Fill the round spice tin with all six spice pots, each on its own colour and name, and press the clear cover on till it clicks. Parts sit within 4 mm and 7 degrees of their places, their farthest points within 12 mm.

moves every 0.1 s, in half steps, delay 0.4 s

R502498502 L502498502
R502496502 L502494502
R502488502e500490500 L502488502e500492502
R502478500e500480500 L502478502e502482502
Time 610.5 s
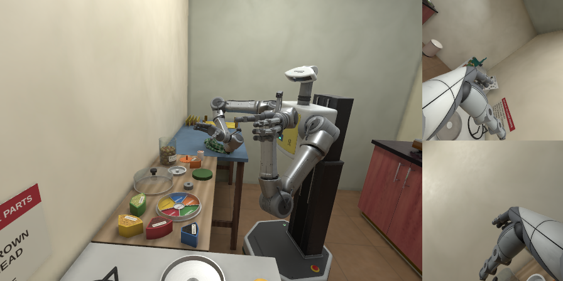C517 R495577536442488420429460558104t509490633i525612635m507613635r489613631e517557630 L528533402404499472472498596104t509510633i525388635m507387635r489387631e570620437

R502468502e500470500 L504468502e504472502
R502460502e500462500 L504458502e502464502
R502450502e500454500 L504450502e498454502
R502442500e500448502 L502442502e492446499
R502444502e500450502 L502444502e492448499
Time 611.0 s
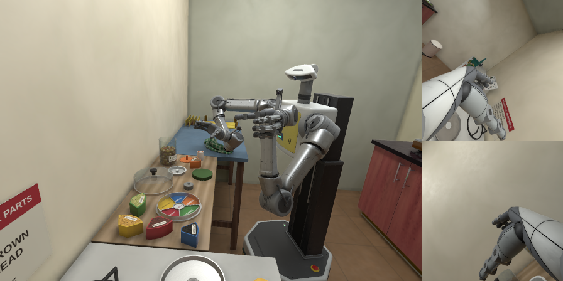C517 R495574536442488419429460557104t509490633i525612635m507613635r489613631e517554630 L528530402404499472472498596104t509510633i525388635m506387635r489387631e570618437

R502450502e500454502 L502450500e498454500
R502456502e500458500 L502456500e502460504
R502456502e500458498 L502456502e502460504
R502454502e500456500 L502454502e500458502
R502456502e500456500 L502454502e502458502
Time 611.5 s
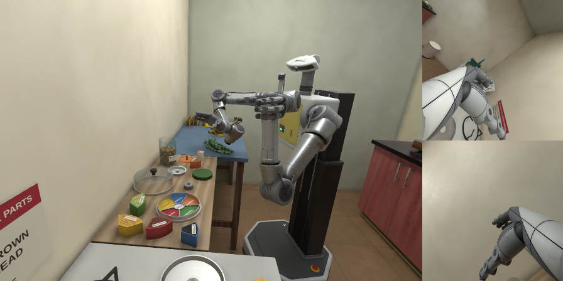C517 R495560536442488420429460557104t509490633i525612635m507613635r489613631e517540631 L528516402404499472472498596104t509510633i525388635m507387635r489387631e569603436

R502456502e500456498 L502454502e502458502
R502454502e500456500 L504452502e500456502
R502450500e500454500 L504450502e498456502
R502454502e500456500 L502454502e502460502
R502454502e500456500 L502454502e502460502
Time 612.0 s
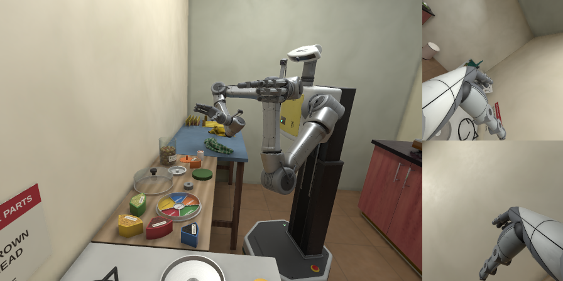C517 R495549536442488420429460557104t509490633i525612635m507613635r489613631e517529631 L528505402404499472472498596104t509510633i525388635m507387635r489387631e569592436

R502456502e500458500 L502454502e500460502
R502454502e500456500 L502454502e500458502
R502456502e500458500 L502456502e502460502
R502454502e500456500 L504454502e500458502
R502454502e500456500 L504454502e500458502
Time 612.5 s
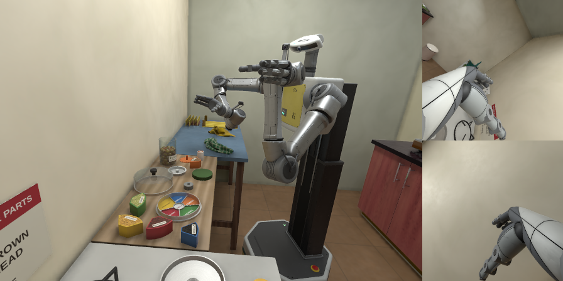C517 R495538536442488420429460558104t509490633i525612635m507613635r489613631e517520631 L528494402404499472472498596104t509510633i525388635m506387635r489387631e569582436

R504456502e500458498 L502454502e500460504
R504456502e500458498 L502454502e502460504
R502456500e500458498 L502456502e504460504
R502460500e500458498 L504460502e508464503
R502468502e500466498 L504468502e511474505
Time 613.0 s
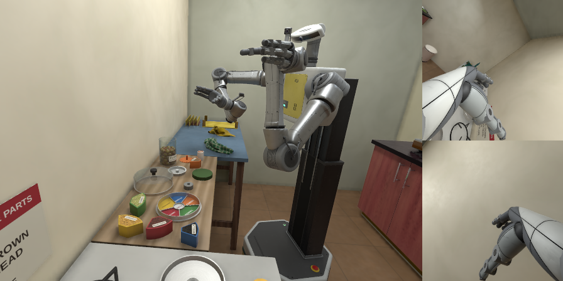C517 R495526536442488420429460558104t509490633i525612635m507613635r489613631e517506631 L528482402404499472472498596104t509510633i525388635m507387635r489387631e569569436

R502478502e500478500 L502478502e507484505
Re500490500
hold
L502496502
hold
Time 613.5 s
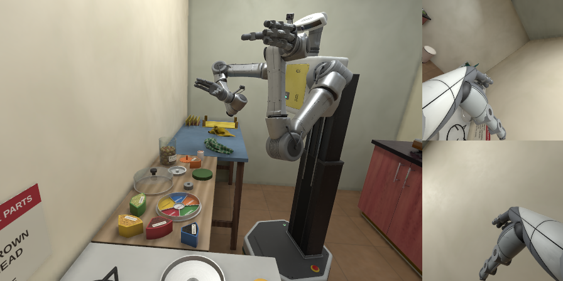C517 R495517536442488420429460558104t509490633i525612635m507613635r489613631e517497630 L528473402404499472472498596104t509510633i525388635m507387635r489387631e571560437

hold
hold
B501505494
B502516483
B504528468
B506540456
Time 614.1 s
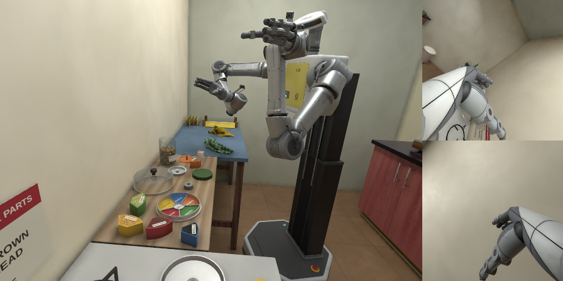C517 R495517536442488420429460558104t509490633i525612635m507613635r489613631e517497630 L528473402404499472472498596104t509510633i525388635m507387635r489387631e570560437

B509549445
B510558436
B511563430
B512565428
B513564428
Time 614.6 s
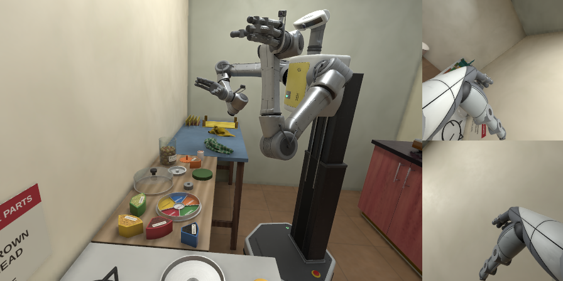C517 R495517538434488426435460564104t509490633i525612635m507613635r489613631e527497629 L514472402402499481481498598104t509510633i525388635m506387635r489387631e558560430

B512561430
B510557436
B509550444
B507540455
B505529467
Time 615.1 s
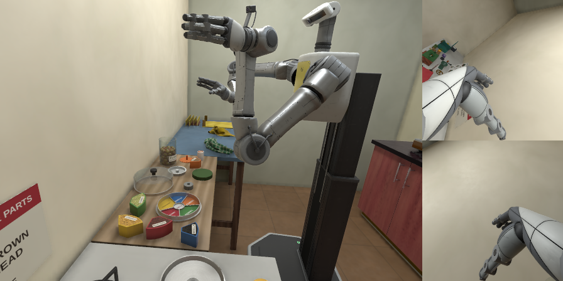C517 R494517540419488442451460577104t509490633i525612635m507613635r489613631e545497623 L483473403400499504504498600104t509510633i525388635m507387635r489387631e534560422

B502517481
hold
hold
hold
hold
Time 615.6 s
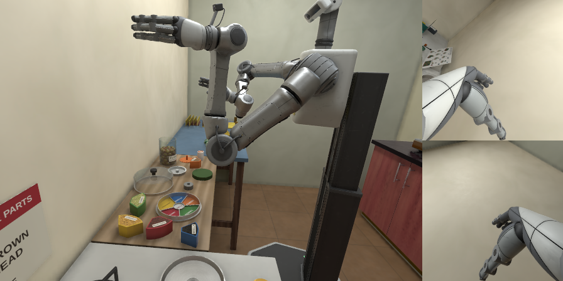C517 R494517543410488459466460585104t509490633i525612635m507613635r489613631e561497615 L457473410403499523523498597104t509510633i525388635m507387635r489387631e510560420

hold
hold
Li499500500m500505500r500501500
Li496500500m499530495r499519501
Li494500500m499557473r499551488
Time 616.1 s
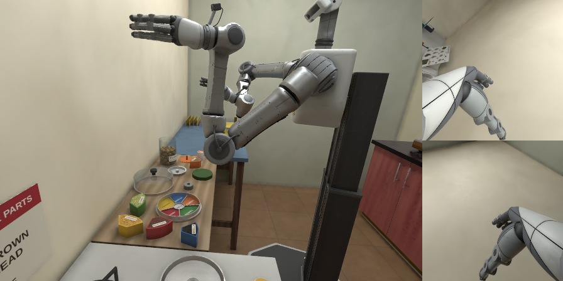C517 R495517544410488459467460585104t509490633i525612635m507613635r489613631e560497615 L457473412403499523523498597104t509510633i525388635m507387635r489387631e511560420

Li493500500m500554455r500565456
Lm501530454r501545447
Lm501509473r502516460
Lr501502484
Lm500501497r501501493
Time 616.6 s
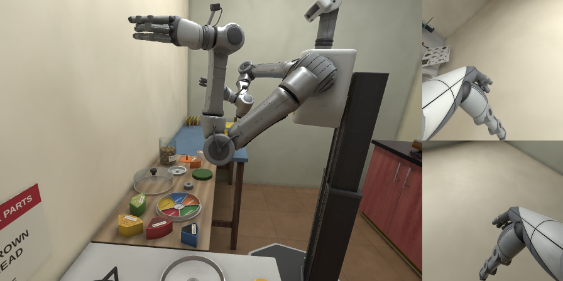C517 R494517544410488459467460585104t509490633i525612635m507613635r489613631e560497615 L457473411403499523523498597082t509510633i520388635m506435619r488427626e511560420

Lr500499495
hold
hold
hold
hold
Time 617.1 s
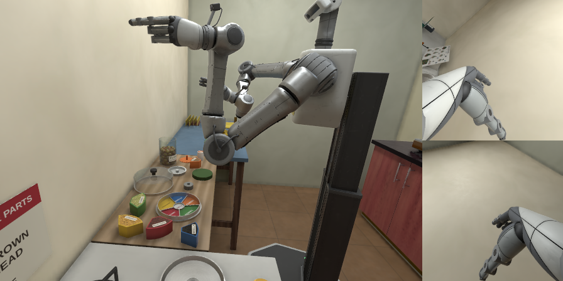C517 R494517544410488459467460585104t509490633i525612635m507613635r489613631e560497615 L457473411403499523523498597073t509510633i517388634m506453581r489457575e510560420

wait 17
L502496502t501498501i500502501
L495486511500502498500t501494501i500509502
L482478524500504496500t502491500i500509501
L459482550497508490500t502490500
L441500572494514482500t501493500i500503499e477474530
L443538570492520477500i500504500e500502520
L453578553489524473500t499506498i500502500e525532506
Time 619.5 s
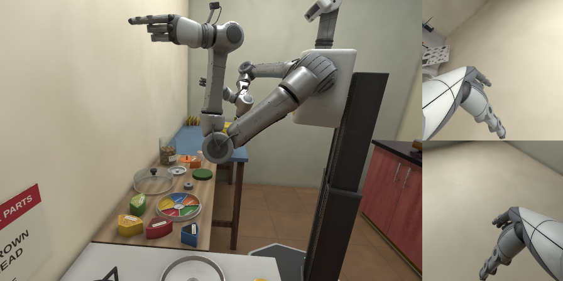C517 R494517544410488459467460585104t509490633i525612635m507613635r489613631e560497615 L455471413403501524524498597065t509506634i517396636m507453581r489456571e508557421

L469604533487528471500t500497501i500509501m500500498r500500499e541552492
L478614522487530469500t500498500i499501500m500500499r500501500e548554479
L484618516483530468500e549548469
L485618512480530466500m500500501e547542465
R502500502 L485618512476532466500e544534459
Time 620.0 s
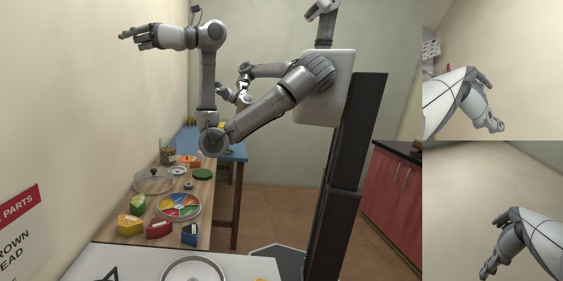C517 R494517544410488459467460585104t509490633i525612635m507613635r489613631e560497615 L442484429411522539540499592057t510500634i517402636m507453580r489456571e509559425

L485618512474534464500e540526456
L489618509472536467500e538520454
L489618507468536467500e534516454
L489618509467536471500e530510455
L489618511465534471500e526506455
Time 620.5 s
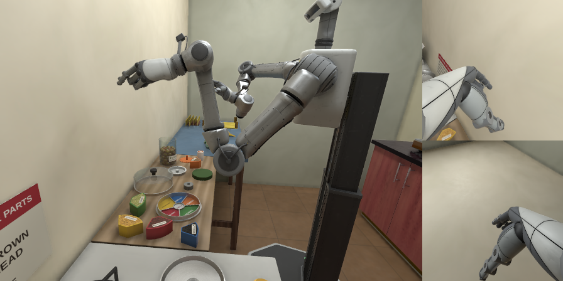C517 R494517544410488459467460585104t509490633i525612635m507613635r489613631e560497615 L438513433432551553561499579054t511497634i516401635m507453580r489457572e519568418

L491618511465534475500e522502460
L491620511464534478500e518500462
L491620511464534480500
L493618511464532484500
L493620511465530488500
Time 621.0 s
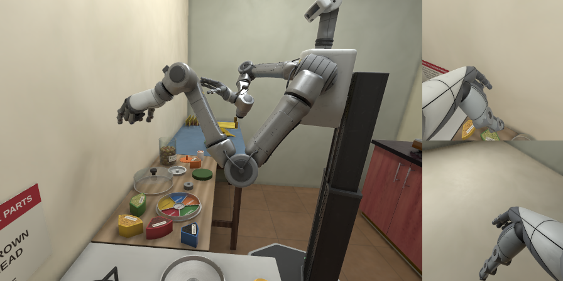C517 R494517544410488459467460585104t509490633i525612635m507613635r489613631e560497615 L435548436469582548584499554054t511497634i516401635m507453580r489457571e529572404

L495622513465528490500
L495622513467526491500
L495622511469526493500
L497612508474522497500
L499598508478516498500e505506506
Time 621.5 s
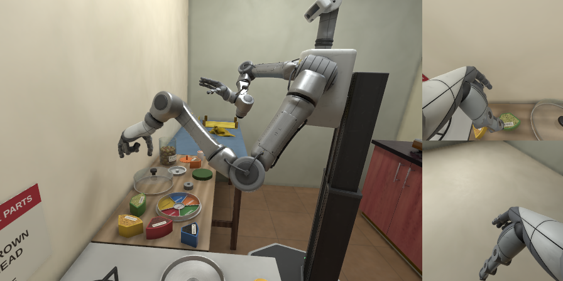C517 R494517544410488459467460585104t509490633i525612635m507613635r489613631e560497615 L434577437492596527595499532054t511497634i516401635m507453580r489457571e532573399

L499582508484512500500
L499564506488510501500
L500538504494506501500
L502516502
L502502500
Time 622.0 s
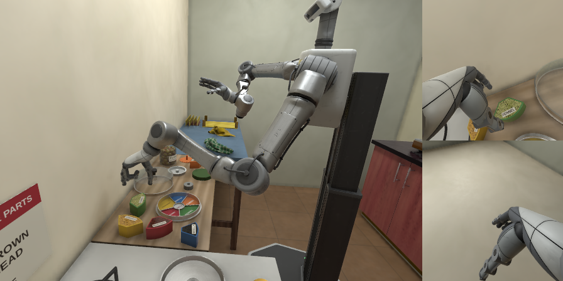C517 R494517544410488459467460585104t509490633i525612635m507613635r489613631e560497615 L433608439501600503599499512054t511497634i516401635m507453580r489457571e535574399

hold
hold
hold
hold
hold
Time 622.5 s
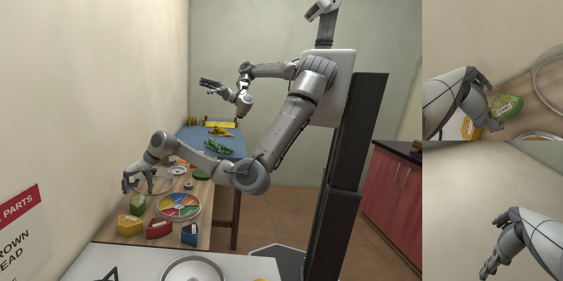C517 R494517544410488459467460585104t509490633i525612635m507613635r489613631e560497615 L433614439500600501600499510054t511497634i516401635m507453580r489457571e535575400

hold
L504496502
hold
L504496502
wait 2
L502512502t500498500i500502500
L500528502498502500500t501495500i501505500
L500544502
L500546502t501495500i500505500
L502542502500500502500t501495500i500506500
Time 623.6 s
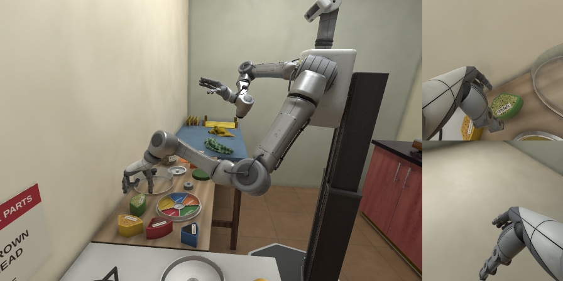C517 R494517544410488459467460585104t509490633i525612635m507613635r489613631e560497615 L433614440500600501600500510054t511497634i516401635m507453580r489457571e536575400

L502532502
L504516500t501496500i500505500
Lt501496500i500505500
L502498500i500505500
Lt501497500i500499500
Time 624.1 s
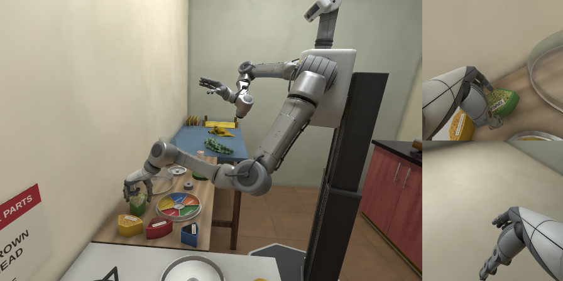C517 R494517544410488459467460585104t509490633i525612635m507613635r489613631e560497615 L432625440500600500600500509042t512490634i516410635m507453580r489457571e537577402

Lt500499500i500502500
Lt500493499i501509499m500500498r500499498
Lt500486499i501516498m500500496r500500497
Lt501484498i502517497r500500497
L504494500t501482498i501518497m500500497r500500497
L508480501500502500500t501482498m500500497r500500497
L518462500500504500500t501482498m500500497r500500497
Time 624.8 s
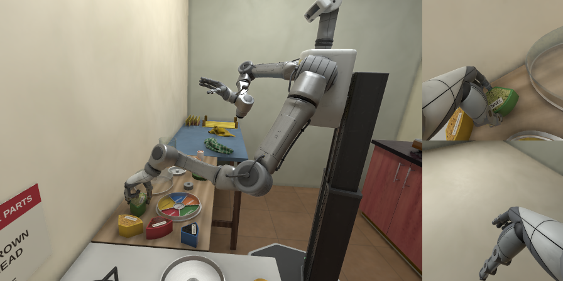C517 R494517544410488459467460585104t509490633i525612635m507613635r489613631e560497615 L433626440500600500600500509036t513486634i516415635m507453580r489457571e538578403

L546448497500516500500t501482498i502517498m500500497r500500497
L578444494500530500500t501482498m500500497r500499497e541490427
L604456493500544500500t501482498m500500497r500499497e557484408
L616470494500552500500t501482497m500500497r500499497e566476401
L620486494500556498500t501482497m500499497r500499498e568468401
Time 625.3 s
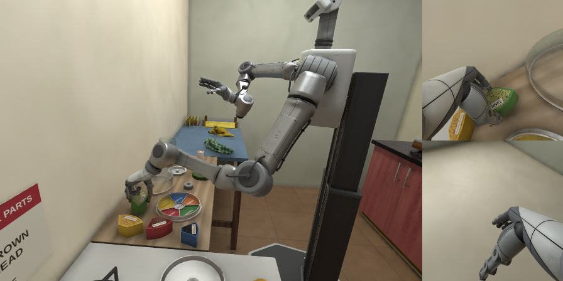C517 R494517544410488459467460585104t509490633i525612635m507613635r489613631e560497615 L434623440500600500600500508034t513485634i516416635m507453574r489457566e538578401

L620494494502556498500t501483497r500499499e565458405
L618504494502552498500t501483498m500499498r500498499
L612510497502546498500t501483498
L586512497502532498500t501483498
L558510498502518498500t501483498
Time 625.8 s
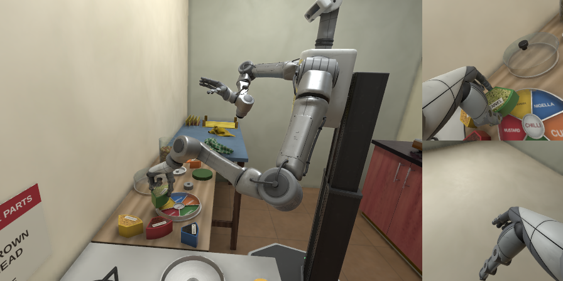C517 R495517544410488459467460585104t509490633i525612635m507613635r489613631e560497615 L461614438499600499594501466034t513485634i517416636m507452569r489455561e557571374

L530508499500508498500t501482498
L514504501500504500500t501482498
Lt501482498
Lt501482498
Lt501482498
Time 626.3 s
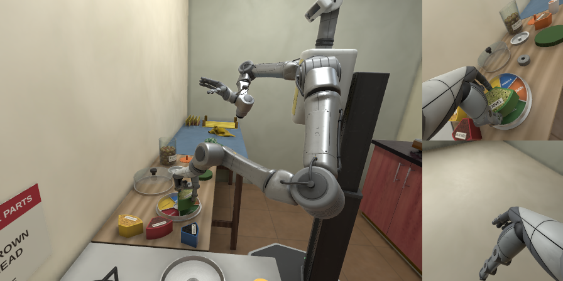C517 R495517544410488459467460585104t509490633i525612635m507613635r489613631e560497615 L482616437499600500581501441035t513485634i517416636m507452567r489453560e568565363

Lt501482498
Lt501482497
Lt501482497
Lt501482497
Lt501483498
Lt501483498
L502504500500498498500t501483498
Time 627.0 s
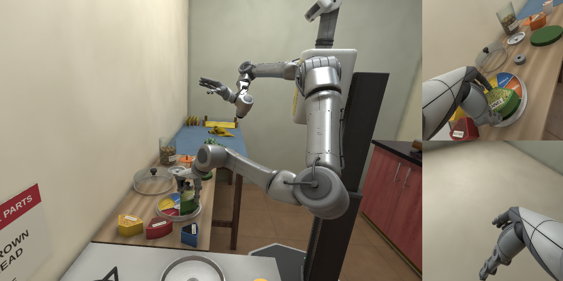C517 R494517544410488459467460585104t509490633i525612635m507613635r489613631e560497615 L483617437499600500580501440035t513485634i517416636m507452567r489453560e569565362

L500510500t501483498
L500514500t501483498
L500514500t501482498
L504514500t501482498
L508516499t501482498
L508516499t501483498
L504516500t501483497
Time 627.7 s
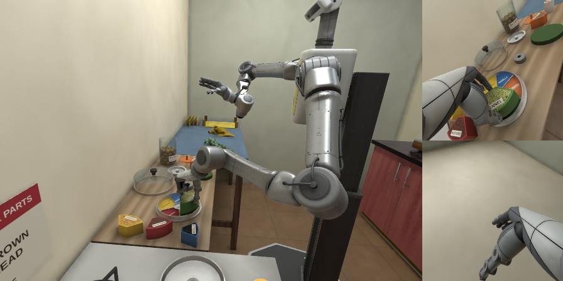C517 R494517544410488459467460585104t509490633i525612635m507613635r489613631e560497615 L483619437500600500581500441035t513485634i517416636m507452567r489453560e569566363

L500512500t501483497
L500510502t501483498
Lt501483498
Lt501483498
Lt501482498
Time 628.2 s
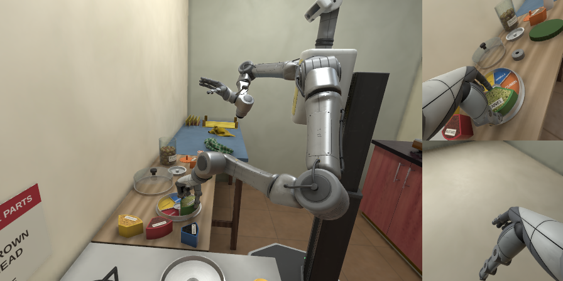C517 R494517544410488459467460585104t509490633i525612635m507613635r489613631e560497615 L484624436500600500581500441035t513485634i517416636m507452567r489453560e570567364

Lt501482498
Lt501482498
Lt501482498i501517497
L502500500t501491499i501509499
Lt500501500i501500500
L502502500i500499500
hold
L502498500t500501500i500499500
L504496500i500499500
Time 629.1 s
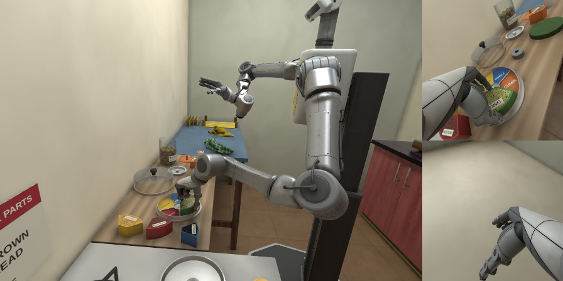C517 R494517544410488459467460585104t509490633i525612635m507613635r489613631e560497615 L483625437500600500581500441035t513485634i516416636m507452567r489453560e570567365

L504494500t499505500i500495500m500500501
L504490500t499507500i500491500m500501506r500502505
L502482500t499509500i500489500m500502508r500503507
L500472500i500492500m500502508r500503507
L487460487498506502500m500500506r500501506
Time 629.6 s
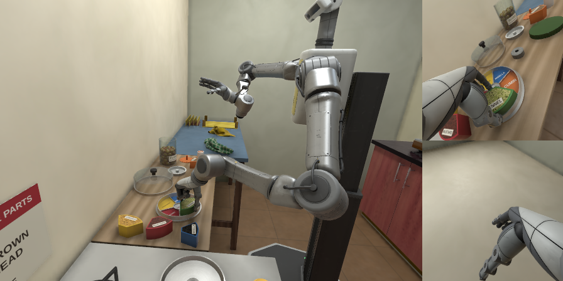C517 R494517544410488459467460585104t509490633i525612635m507613635r489613631e560497615 L483625436500600500581500441039t512488634i517414636m507452567r489453560e570567365

L468452461494516505500m500499504
L451456437491528507500m500499503
L442470422487538511500r500500501
L437482416487542513500
L439490416489542515500
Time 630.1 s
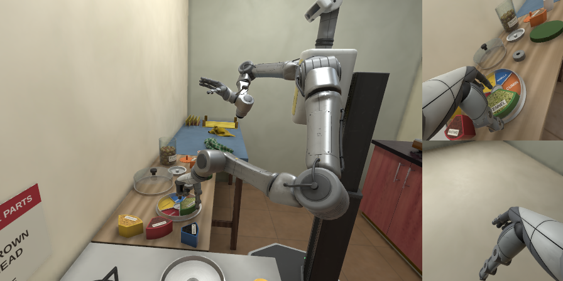C517 R494517544410488459467460585104t509490633i525612635m507613635r489613631e560497615 L482619435499600499579500438053t511497634i517401636m507454578r489457569e566561360

L446494425491534513500
L462498444495522509500
L479500468496510504500
L493498487
hold
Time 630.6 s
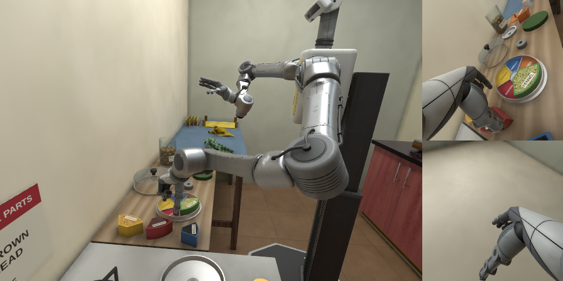C517 R494517544410488459467460585104t509490633i525612635m507613635r489613631e560497615 L467614416488599492557500418054t511497634i517401636m507453580r489457571e554539349

hold
hold
hold
hold
L504500504
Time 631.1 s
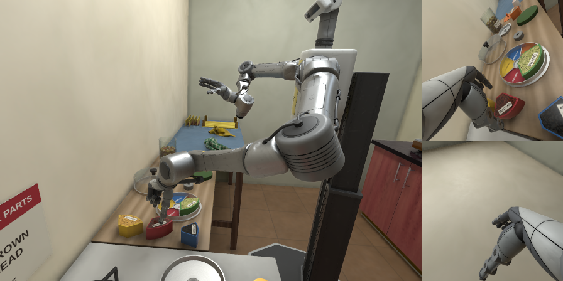C517 R494517544410488459467460585104t509490633i525612635m507613635r489613631e561497615 L461614408483598490548500412054t511497634i517401636m507453580r489457571e549531348

hold
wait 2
L500512502t501498500i500502500
L498528502t501496500i500504500
L498542502502500500500
L500544502t501496500i500504500
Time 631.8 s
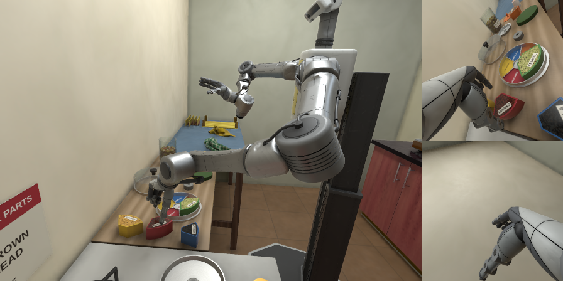C517 R494517544410488459467460585104t509490633i525612635m507613635r489613631e560497615 L461614408483598490548500412054t511497634i517401636m507453580r489457571e549532348

L502540502t501496500i500504500
L502530502t501496500i500504500
L504516502t501496500i500504500
Lt501496500i500504500
Li500504500
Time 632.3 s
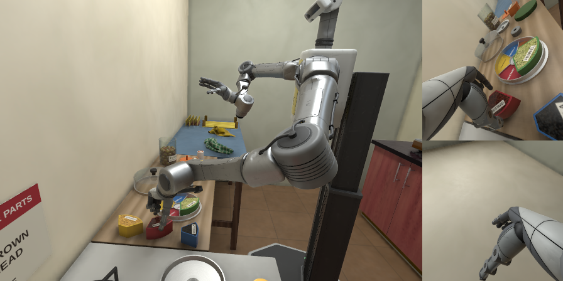C517 R494517544410488459467460585104t509490633i525612635m507613635r489613631e560497615 L460623408484598491548500412047t512493634i517406636m507453580r489457571e549537350

Lt500497500i499504500
Li499505500
Lt501497500i500505500
Lt500499500
Lt500492500i501509499m500500498r500500498
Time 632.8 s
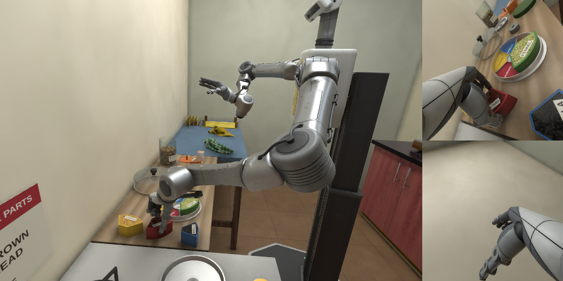C517 R494517544410488459467460585104t509490633i525612635m507613635r489613631e560497615 L461627408484598491548500412038t512487634i516413636m507453580r489457571e549540352

Lt501485498i502515497m500500496r500500497
Lt501483498i502516497r500500497
L502496500t501481497i501517497m500500497r500500497
Lt501482497m500500497r500500497
L500496500t501482497i501517497m500500497r500500497
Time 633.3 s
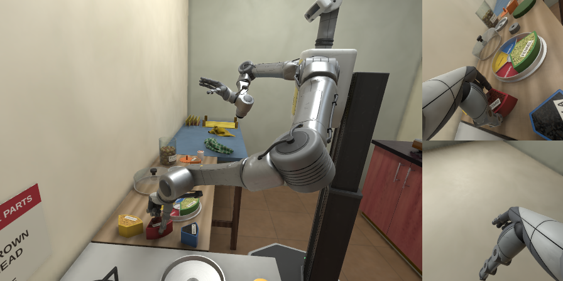C517 R494517544410488459467460585104t509490633i525612635m507613635r489613631e560497615 L460627409484598491548500412036t512486634i516416636m507453579r489457570e549540352

Lt501482498m500500497r500499497
Lt501482498m500500497r500499497
Lt501482498m500500497r500499497
L504484502t501482498m500500497
L504462502t501482498m500499497r500499498
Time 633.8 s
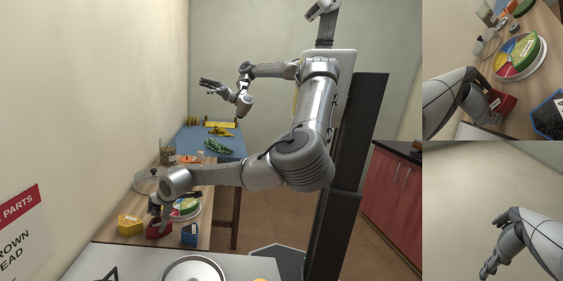C517 R494517544410488459467460585104t509490633i525612635m507613635r489613631e560497615 L460627408484598491548500412035t513485634i516416635m507453573r489456565e549540352

L505444512500512500500t501482498
L513438527500534500500t501482497r500498499e469442489
L516444539500552500500t501482497
L517462545500560500500t501482497
L517474549500564500500t501482498
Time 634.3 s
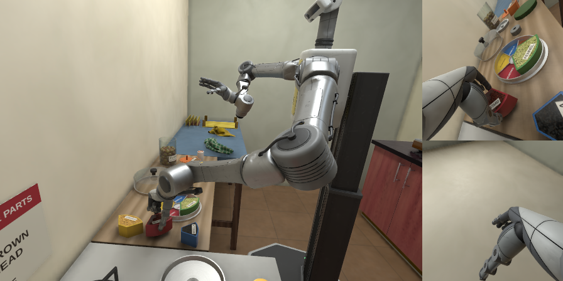C517 R494517544410488459467460585104t509490633i525612635m507613635r489613631e560497615 L460622408483598491548500412035t513486634i516417635m507452569r489455561e549538351

L519484550502564498500t501482498
L519488550502564498500t501482498
L517492553502562498500t501482498
L517496551500554498500t501482498
L515498545500540498500t501482497
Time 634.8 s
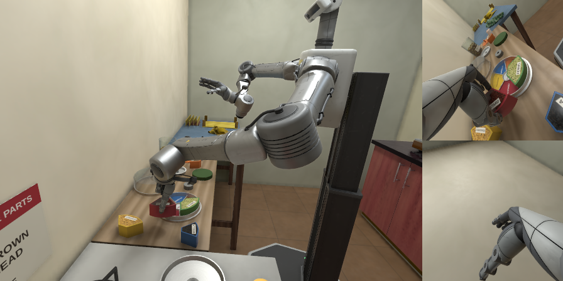C517 R494517544410488459467460585104t509490633i525612635m507613635r489613631e561497615 L464612419480598499502500400035t513485634i516416635m507452568r489453560e540527350

L513500531500524500500t501482497
L508498517500512500500t500482497
L507498507t500482498
Lt500482498
Lt500482498
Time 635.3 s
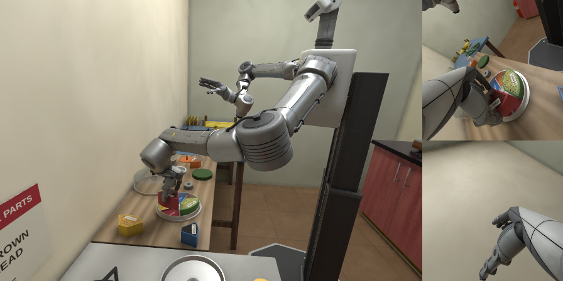C517 R494517544410488459467460585104t509490633i525612635m507613635r489613631e560497615 L467612431483598508459501409035t513485634i516416635m507452568r489453560e531532359

Lt500482498
Lt500482497
Lt500482497
Lt500482497
Lt500482498
Lt500482498
L500506502t500482498
L498520504t500482497
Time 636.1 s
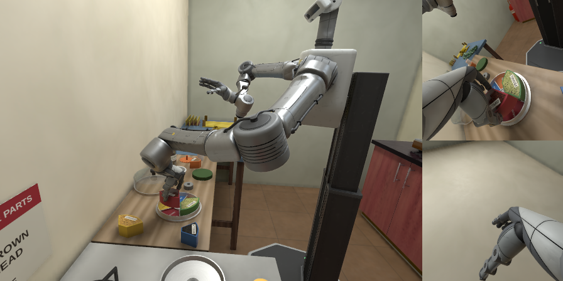C517 R494517544410488459467460585104t509490633i525612635m507613635r489613631e560497615 L468612432484598509456501410035t513486634i516416635m507452568r489453560e530533360

L500534504500500502500t500482497
L502538502t500482497
L502534500t500482498
L502524496t500482498
L502518496t500482498
L502516498t500482497
L502514502t500482497
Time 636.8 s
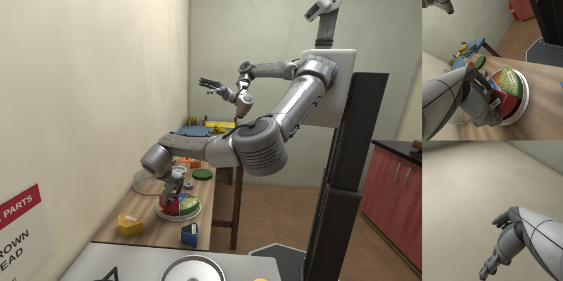C517 R494517544410488459467460585104t509490633i525612635m507613635r489613631e560497615 L468620433483598509456501410035t513485634i516416635m507452568r489453560e530538363

L502510502t500482497
L502506504t500483498
Lt500483498
Lt500482498
Lt500482498
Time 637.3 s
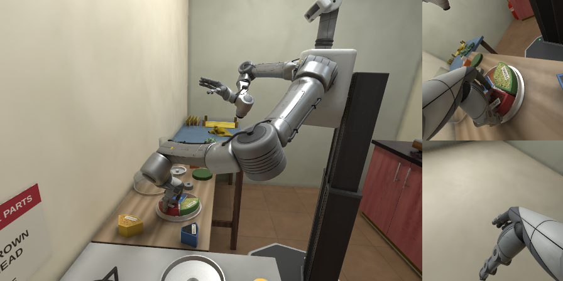C517 R494517544410488459467460585104t509490633i525612635m507613635r489613631e560497615 L467625432483598509456501410035t513485634i516416635m507452568r489453560e530541364

Lt500482498
L504498500t500491499i501509499
L504500500t500500499i500501500
Lt500501500i500499500
hold
L502498500t500500501i500499500
L500496500t500501500i500499500
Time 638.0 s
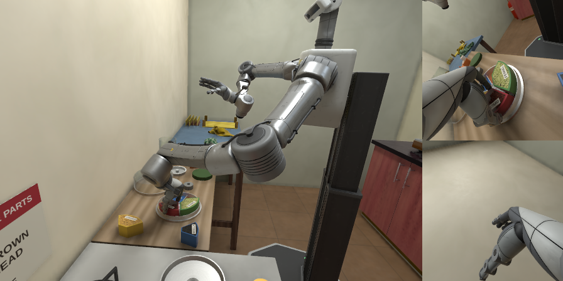C517 R494517544410488459467460585104t509490633i525612635m507613635r489613631e560497615 L467626432483598509456500410036t513486634i516416635m507452568r489453560e530542364

L500494500t499504500i500495500m500500501
L502490500t499507500i500490500m500501506r500502505
L504480500t498509500i500488500
L504464502m500500507r500501506
L491446495t499503500m500500506r500501506
L467434475500498500500m500500505r500501505
L437442454500494500500r500501504
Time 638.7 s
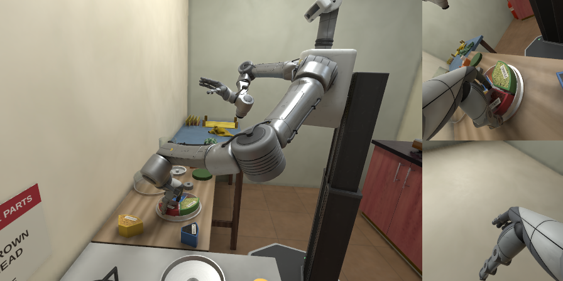C517 R494517544410488459467460585104t509490633i525612635m507613635r489613631e560497615 L467625432483598509456500410044t512491634i516409635m507452570r489454561e530541364

L413468435500490500500m500500502e462484524
L402492424500488500500m500500501e452498541
L400504422500486500500
L413506433498488500500
L434508448498492500500
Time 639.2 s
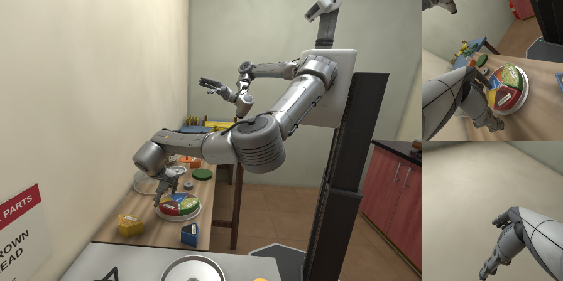C517 R495517544410488459467460585104t509490633i525612635m507613635r489613631e560497615 L458612425483598508458500409054t511498634i516401635m507453579r489456571e526534364

L461506468
L485502487
hold
hold
hold
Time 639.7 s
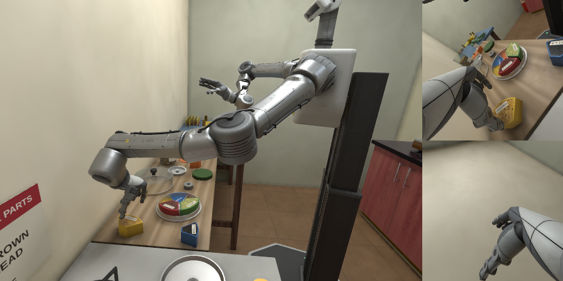C517 R494517544410488459467460585104t509490633i525612635m507613635r489613631e560497615 L436614408483598508467502406054t511498634i516401635m507453580r489456571e514536376

hold
L502512504i500502500
L503528506t500497500i500505500
L505542506498498502500i500505500
L504546504t500497500i500505500
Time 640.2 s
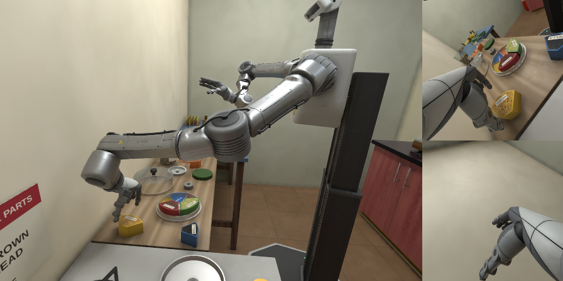C517 R494517544410488459467460585104t509490633i525612635m507613635r489613631e560497615 L435614407482598507467501406054t511498634i516401635m507453580r489456571e514536377

L504542502498500500500t500497500i500505500
L502530502t500497500i500505500
L502514502t500497500i500505500
Lt500497500i500505500
Lt500497500i500505500
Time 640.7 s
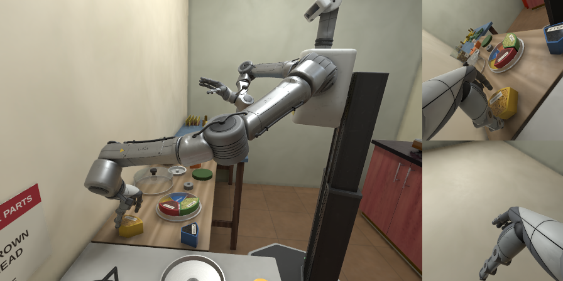C517 R494517544410488459467460585104t509490633i525612635m507613635r489613631e560497615 L435623408482598506468500405048t511495634i516407635m507453580r489456571e512541383

Li500505500
Lt500498500i500505500
Lt500498500i500499500
L504496502i500498500
Li501505500
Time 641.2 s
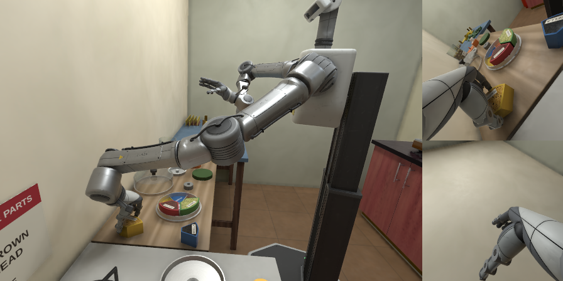C517 R494517544410488459467460585104t509490633i525612635m507613635r489613631e560497615 L435627408482598506467500406040t512490634i516415635m507453580r489456571e511542385

Lt500492500i501513499m500500497r500500497
Lt501485499i502518497
Lt501483498m500500496r500500497
L504496502t501481498i501517497m500500497r500500497
Lt501481498m500500497r500500497
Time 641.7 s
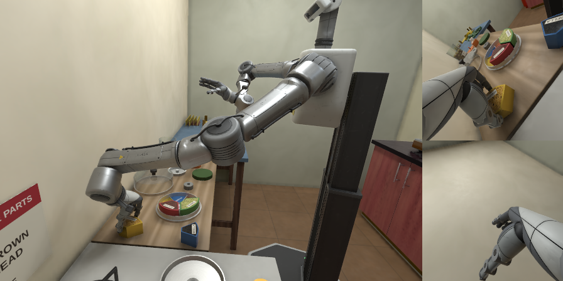C517 R494517544410488459467460585104t509490633i525612635m507613635r489613631e560497615 L435627408482598506467500406038t512489634i516416635m507453580r489456571e512542385

Lt501482498m500500497r500500497
Lt501482498m500500497r500500497
Lt501482498m500500497r500499497
Lt501482498m500500497r500499497
L504486504500498500500t501483498m500500497
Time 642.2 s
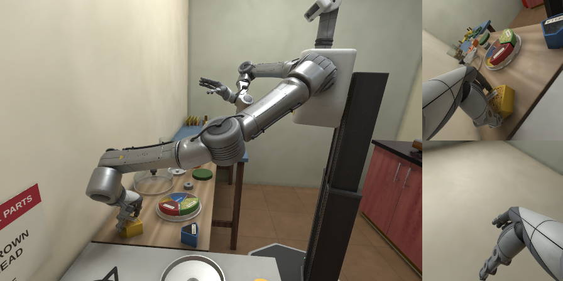C517 R494517544410488459467460585104t509490633i525612635m507613635r489613631e560497615 L435627408482598506467500406036t512488634i516419635m507453575r489456566e512542385

L507470507500496500500t501483498m500499497r500499498
L512452515500484502500t501483498i503518496e527480445
L519444524500466502500t501483498r500499499
L526444534500452500500t500483498
L528452541502446500500t500482498i501517497r500499499
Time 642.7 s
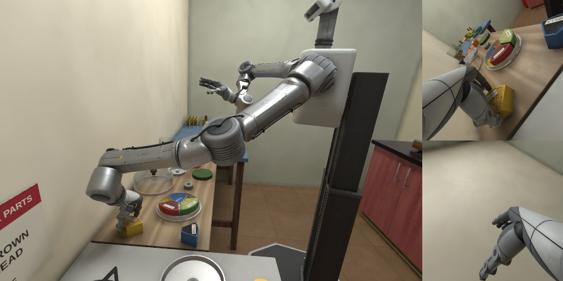C517 R494517544410488459467460585104t509490633i525612635m507613635r489613631e560497615 L435626408482598506468500405036t512488634i516419636m507453570r489455562e512541384

L529464545502442502500t501481498i501516497
L527474546502442502500t501481498
L527478546502442502500t501482498
L527484548502442502500t501482498
L529488549502442502500t501482498
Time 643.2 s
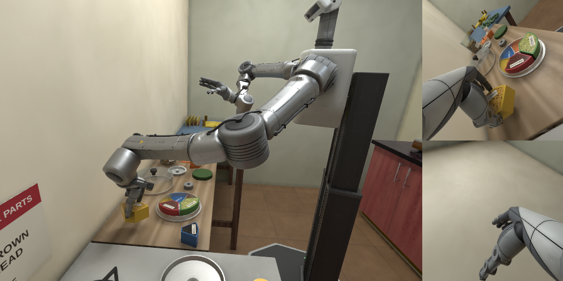C517 R495517544410488459467460585104t509490633i525612635m507613635r489613631e561497615 L439613415481598498503499400037t512489634i516420635m507452568r489454560e525533363

L529490547502444502500t501482498
L527492546500442502500t501482498
L527496546500440502500t501482498
L527498548500440502500t501482498
L527500549500442500500t501482498
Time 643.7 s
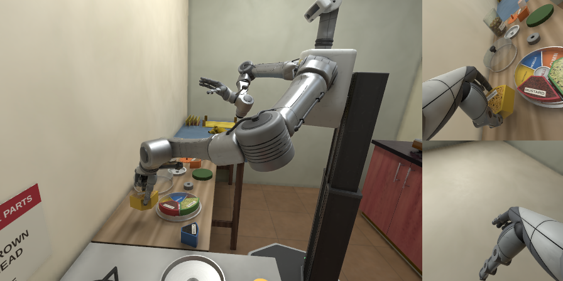C517 R494517544410488459467460585104t509490633i525612635m507613635r489613631e561497615 L446610426485598490551499414037t512488634i516419635m507452568r489453560e534537359

L529504551498444500500t501482498
L530506553498446502500t501482498
L529510549498452500500t501482498
L524510542498466500500t501482498
L517508528498480500500t501482498
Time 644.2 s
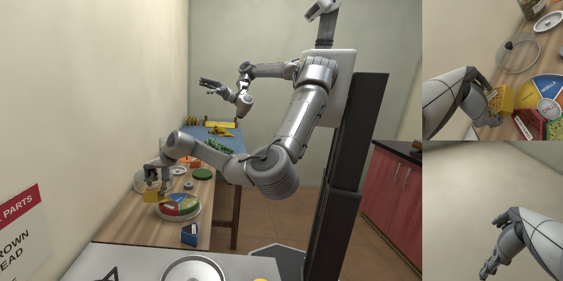C517 R494517544410488459467460585104t509490633i525612635m507613635r489613631e560497615 L453609438491598484587500451037t512488634i516419635m507452568r489453560e541560372

L512504515t501482498
L507502505t501482498
Lt501482498
L502498500500498500500t501482498
Lt501482498
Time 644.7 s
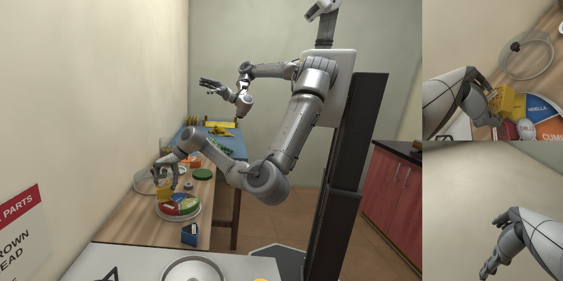C517 R494517544410488459467460585104t509490633i525612635m507613635r489613631e560497615 L458611447496598482598500479037t512488634i516419635m507452568r489453560e542571384

Lt501482498
Lt501482498
Lt501482498
Lt501482498
Lt501482498
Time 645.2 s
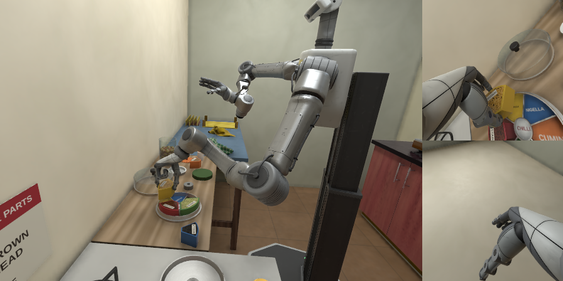C517 R494517544410488459467460585104t509490633i525612635m507613635r489613631e560497615 L458612448496598481598500481037t512488634i516419635m507452568r489453560e542572385

Lt501482498
Lt501482498
L500498500t501482498
Lt501482498
L502498500t501482498
Lt501482498
Lt501482498
L502500500t501482498
L504512502t501482498
L506528501t501482498
L506538501t501482498
L504538500t501482498
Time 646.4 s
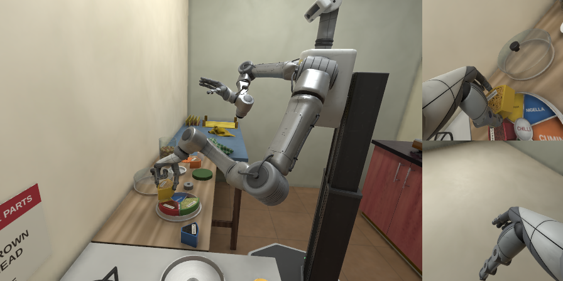C517 R494517544410488459467460585104t509490633i525612635m507613635r489613631e560497615 L458612448496598481598500481037t512488634i516419635m507452568r489453560e542572385

L500530500t501482498
L496522500t501482498
L498518502t501482498
L502516502t501482498
L504512500t501482498
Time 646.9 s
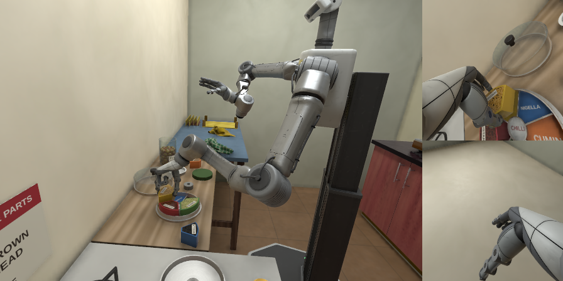C517 R494517544410488459467460585104t509490633i525612635m507613635r489613631e560497615 L459621448496598481598500481037t512488634i516419635m507452568r489453560e545574387

L504508500t501482498
L504504500t501482498
Lt501482498
Lt501482498
L502498500t501482498
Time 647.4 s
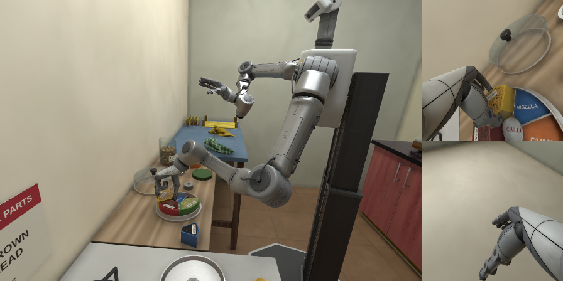C517 R494517544410488459467460585104t509490633i525612635m507613635r489613631e560497615 L458625448496598481598500481037t512488634i516419635m507452568r489453560e546575388

Lt501486499i501513498
L502500500t500495500i500504500
Lt500501500i500499500
hold
Lt500501500
L504498500i500499500
Lt499503500i500497500
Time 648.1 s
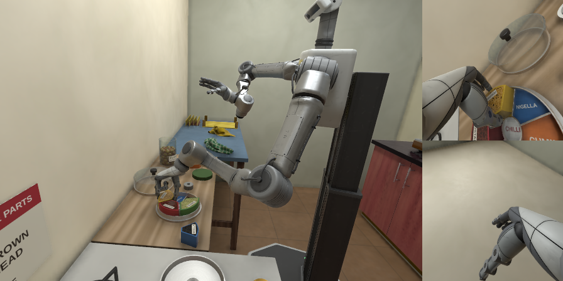C517 R494517544410488459467460585104t509490633i525612635m507613635r489613631e560497615 L458626448496598481598500481038t512489634i516418636m507452568r489453560e546576388

L504494500t499506500i500491500m500501504r500501503
L504488500t499508500i500487500m500501507r500503506
L502474502t499508500i500487500m500502508r500503508
L501460508t499504500m500500507r500502507
L506446538500502500500t500501500m500500505r500500505
L517442573t500498500
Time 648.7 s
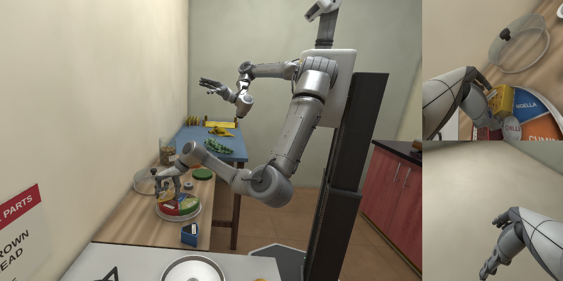C517 R494517544410488459467460585104t509490633i525612635m507613635r489613631e560497615 L459626448496598481598500481047t511495634i516411636m507452570r489454561e546576388

L527454604500504500500t500497500r500500502e464512564
L532470617500506500500m500500501e466514576
L532482619500508500500
L532488619500508498500
L532492621500508498500
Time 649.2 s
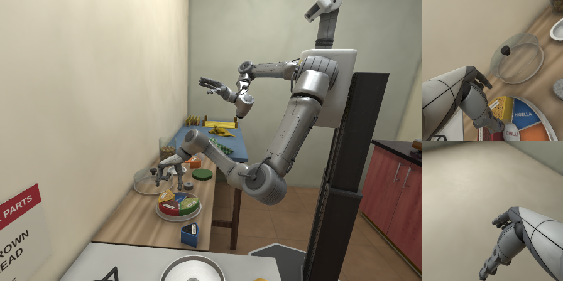C517 R494517544410488459467460585104t509490633i525612635m507613635r489613631e560497615 L462614461496598482598500480055t511498634i516401636m507453580r489456571e541576394

L533492623500508500500
L533496623500510500500e479504593
L532498621500510500500e481498592
L532500619500510500500e485496594
L532500619502508500500e492494597
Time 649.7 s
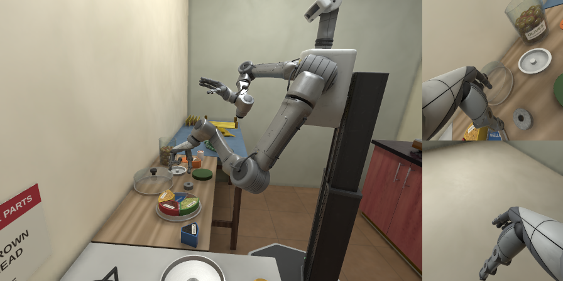C517 R494517544410488459467460585104t509490633i525612635m507613635r489613631e560497615 L469611488495598482597500474054t511497634i516401636m507453580r489457571e537580412

L532502619502508500500e494490597
L532504619502508500500e498484599
L530508618500508500500e502480598
L529508610502506502500e504478594
L525508588502504502500
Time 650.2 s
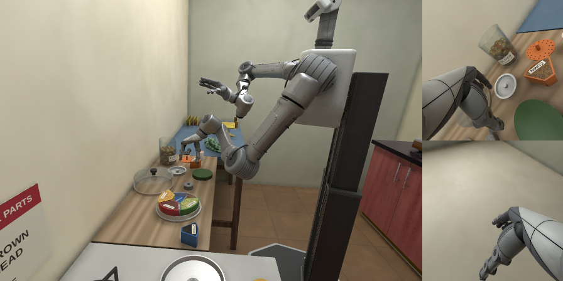C517 R494517544410488459467460585104t509490633i525612635m507613635r489613631e560497615 L477611523494598482594499466054t511497634i516401636m507453580r489457571e533579442

L518506560
L509504529502502500500
hold
hold
hold
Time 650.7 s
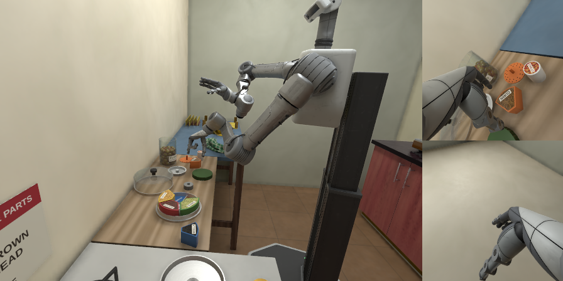C517 R495517545410488459467460585104t509490633i525612635m507613635r489613631e560497615 L484614548493598481592500462054t511497634i516401636m507453580r489457571e535575463

hold
hold
hold
L499498494
hold
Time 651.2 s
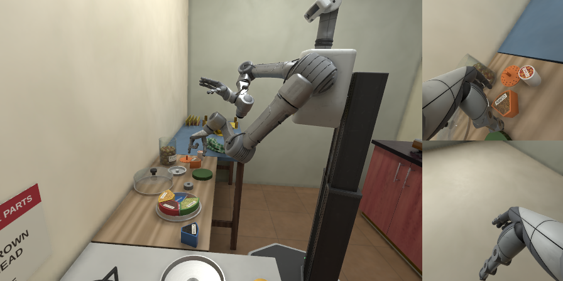C517 R495517544410488459467460585104t509490633i525612635m507613635r489613631e560497615 L484614550493598482592500461054t511497634i516401636m507453580r489457571e535575464

hold
hold
hold
L500512498t500497500i500502500
L498528498t501496500i500504500
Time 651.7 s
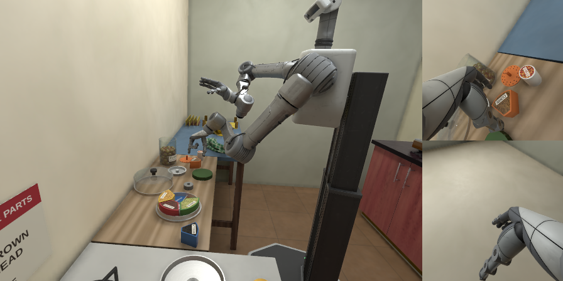C517 R495517544410488459467460585104t509490633i525612635m507613635r489613631e560497615 L484614549493598482592500461054t511497634i516401636m507453580r489457571e535575463

L498544498t501496500
L498546498t501496500i500504500
L500542496t501496500i500504500
L502530496t501496500i500504500
L502516498t501496500i500504500
Lt501496500i500504500
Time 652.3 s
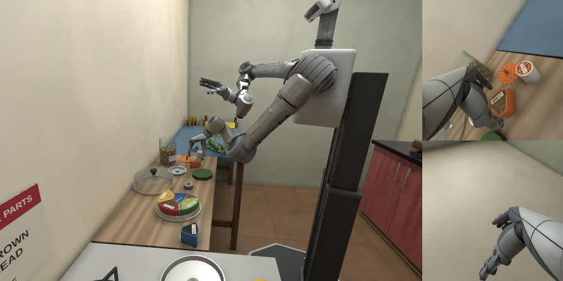C517 R495517544410488459467460585104t509490633i525612635m507613635r489613631e560497615 L483622549493598482592499461048t511493634i516405636m507453580r489457571e536576464

L502498498i500504500
Lt500497500i500505500
Li500505500
Lt500498500i500505500
Lt500498500
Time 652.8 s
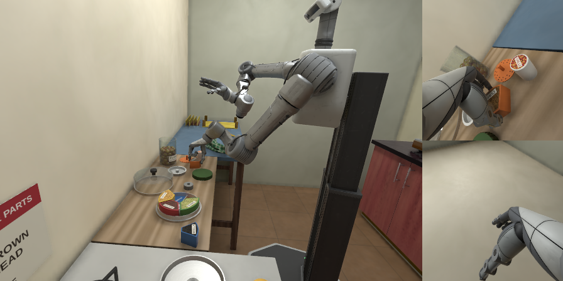C517 R495517544410488459467460585104t509490633i525612635m507613635r489613631e560497615 L483627549493598482592500461039t512487634i516411636m507453580r489457571e537576464

Lt500491499i501509499m500500497r500499497
Lt501484498i502515497r500500497
Lt501483498i502516497m500500496r500500497
L502494496t501482498i501517497m500500497r500500497
L501480488500504500500t501482498m500500497r500500497
L501464472500510500500t501482498m500500497r500500497e482502466
L502454438500526500500t501482498m500500497r500499497e472510418
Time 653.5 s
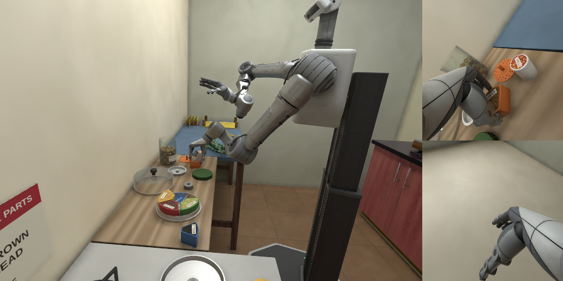C517 R495517544410488459467460585104t509490633i525612635m507613635r489613631e560497615 L483627549493598482592500461034t513485634i517416635m507453578r489456569e537576463

L503452407500542500500t501482498m500500497r500499497e467512375
L501458389500554500500t501482497m500500497r500499497e464504349
L503468389500560500500t501482497m500500497r500499497e462486345
L504478397500564498500t501482497m500499497
L504484403500564498500t501482498r500499499
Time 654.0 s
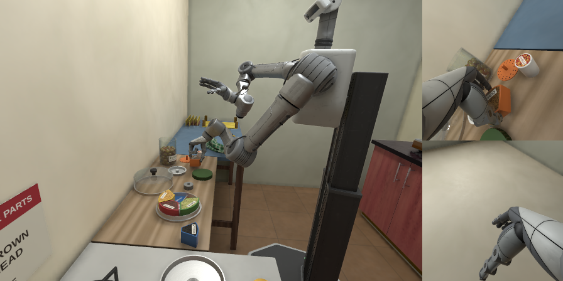C517 R495517545410488459467460585104t509490633i525612635m507613635r489613631e560497615 L483621544491598483588500453034t513485634i516416635m507453573r489456564e535577455

L503486407500564498500t501482498m500499499
L503490411500562498500t501482498m500499499
L501490411500562498500t501482498
L501492411500562498500t501482498
L501492411500564498500t501482498
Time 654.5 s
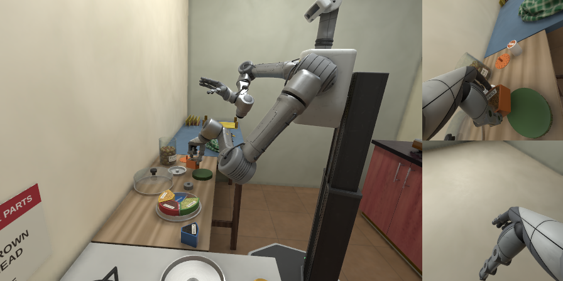C517 R495517544410488459467460585104t509490633i525612635m507613635r489613631e560497615 L483614518483598490553500416035t513485634i516416635m507452568r489454561e526574417

L501494411500564498500t501482497
L499494412500564498500t501482497
L499496408500562496500t501482497
L498496402500562496500t501482498
L498496398500562498500t500482498
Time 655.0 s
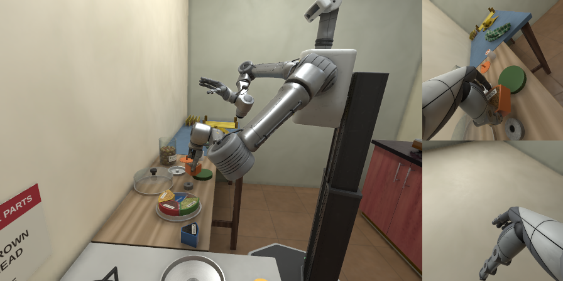C517 R494517544410488459467460585104t509490633i525612635m507613635r489613631e560497615 L484612494480598500495499400035t513485634i516416635m507451567r489454560e514545384

L501496391500560498500t500482498
L501496393500556498500t500482498
L503498411500542498500t500482497
L502498439500526498500t500482497
L501498466498514498500t500482497
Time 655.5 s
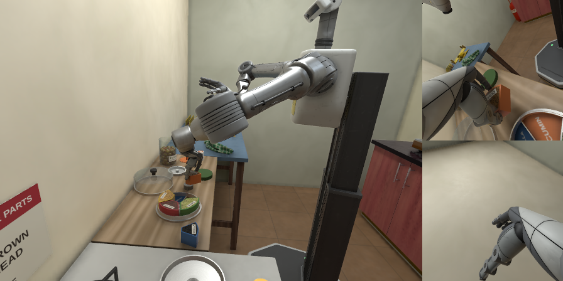C517 R494517544410488459467460585104t509490633i525612635m507613635r489613631e560497615 L483612470483598511444499417035t513485634i516416635m507451567r489454560e510521374

L501498486t500482498
Lt500482498
L502498500t500482498
Lt500482498
Lt500482497
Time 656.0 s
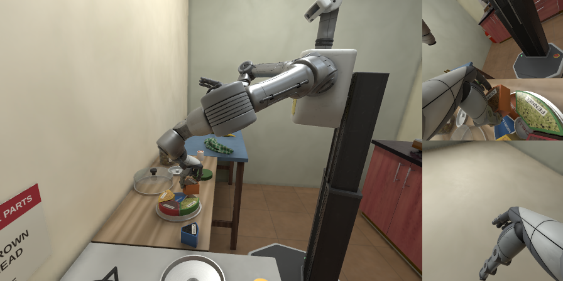C517 R494517544410488459467460585104t509490633i525612635m507613635r489613631e560497615 L484612453488598515424500435035t513485634i516416635m507451567r489454560e512519370

Lt500482497
Lt500482497
Lt500482498
Lt500482498
Lt500482498
Lt500482497
Lt500482497
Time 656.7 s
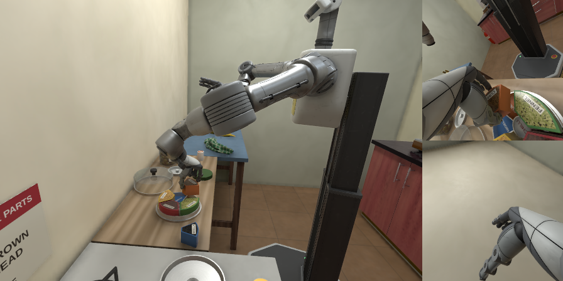C517 R494517544410488459467460585104t509490633i525612635m507613635r489613631e560497615 L483612452488598514423500436035t513485634i516416635m507451567r489454560e512518370

L504496504t500482497
Lt500482498
Lt500482498
Lt500482498
Lt500482497
L502506502t499482497
L500522502t499482497
L500536502t499482498i502517498
L502540502t499482498
L504534502t499482497
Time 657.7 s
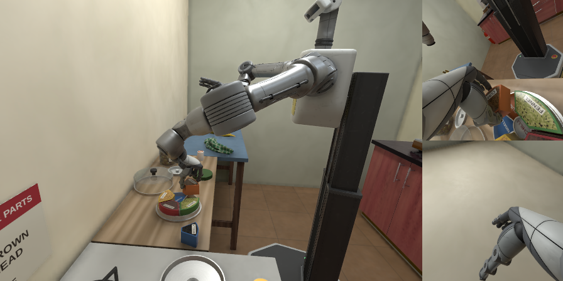C517 R494517544410488459467460585104t509490633i525612635m507613635r489613631e560497615 L484612453488598514423500436035t513485634i516416635m507451567r489454560e512519371

L509526505t500482497
L507518505t499482497
L504516504t499483497
L502514502t500482497
L502510500t500481497
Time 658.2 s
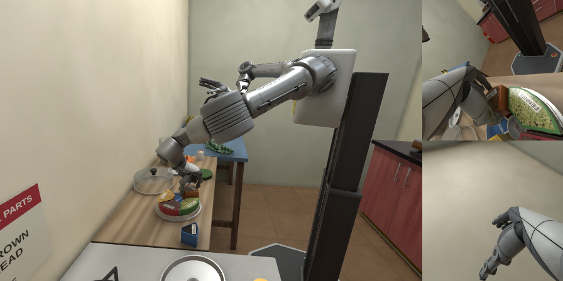C517 R494517544410488459467460585104t509490633i525612635m507613635r489613631e560497615 L483620453488598514423500436035t513485634i517416636m507451567r489454560e512524373

L500506500t500481497
Lt500482498
Lt500482498
Lt500482498
Lt500482497
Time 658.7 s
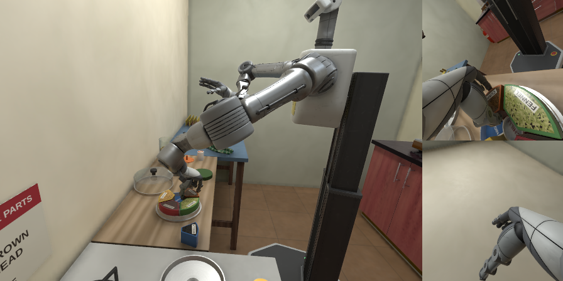C517 R494517544410488459467460585104t509490633i525612635m507613635r489613631e560497615 L484625453488598514423500436035t513486634i517417636m507451567r489454560e512528374

L502500500t500491499i501508499
Lt500501500i500501500
L502502500i500499500
Lt500501500
L502498500
L500496500t500501500i500499500
L500494500t499505500i500495500m500500501
L502490500t499508500i500489500m500501506r500502505
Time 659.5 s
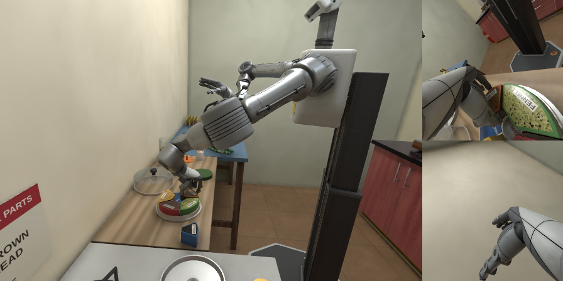C517 R494517544410488459467460585104t509490633i525612635m507613635r489613631e560497615 L484626453488598514423500436038t512487634i517415636m507451567r489454560e512528374

L504480500t499510500i500488500r500503507
L504466502m500500506r500502507e495476494
L504450483500504500500t500503500m500500506r500500506
L509436449500512500500m500501506
L511442408500524500500t500499500
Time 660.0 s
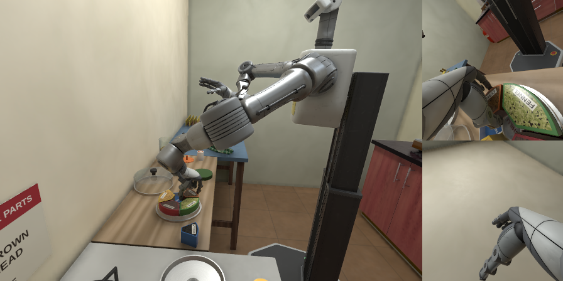C517 R494517544410488459467460585104t509490633i525612635m507613635r489613631e560497615 L483625453488598514423500436045t512492634i517408636m507452569r489455562e512528374

L512460384500536500500r500500501
L511482374500544500500m500500501
L511494370500550498500e514474480
L511502370500550498500
L511508374498546498500
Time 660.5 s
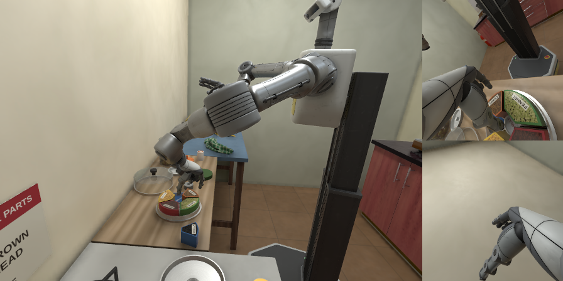C517 R494517544410488459467460585104t509490633i525612635m507613635r489613631e560497615 L485612440489598516416499445054t511497634i517401636m507453579r489456571e516515365

L513514388498536498500
L512514416498524500500
L509510449498514500500
L504506478
hold
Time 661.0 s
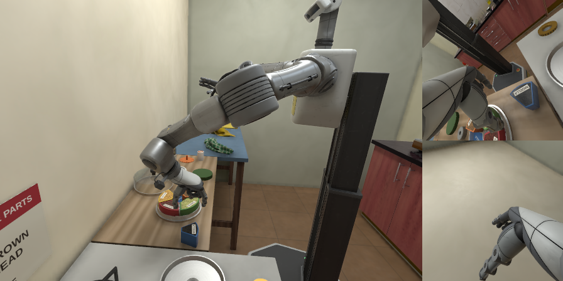C517 R494517544410488459467460585104t509490633i525612635m507613635r489613631e560497615 L487612411496598520402500479054t511497634i517401636m507453580r489456571e520510360

hold
hold
L506512503t501496500i500502500
L506528503t501495500i500504500
L506542503t501495500
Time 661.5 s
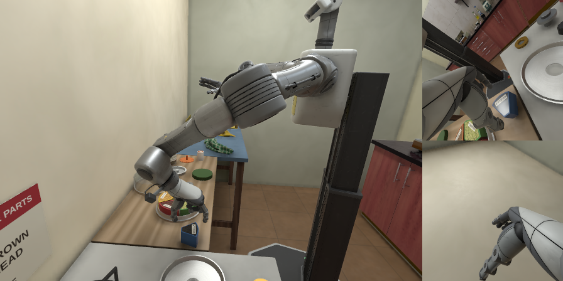C517 R494517544410488459467460585104t509490633i525612635m507613635r489613631e561497615 L488614399498598520400500491054t511497634i517401636m507453580r489456571e522510358

L502546504t501495500i500504500
L502542502t501495500i500504500
L504530502t501495500e487518515
L504514500t501496500i500504499e489506511
Lt500501500i500504500e495506507
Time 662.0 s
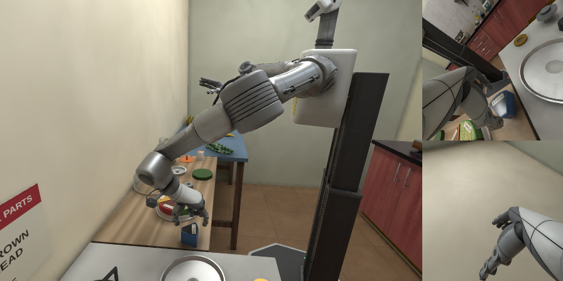C517 R494517544410488459467460585104t509490633i525612635m507613635r489613631e560497615 L489620399499598519400500491048t512493634i517404636m507453580r489456571e522514359

L502498502i500505500
Li500505500
Li500505500
Lt500501500i500505500
Lt500498500i500502500
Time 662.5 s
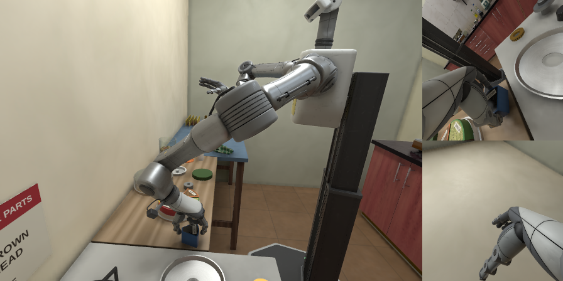C517 R494517544410488459467460585104t509490633i525612635m507613635r489613631e560497615 L489627399498598519400500491040t512488634i517411635m507453580r489456571e521518362

Lt500492500i500507499m500500498r500500498
Lt501485499i501513498m500500496r500500497
Lt500483499i501515498r500500497
L502494502t501482498i502517497m500500497r500500497
L502478502t501482498i502517497m500500497r500500497
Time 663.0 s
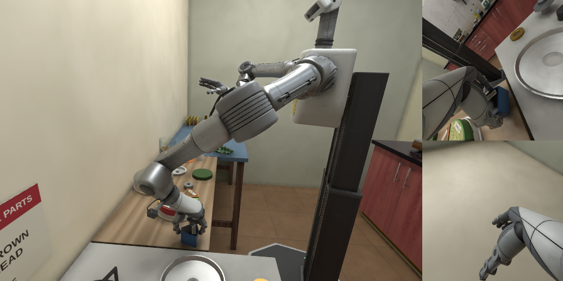C517 R494517544410488459467460585104t509490633i525612635m507613635r489613631e560497615 L489627399498598519400500491038t512489634i517416635m507453580r489456571e521518362

L501458506498496500500t501482498m500500497r500500497
L495440527498482500500t500483498i501518497m500500497r500500497
L489432551500466500500t501483498m500500497r500499497
L483442566502454500500t500483498m500500497r500499497
L483458572502446500500t501483498m500500497
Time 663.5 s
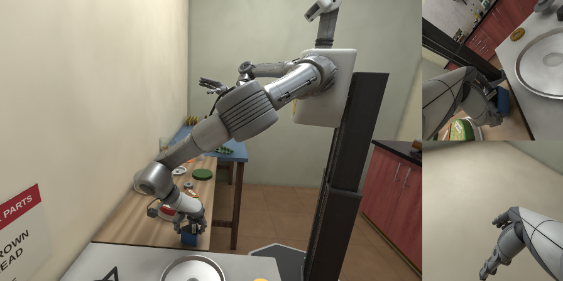C517 R494517544410488459467460585104t509490633i525612635m507613635r489613631e560497615 L489625399498598519400500491035t513486634i517417635m507453575r489456567e521517361

L483474570500442500500t501482498m500499497r500499498
L483482568500442500500t501482498e498492500
L484488564502442500500t501482498m500499499r499499499e498494500
L486490564502442500500t501482498r499499499e502496498
L486492564502442500500t500482498e500498500
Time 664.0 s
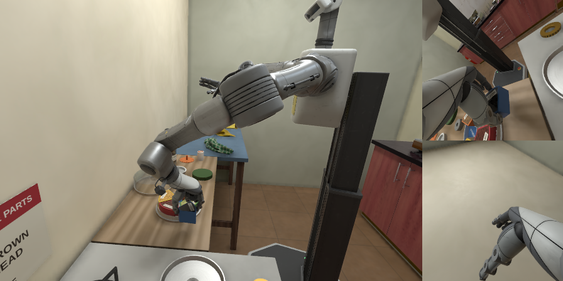C517 R494517544410488459467460585104t509490633i525612635m507613635r489613631e561497615 L485612411493598517408500462035t512487634i516418635m507453570r489455562e522510359

L484494562502440502500t500482498e496494502
L482496562502440502500t500482498
L484500564500442502500t500482498i502517497
L482500564500444502500t500482498
L485502566502446502500t500482498e489524513
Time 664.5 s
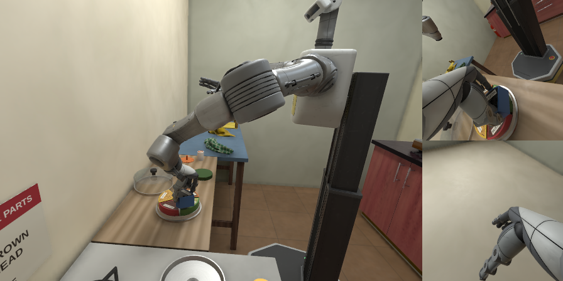C517 R494517544410488459467460585104t509490633i525612635m507613635r489613631e560497615 L480609429485598510442500418036t512487634i516418635m507452568r488454560e522507358

L485504574502448502500t500482498e501560510
L486508580502450502500t500482498e513598511
L485508570502458504500t500482498
L485508552502470504500t500482498
L491506531502482504500t500482498
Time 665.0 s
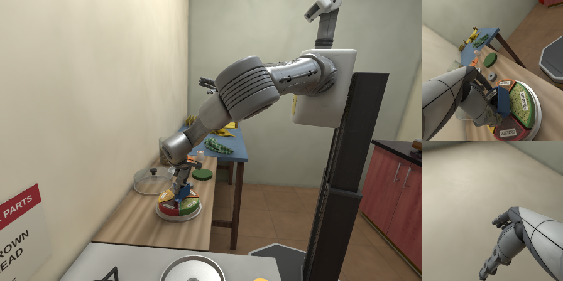C517 R494517544410488459467460585104t509490633i525612635m507613635r489613631e560497615 L475610443482598502485499401036t512487634i517418635m507452568r488454560e519508360

L498504516t500482498
Lt500482498
Lt500482498
L502498502t500482498
Lt500482498
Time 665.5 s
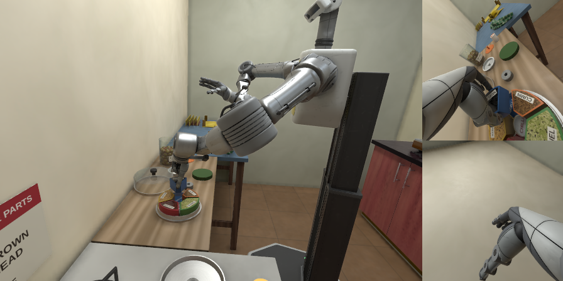C517 R494517544410488459467460585104t509490633i525612635m507613635r489613631e560497615 L471612458482598497517500401036t512487634i517418635m507452568r488454560e522528364

Lt500482498
Lt500482498
Lt500482498
Lt500482498
Lt500482498
L504510502498498500500t500482498
L504526502498496500500t500482498
L504536502t500482498
L502538502t500482498
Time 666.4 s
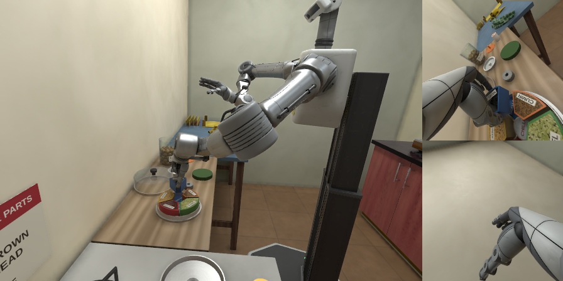C517 R494517544410488459467460585104t509490633i525612635m507613635r489613631e560497615 L471612458482598498517501401036t512487634i517418635m507452568r488454560e522529364

L502532504t500482498
L503524506t500482498
L503518506t500482498
L502516502t500482498
L502514500500500502500t500482498
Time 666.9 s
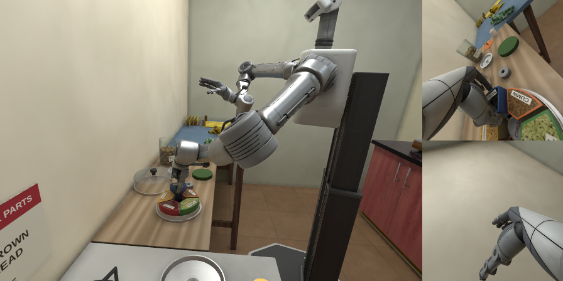C517 R494517544410488459467460585104t509490633i525612635m507613635r489613631e560497615 L471620458482598497518500402036t512487634i517418635m507452568r488454560e523534366

L502510500t500482498
L502504500t500482498
Lt500482498
Lt500482498
Lt500482498
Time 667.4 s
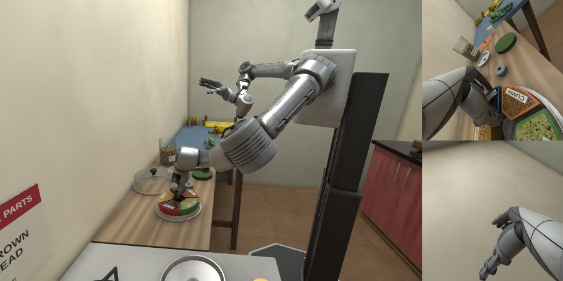C517 R494517544410488459467460585104t509490633i525612635m507613635r489613631e560497615 L471625459481598497518500402036t512487634i517418635m507452568r488454560e524538367

L502500500t500485498i501515497
Lt500494499i500506499
L504502500t500501500i500499500
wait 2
L502498498t500501500i500499500
L502496498t500502500i500498500
L502492498t499504500i500496500
L502488500t499502500
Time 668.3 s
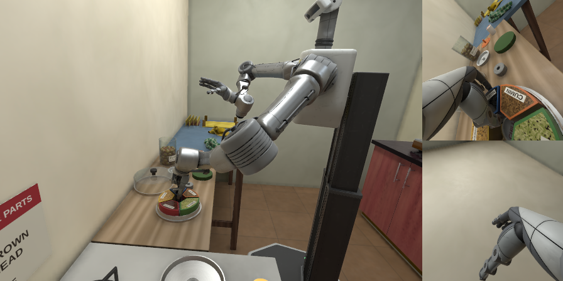C517 R494517544410488459467460585104t509490633i525612635m507613635r489613631e560497615 L471626459481598497518500402039t512489634i517416635m507452568r488454560e525539368

L502474504t500499500i500496500m500501503r500501503
L503460510m500501507r500501506
L506446544502496496500m500502508
L510440581501492492500t500499500m500500507r501501506
L514450613503488486500t500499500m500500505r501501505
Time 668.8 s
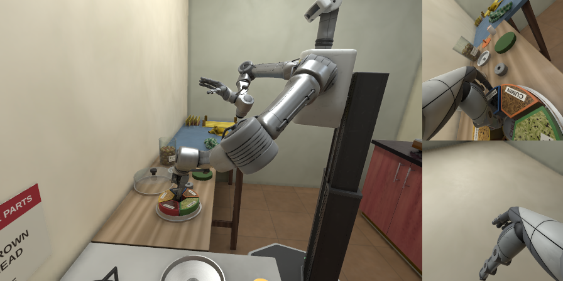C517 R494517544410488459467460585104t509490633i525612635m507613635r489613631e560497615 L471624458481598497518500402043t512491634i517411635m507452569r488454561e524538367

L515466627504484481500i499499500r500502504
L516480633506480477500m500500502r500501503
L516484633508478477500
L518488633510476475500
L517492631511474475500
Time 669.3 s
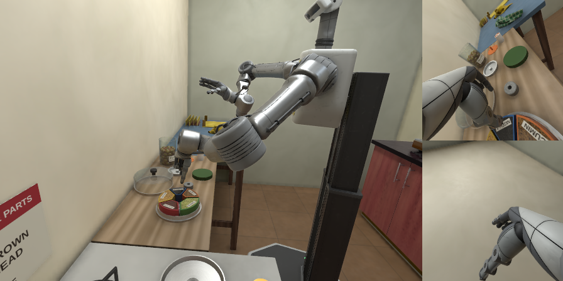C517 R494517544410488459467460585104t509490633i525612635m507613635r489613631e560497615 L473613476489599497525500403042t512490634i517410635m507453579r489456569e519539373

L517492629513474474500e487544608
L515494629515474474500e493542607
L515496629518474476500e503542608
L517498631518472478500e511544611
L517498629518474480500e520538613
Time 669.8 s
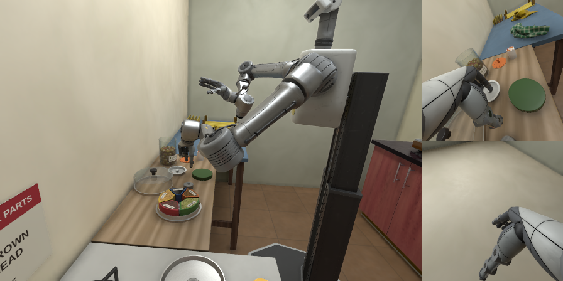C517 R494517544410488459467460585104t509490633i525612635m507613635r489613631e560497615 L477610510511599505544499410042t512489634i516409635m507453580r489457572e512553399

L517500627516476482500
L517500627516478484500
L517502623515480486500
L515502603513486491500
L512502575508490495500
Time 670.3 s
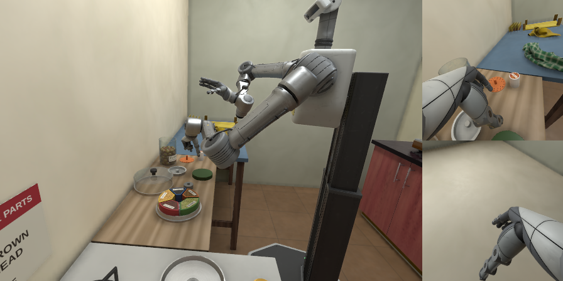C517 R494517544410488459467460585104t509490633i525612635m507613635r489613631e560497615 L483610548531592524565499424042t512489634i516409635m507453580r489457572e514565432

L506500540504494500500
hold
hold
hold
hold
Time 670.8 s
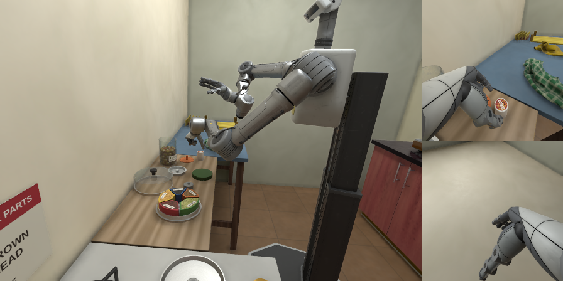C517 R495517545410488459467460585104t509490633i525612635m507613635r489613631e560497615 L486610572536587535573498431042t512489634i516409635m507453580r489457572e520567454

hold
L500498496
L499498494
hold
L500498496
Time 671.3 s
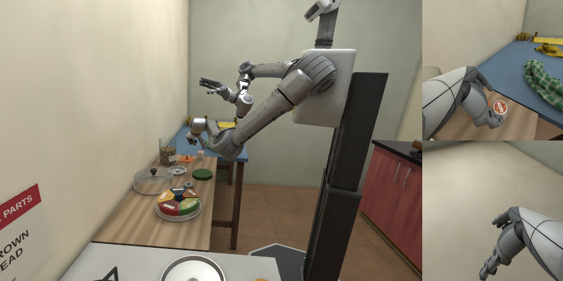C517 R495517544410488459467460585104t509490633i525612635m507613635r489613631e560497615 L486610572535587536573499431042t512489634i516409635m507453580r489457572e520567453

hold
hold
L509510509i500503500
L514522517502500502500t500498500i500505500
L516534518i500505500
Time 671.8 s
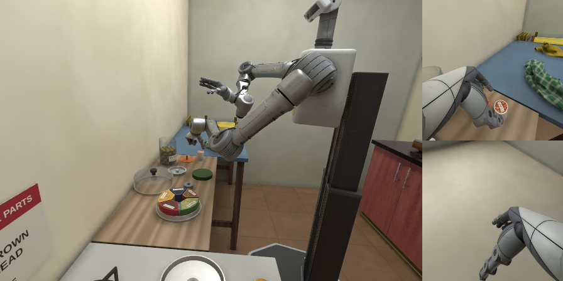C517 R495517544410488459467460585104t509490633i525612635m507613635r489613631e560497615 L485610571535587536573499432042t512489634i516409635m507453580r489457572e520567453

L512542515t500498500i500505500
L507540507t500498500i500505500
L504532502t500498500i500505500
L502516498t500498500i500505500
Lt500497500i500505500
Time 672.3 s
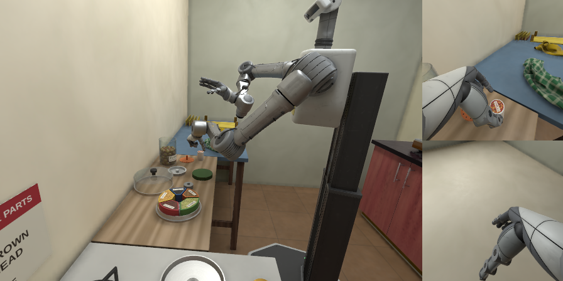C517 R495517544410488459467460585104t509490633i525612635m507613635r489613631e560497615 L488617575534587536573500431037t512488634i516415635m507453580r489457572e523569457

Li500505500
Lt500496500i500505500
Lt501496500i500505500
Lt501495500i500505500
Lt501495500i500506500
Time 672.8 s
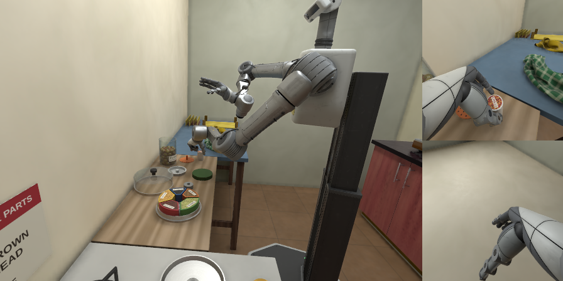C517 R495517544410488459467460585104t509490633i525612635m507613635r489613631e560497615 L488621575534587536573500431030t513484634i516422635m507453580r489457572e525570459

Lt500499500i500502500
Lt500494499i501506498m500500499r500500499
Lt501488498i502511497m500500497r500500497
L501488492t501484497i502514496m500500496
L500472484500498500500t501485497r500500497
L498454462500492500500t501485497i501515496m500500497r500500497
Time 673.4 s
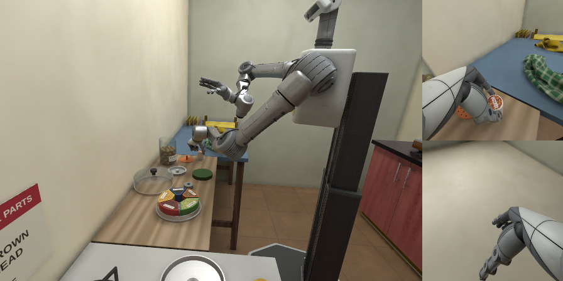C517 R495517544410488459467460585104t509490633i525612635m507613635r489613631e560497615 L488621576534587536573500432025t513481634i516427636m507453580r489457572e525570459

L495442430500482500500t501485497m500500497r500500497e497518430
L492438402500474500500t501485497i502515496m500500497r500500497
L490442384500466498500t501485497m500500497r500499497
L492452378500462498500t501485497m500500497r500499497
L491462374500456500500t501485498m500500497r500499497
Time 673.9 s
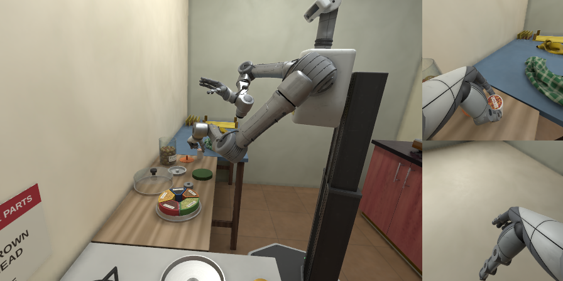C517 R495517545410488459467460585104t509490633i525612635m507613635r489613631e560497615 L487614568531587538577500436022t514479634i516428635m507453574r489456566e525572450

L491472372500452500500t501485498m500500497
L491478372500450500500t501485497m500499498r500499498
L491484370500448500500t501485497m500499498e566528441
L491488370500446500500t501485497m500498499r500498499e565524449
L491492372498444500500t501485497m500499499e566522459
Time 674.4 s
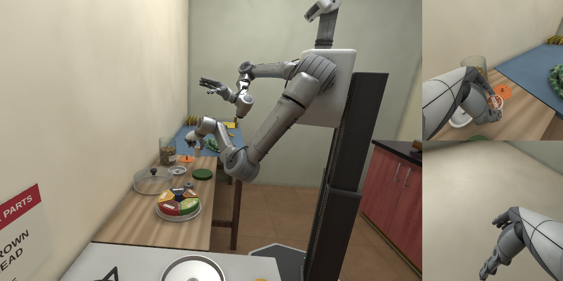C517 R495517544410488459467460585104t509490633i525612635m507613635r489613631e560497615 L484603542518587547593501463022t514479634i516428635m507453570r489455562e533580431

L491496370498444500500t501485497
L491498372498444500500t501485497
L491502372498444500500t501485497e560514476
L491506374500446500500t501485497e554510478
L491508372500448500500t501485497e550506479
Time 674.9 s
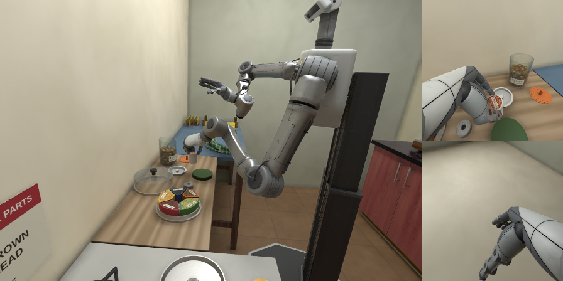C517 R494517544410488459467460585104t509490633i525612635m507613635r489613631e560497615 L480599509495586550600501509023t514479634i516428635m507451568r489453560e550587416

L491512374498452500500t500485497e544504479
L489516374498454500500t500485497e540502478
L489520376498458500500t500485497e536500476
L490522382498464500500t500485497e531496473
L492522400498472500500t500485497e523494473
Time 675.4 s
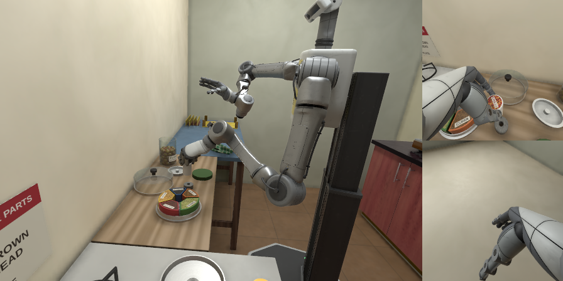C517 R494517544410488459467460585104t509490633i525612635m507613635r489613631e560497615 L476600476473586543585500553023t514479634i516428635m507451567r489453560e567591409

L495520428498482500500t500485497
L498514456500490500500t500485497
L498506480t500485497
L499500492500498500500t500485497
L502498498498498500500t500485497
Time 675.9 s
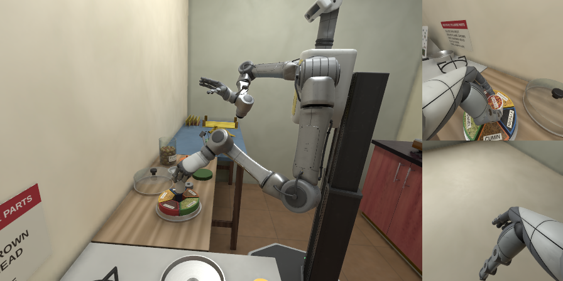C517 R494517544410488459467460585104t509490633i525612635m507613635r489613631e560497615 L473606446461586532564500577023t514479634i516428635m507451567r489453560e577590400

Lt500485497
Lt500485497
Lt500485497
Lt500485497
Lt500485497
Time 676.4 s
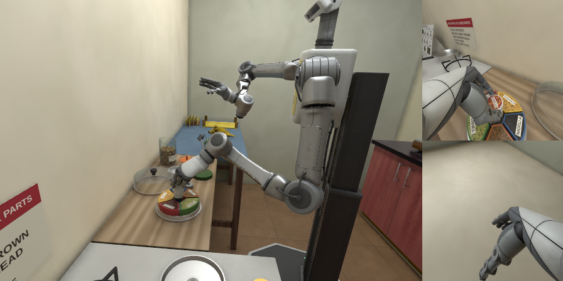C517 R494517544410488459467460585104t509490633i525612635m507613635r489613631e560497615 L472607443460586531562501578023t514479634i516428635m507451567r489453560e578590400

Lt500485497
Lt500485497
Lt500485497
Lt500485497
L502498502t500485497
Lt500485497
Lt500485497
Lt500485497
Lt500485497
L504500500t500485497
L504514500500502500500t500485497
L504530500500504498500t500485497
L502540498t500485497
L502538498500502500500t500485497
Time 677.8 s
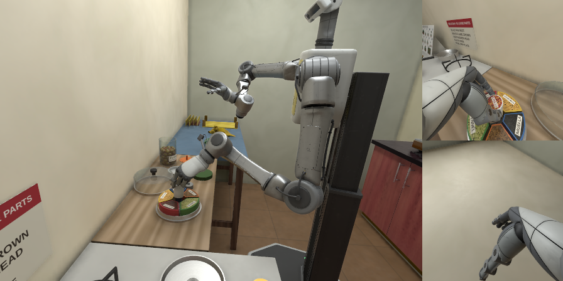C517 R494517544410488459467460585104t509490633i525612635m507613635r489613631e560497615 L472607443460586531562501578023t514479634i516428635m507451567r489453560e578590400

L502534500t500485497e506500497
L504524500t500485497e502500498
L502518500t500485497
L502512500t500485497
L502510500t500485497
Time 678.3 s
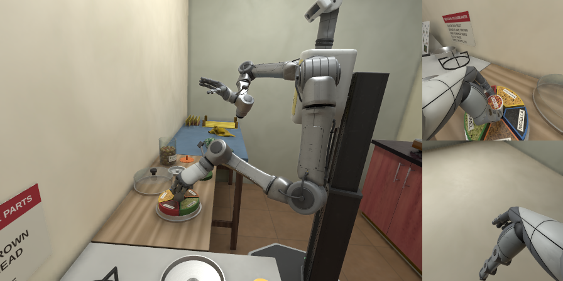C517 R494517544410488459467460585104t509490633i525612635m507613635r489613631e560497615 L472616443462587532564500577023t514479634i516428635m507451567r489453560e581590400

L502506500t500485497
Lt500485497
L502500500t500485497
Lt500485497
Lt500485497
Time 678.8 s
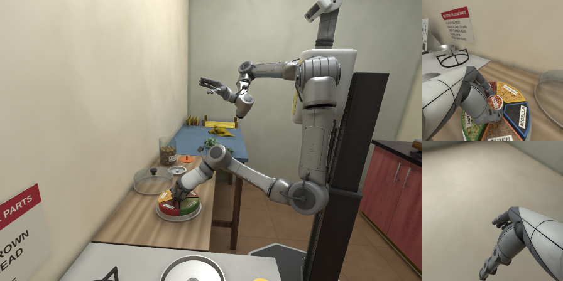C517 R494517544410488459467460585104t509490633i525612635m507613635r489613631e560497615 L472620443462587531564500577023t514479634i516428635m507451567r489453560e582590400

Lt500489498i502511497
L502500500t500496499i501504499
L502502500t500501500i500499500
hold
L504500502t500501500
Lt500502500i500500499
L504498502t499504500i500498500
L504494502t499508500i500492500m500501504r500501503
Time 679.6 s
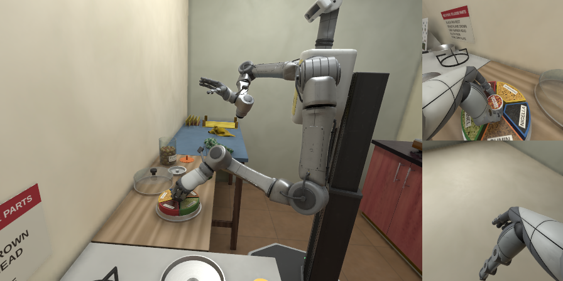C517 R494517544410488459467460585104t509490633i525612635m507613635r489613631e560497615 L472620443462587532564500577024t514479634i517426635m507451567r489453560e582590400

L502490502t498510500i500489500m500502507r500503506
L500476500t499505500i500492500m500502508r500503507
L494462505t500499500m500500507r500502507e478498502
L477448527502498504500t501496500m500500505e458502522
L459440552505494508500m500500504r500500503e439508550
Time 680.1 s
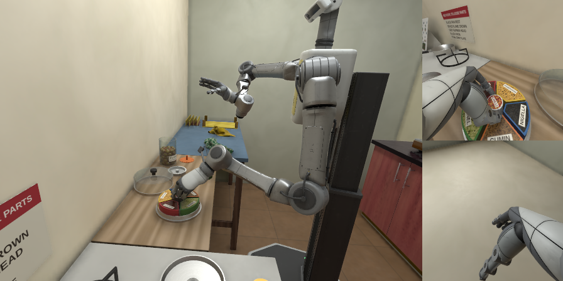C517 R494517544410488459467460585104t509490633i525612635m507613635r489613631e560497615 L473620444462587532564500577033t513485634i516420635m507452570r489454562e582590400

L445448576507490509500t500498500e429510574
L437462589509490511500e428508586
L433476595509488513500e433502589
L435486595509488513500e425494574
L435494593509488513500e420484558
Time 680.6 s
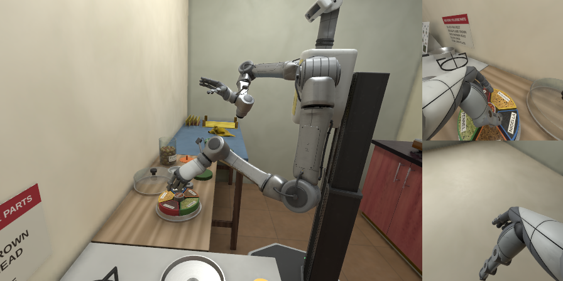C517 R495517544410488459467460585104t509490633i525612635m507613635r489613631e560497615 L467608451458585532562500579035t513485634i516414635m507453580r489457571e572591408

L438498585507490511500e420478546
L451500567505494510500e431476533
L466500546505498506500e450482523
L484500522
L497498506
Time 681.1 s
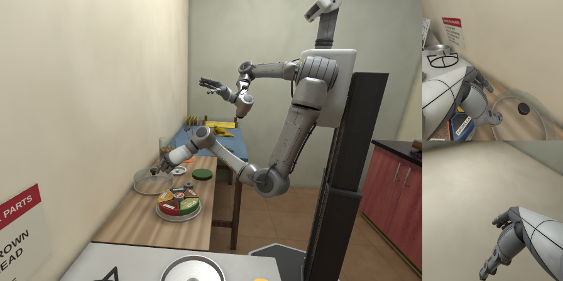C517 R494517544410488459467460585104t509490633i525612635m507613635r489613631e560497615 L449604475446577534553500585034t513485634i516414635m507453580r489456571e553589426

L502498498500500500500
hold
L500500500i500502500
L490508505t500497500i500505500
L479516510
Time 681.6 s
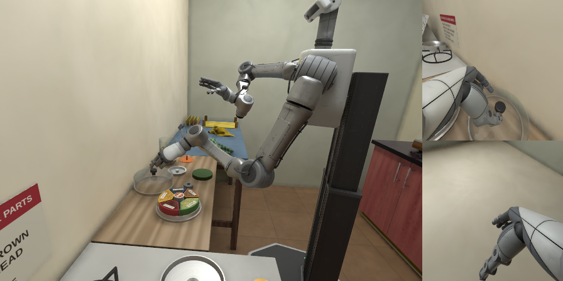C517 R495517544410488459467460585104t509490633i525612635m507613635r489613631e560497615 L443604484443574535552500586034t513485634i516414635m507453580r489456571e547587429

L475528511500500502500t501497500i500505500
L479538508t500497500i500505500
L488538505i500505500
L496530500t501497500i500505500
L502516500t501497500i500505500
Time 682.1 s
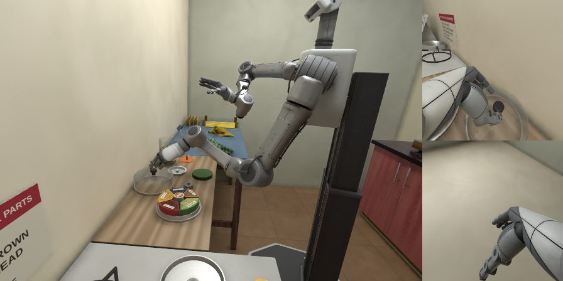C517 R495517544410488459467460585104t509490633i525612635m507613635r489613631e560497615 L440606485443575534551500586030t513483634i516418635m507453580r489456571e545586431

Lt501497501i500505500
Lt501497501i500505500
L502498498t501496500i500505500
Lt501494500i500501500
Lt501495500
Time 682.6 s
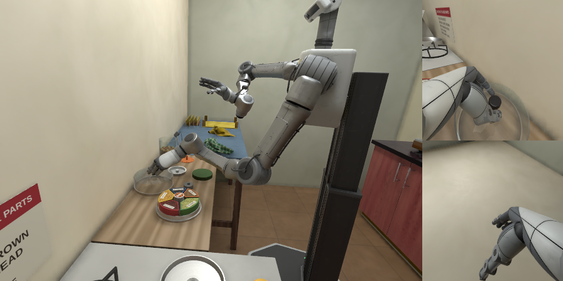C517 R495517544410488459467460585104t509490633i525612635m507613635r489613631e560497615 L437615486442574534551500586022t514478634i517426635m507454580r489456571e544586433

Lt501494499i501507498
Lt501483496i503520494m500500497r500500498
Lt503472491i505531488r500500497
Lt503469489i505532486m500500496r500500497
L502488500t503467488i505532486m500500497r500500497e490496499
L502470500t503467488i505532486m500500497r500500497e488494499
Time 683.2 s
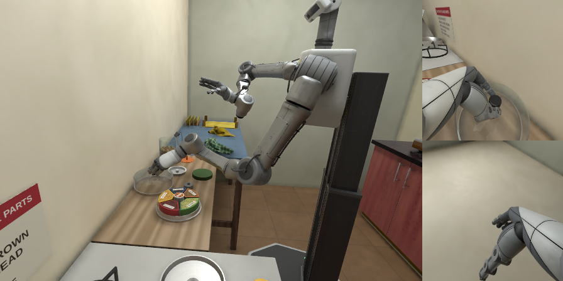C517 R495517544410488459467460585104t509490633i525612635m507613635r489613631e560497615 L437615486442574534551500586015t515473634i517430635m507453580r489456571e544586433

L511448489t503468488m500500497r500500497e493496491
L525426471t503468488m500500497r500499497e504502479
L543422449t503469488m500500497r500499497e518508462
L557432432t504469489m500500497r500499497e535512448
L570452418t504468489m500500497e548514437
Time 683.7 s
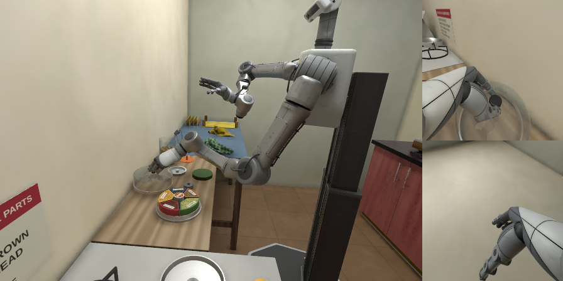C517 R494517544410488459467460585104t509490633i525612635m507613635r489613631e560497615 L437611486442574534551500586013t515472634i518431636m507453575r489456566e544586432

L575468412t504468489m500499497r500499498e559514430
L577482408t504468489e569510425
L577492408t504468489m500499499r500498499e575506424
L577500410t504468489m500499499e581500423
L574508414t504468489e583496425
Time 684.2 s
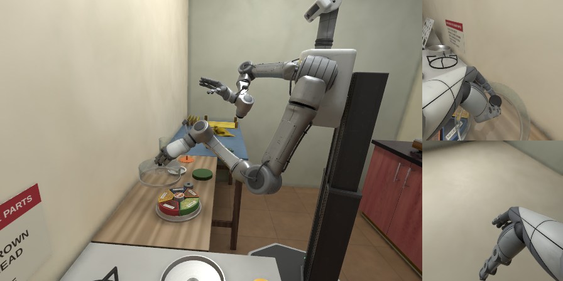C517 R495517544410488459467460585104t509490633i525612635m507613635r489613631e560497615 L452595469442574535552500586013t515472634i518432635m507453569r489455561e554589417

L561512429t504468489e572490438
L545512449t504468489e552492457
L527508471t504468488e530494475
L513504487t504468488
L506500495t504468489
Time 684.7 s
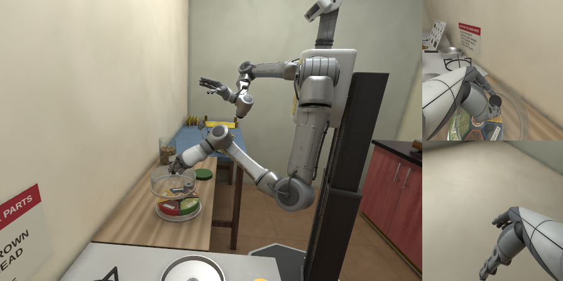C517 R495517544410488459467460585104t509490633i525612635m507613635r489613631e560497615 L469595449442574535552500586014t515472634i518432635m507451568r489453560e571589401

Lt504468489
Lt504468488
Lt504468488
Lt504468488
L502506500t505468488
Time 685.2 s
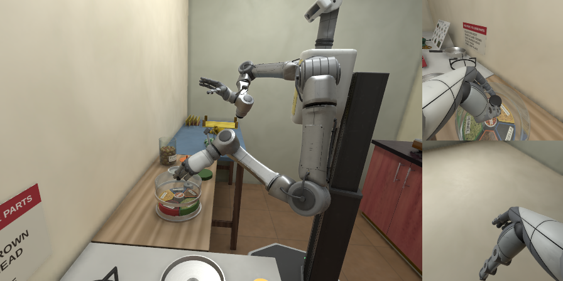C517 R494517544410488459467460585104t509490633i525612635m507613635r489613631e560497615 L473597443442574534551500586014t515472634i518432635m507451567r489453560e579588394

L502522500500500498500t505468489
L502536500t505468489
L502540500t505468489
L504534500t505468489e506500499
L504528500t505468488e504498498
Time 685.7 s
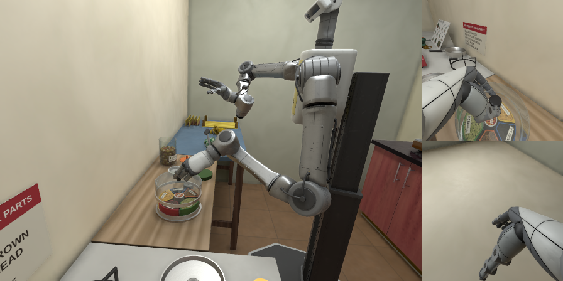C517 R494517544410488459467460585104t509490633i525612635m507613635r489613631e560497615 L473599443443574534551500586014t515472634i518432635m507451567r489453560e580588394

L502524500t505468488e502498498
L502520500t505468488
L502520500t505468488
L502518500t505468489
L504514500t505468489
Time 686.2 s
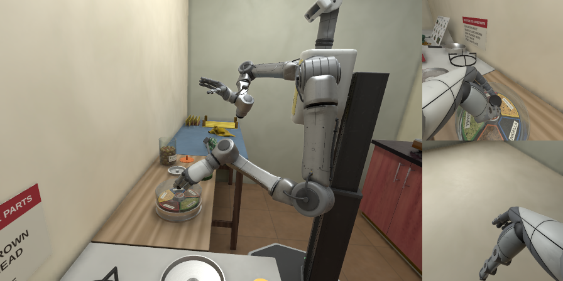C517 R494517544410488459467460585104t509490633i525612635m507613635r489613631e560497615 L473608443443575534551500586014t515472634i518432635m507451567r489453560e582588394

Lt505468488
Lt505468488
Lt505468489
Lt505468489
L502504498t505468489
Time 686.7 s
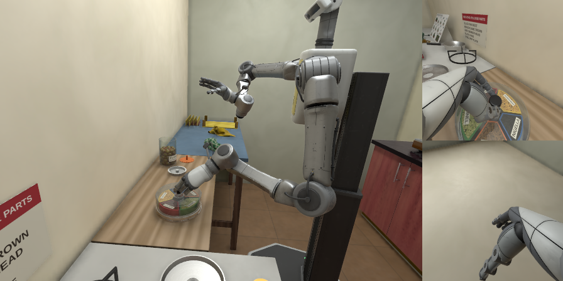C517 R495517544410488459467460585104t509490633i525612635m507613635r489613631e560497615 L473612443443575534551500586014t515472634i518432636m507451567r489453560e584588395

L502510498t505468489
L502514498t505468488
L502520498500500498500
L502524498
L502528498t503468489
L502530498t503468489
Lt503468489
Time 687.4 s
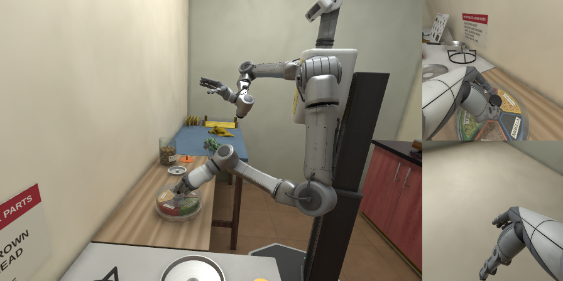C517 R495517544410488459467460585104t509490633i525612635m507613635r489613631e560497615 L473613443442574535551500586014t515472634i518431636m507451567r489453560e584588395

L500530498t503468489
L502528498t503468489
Lt503468489
L502524498t503468489
L502514498t503468489e494500497
L502506498t503468489
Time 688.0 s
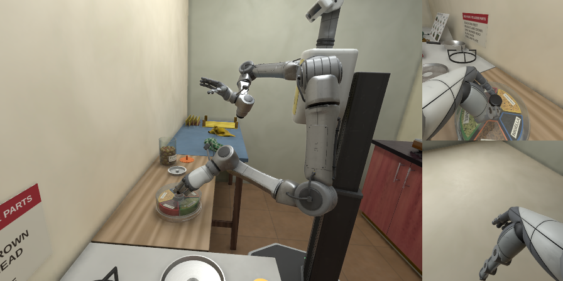C517 R495517544410488459467460585104t509490633i525612635m507613635r489613631e560497615 L473613443442574535551500586014t515472634i518431636m507451567r489453560e584588395

L502498498t503468489
L502492498t503468489
L502486498t503468489
L502484500t503467488
Lt504467488
L504486500t504466488
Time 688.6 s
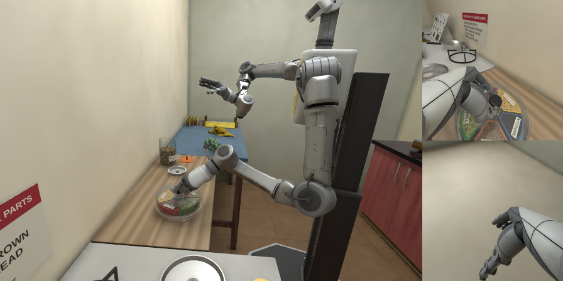C517 R494517544410488459467460585104t509490633i525612635m507613635r489613631e560497615 L473613443443575535551499586014t515472634i518432636m507451567r489453560e584588395

Lt504467488
Lt503467488
L504492500t501483496i502517495
L504500500t500501500i501500500
L504504500i500499500
L504506500
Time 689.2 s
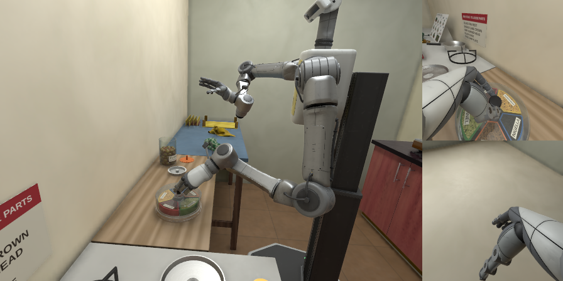C517 R494517544410488459467460585104t509490633i525612635m507613635r489613631e560497615 L473612443444575534551499586014t515473634i517432635m507451567r489453560e583588395

L504506500t500500499i500500499
Lt500501500i500500499
Lt499504500i500496500m500500501
L502498500t499507500i500490500m500501506r500502505
L502494500t499508500i500487500m500502508
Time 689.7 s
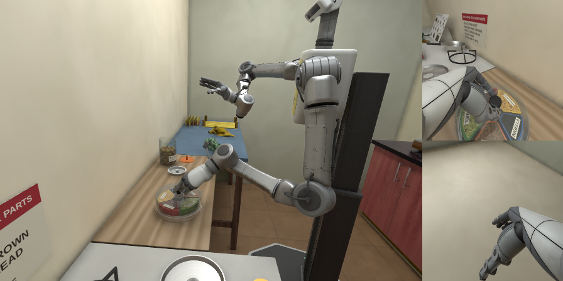C517 R495517544410488459467460585104t509490633i525612635m507613635r489613631e560497615 L473612443443575534551500586018t514474634i517430636m507451567r489453560e584588395

L502490500t499508500i499488500m500502508r500501506
L504482500t499507500i499491500m499500506r500501506e492498497
L506468497t499504500m499499504r500501505e491496493
L513448493m500499503r500501504e493496491
L523426488e497496488
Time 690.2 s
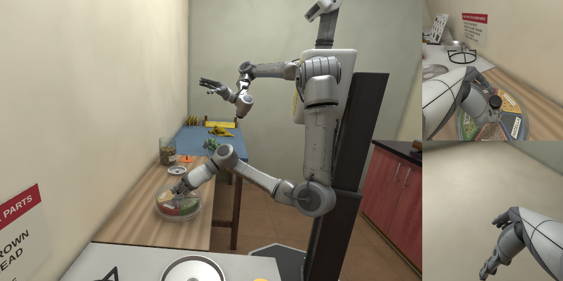C517 R494517544410488459467460585104t509490633i525612635m507613635r489613631e560497615 L473612443443575534551499586032t513483634i517416635m507454575r489455565e584588395

L532414481e500494484
L540412476e502492482
L540424476e504492483
L532442481e503494488
L521466490e499496494
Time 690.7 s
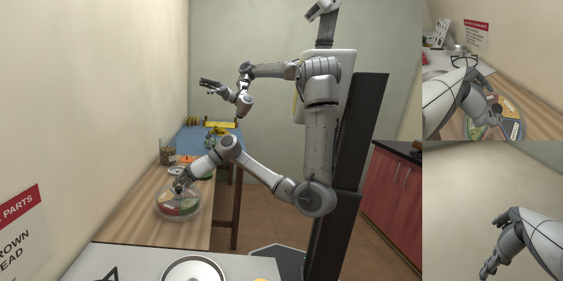C517 R494517544410488459467460585104t509490633i525612635m507613635r489613631e560497615 L476600441443575535552499586039t512488634i516411635m507453580r489456571e583587393

L510484495
hold
L502498500
hold
hold
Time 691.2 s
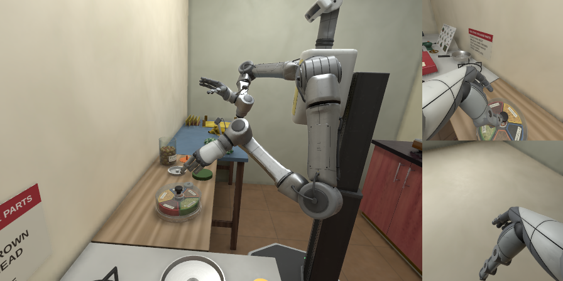C517 R494517544410488459467460585104t509490633i525612635m507613635r489613631e560497615 L484585437444575535552499586039t512488634i516411635m507453580r489456571e585585388

hold
hold
hold
hold
hold
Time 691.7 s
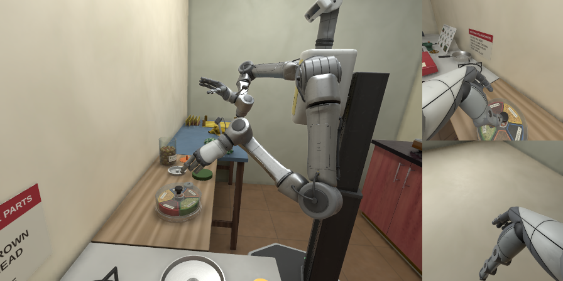C517 R494517544410488459467460585104t509490633i525612635m507613635r489613631e560497615 L484585437443575534551499586039t512488634i516411635m507453580r489456571e585586388

hold
hold
hold
hold
hold
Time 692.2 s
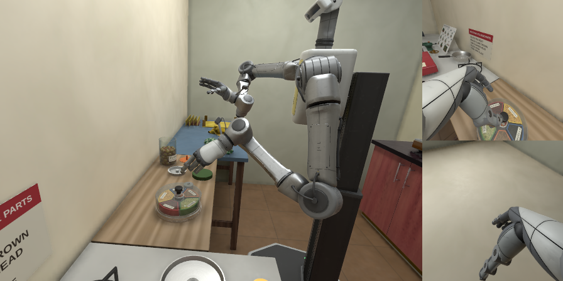C517 R494517544410488459467460585104t509490633i525612635m507613635r489613631e560497615 L484585437443575534551499586039t512488634i516411635m507453580r489456571e585586388

done
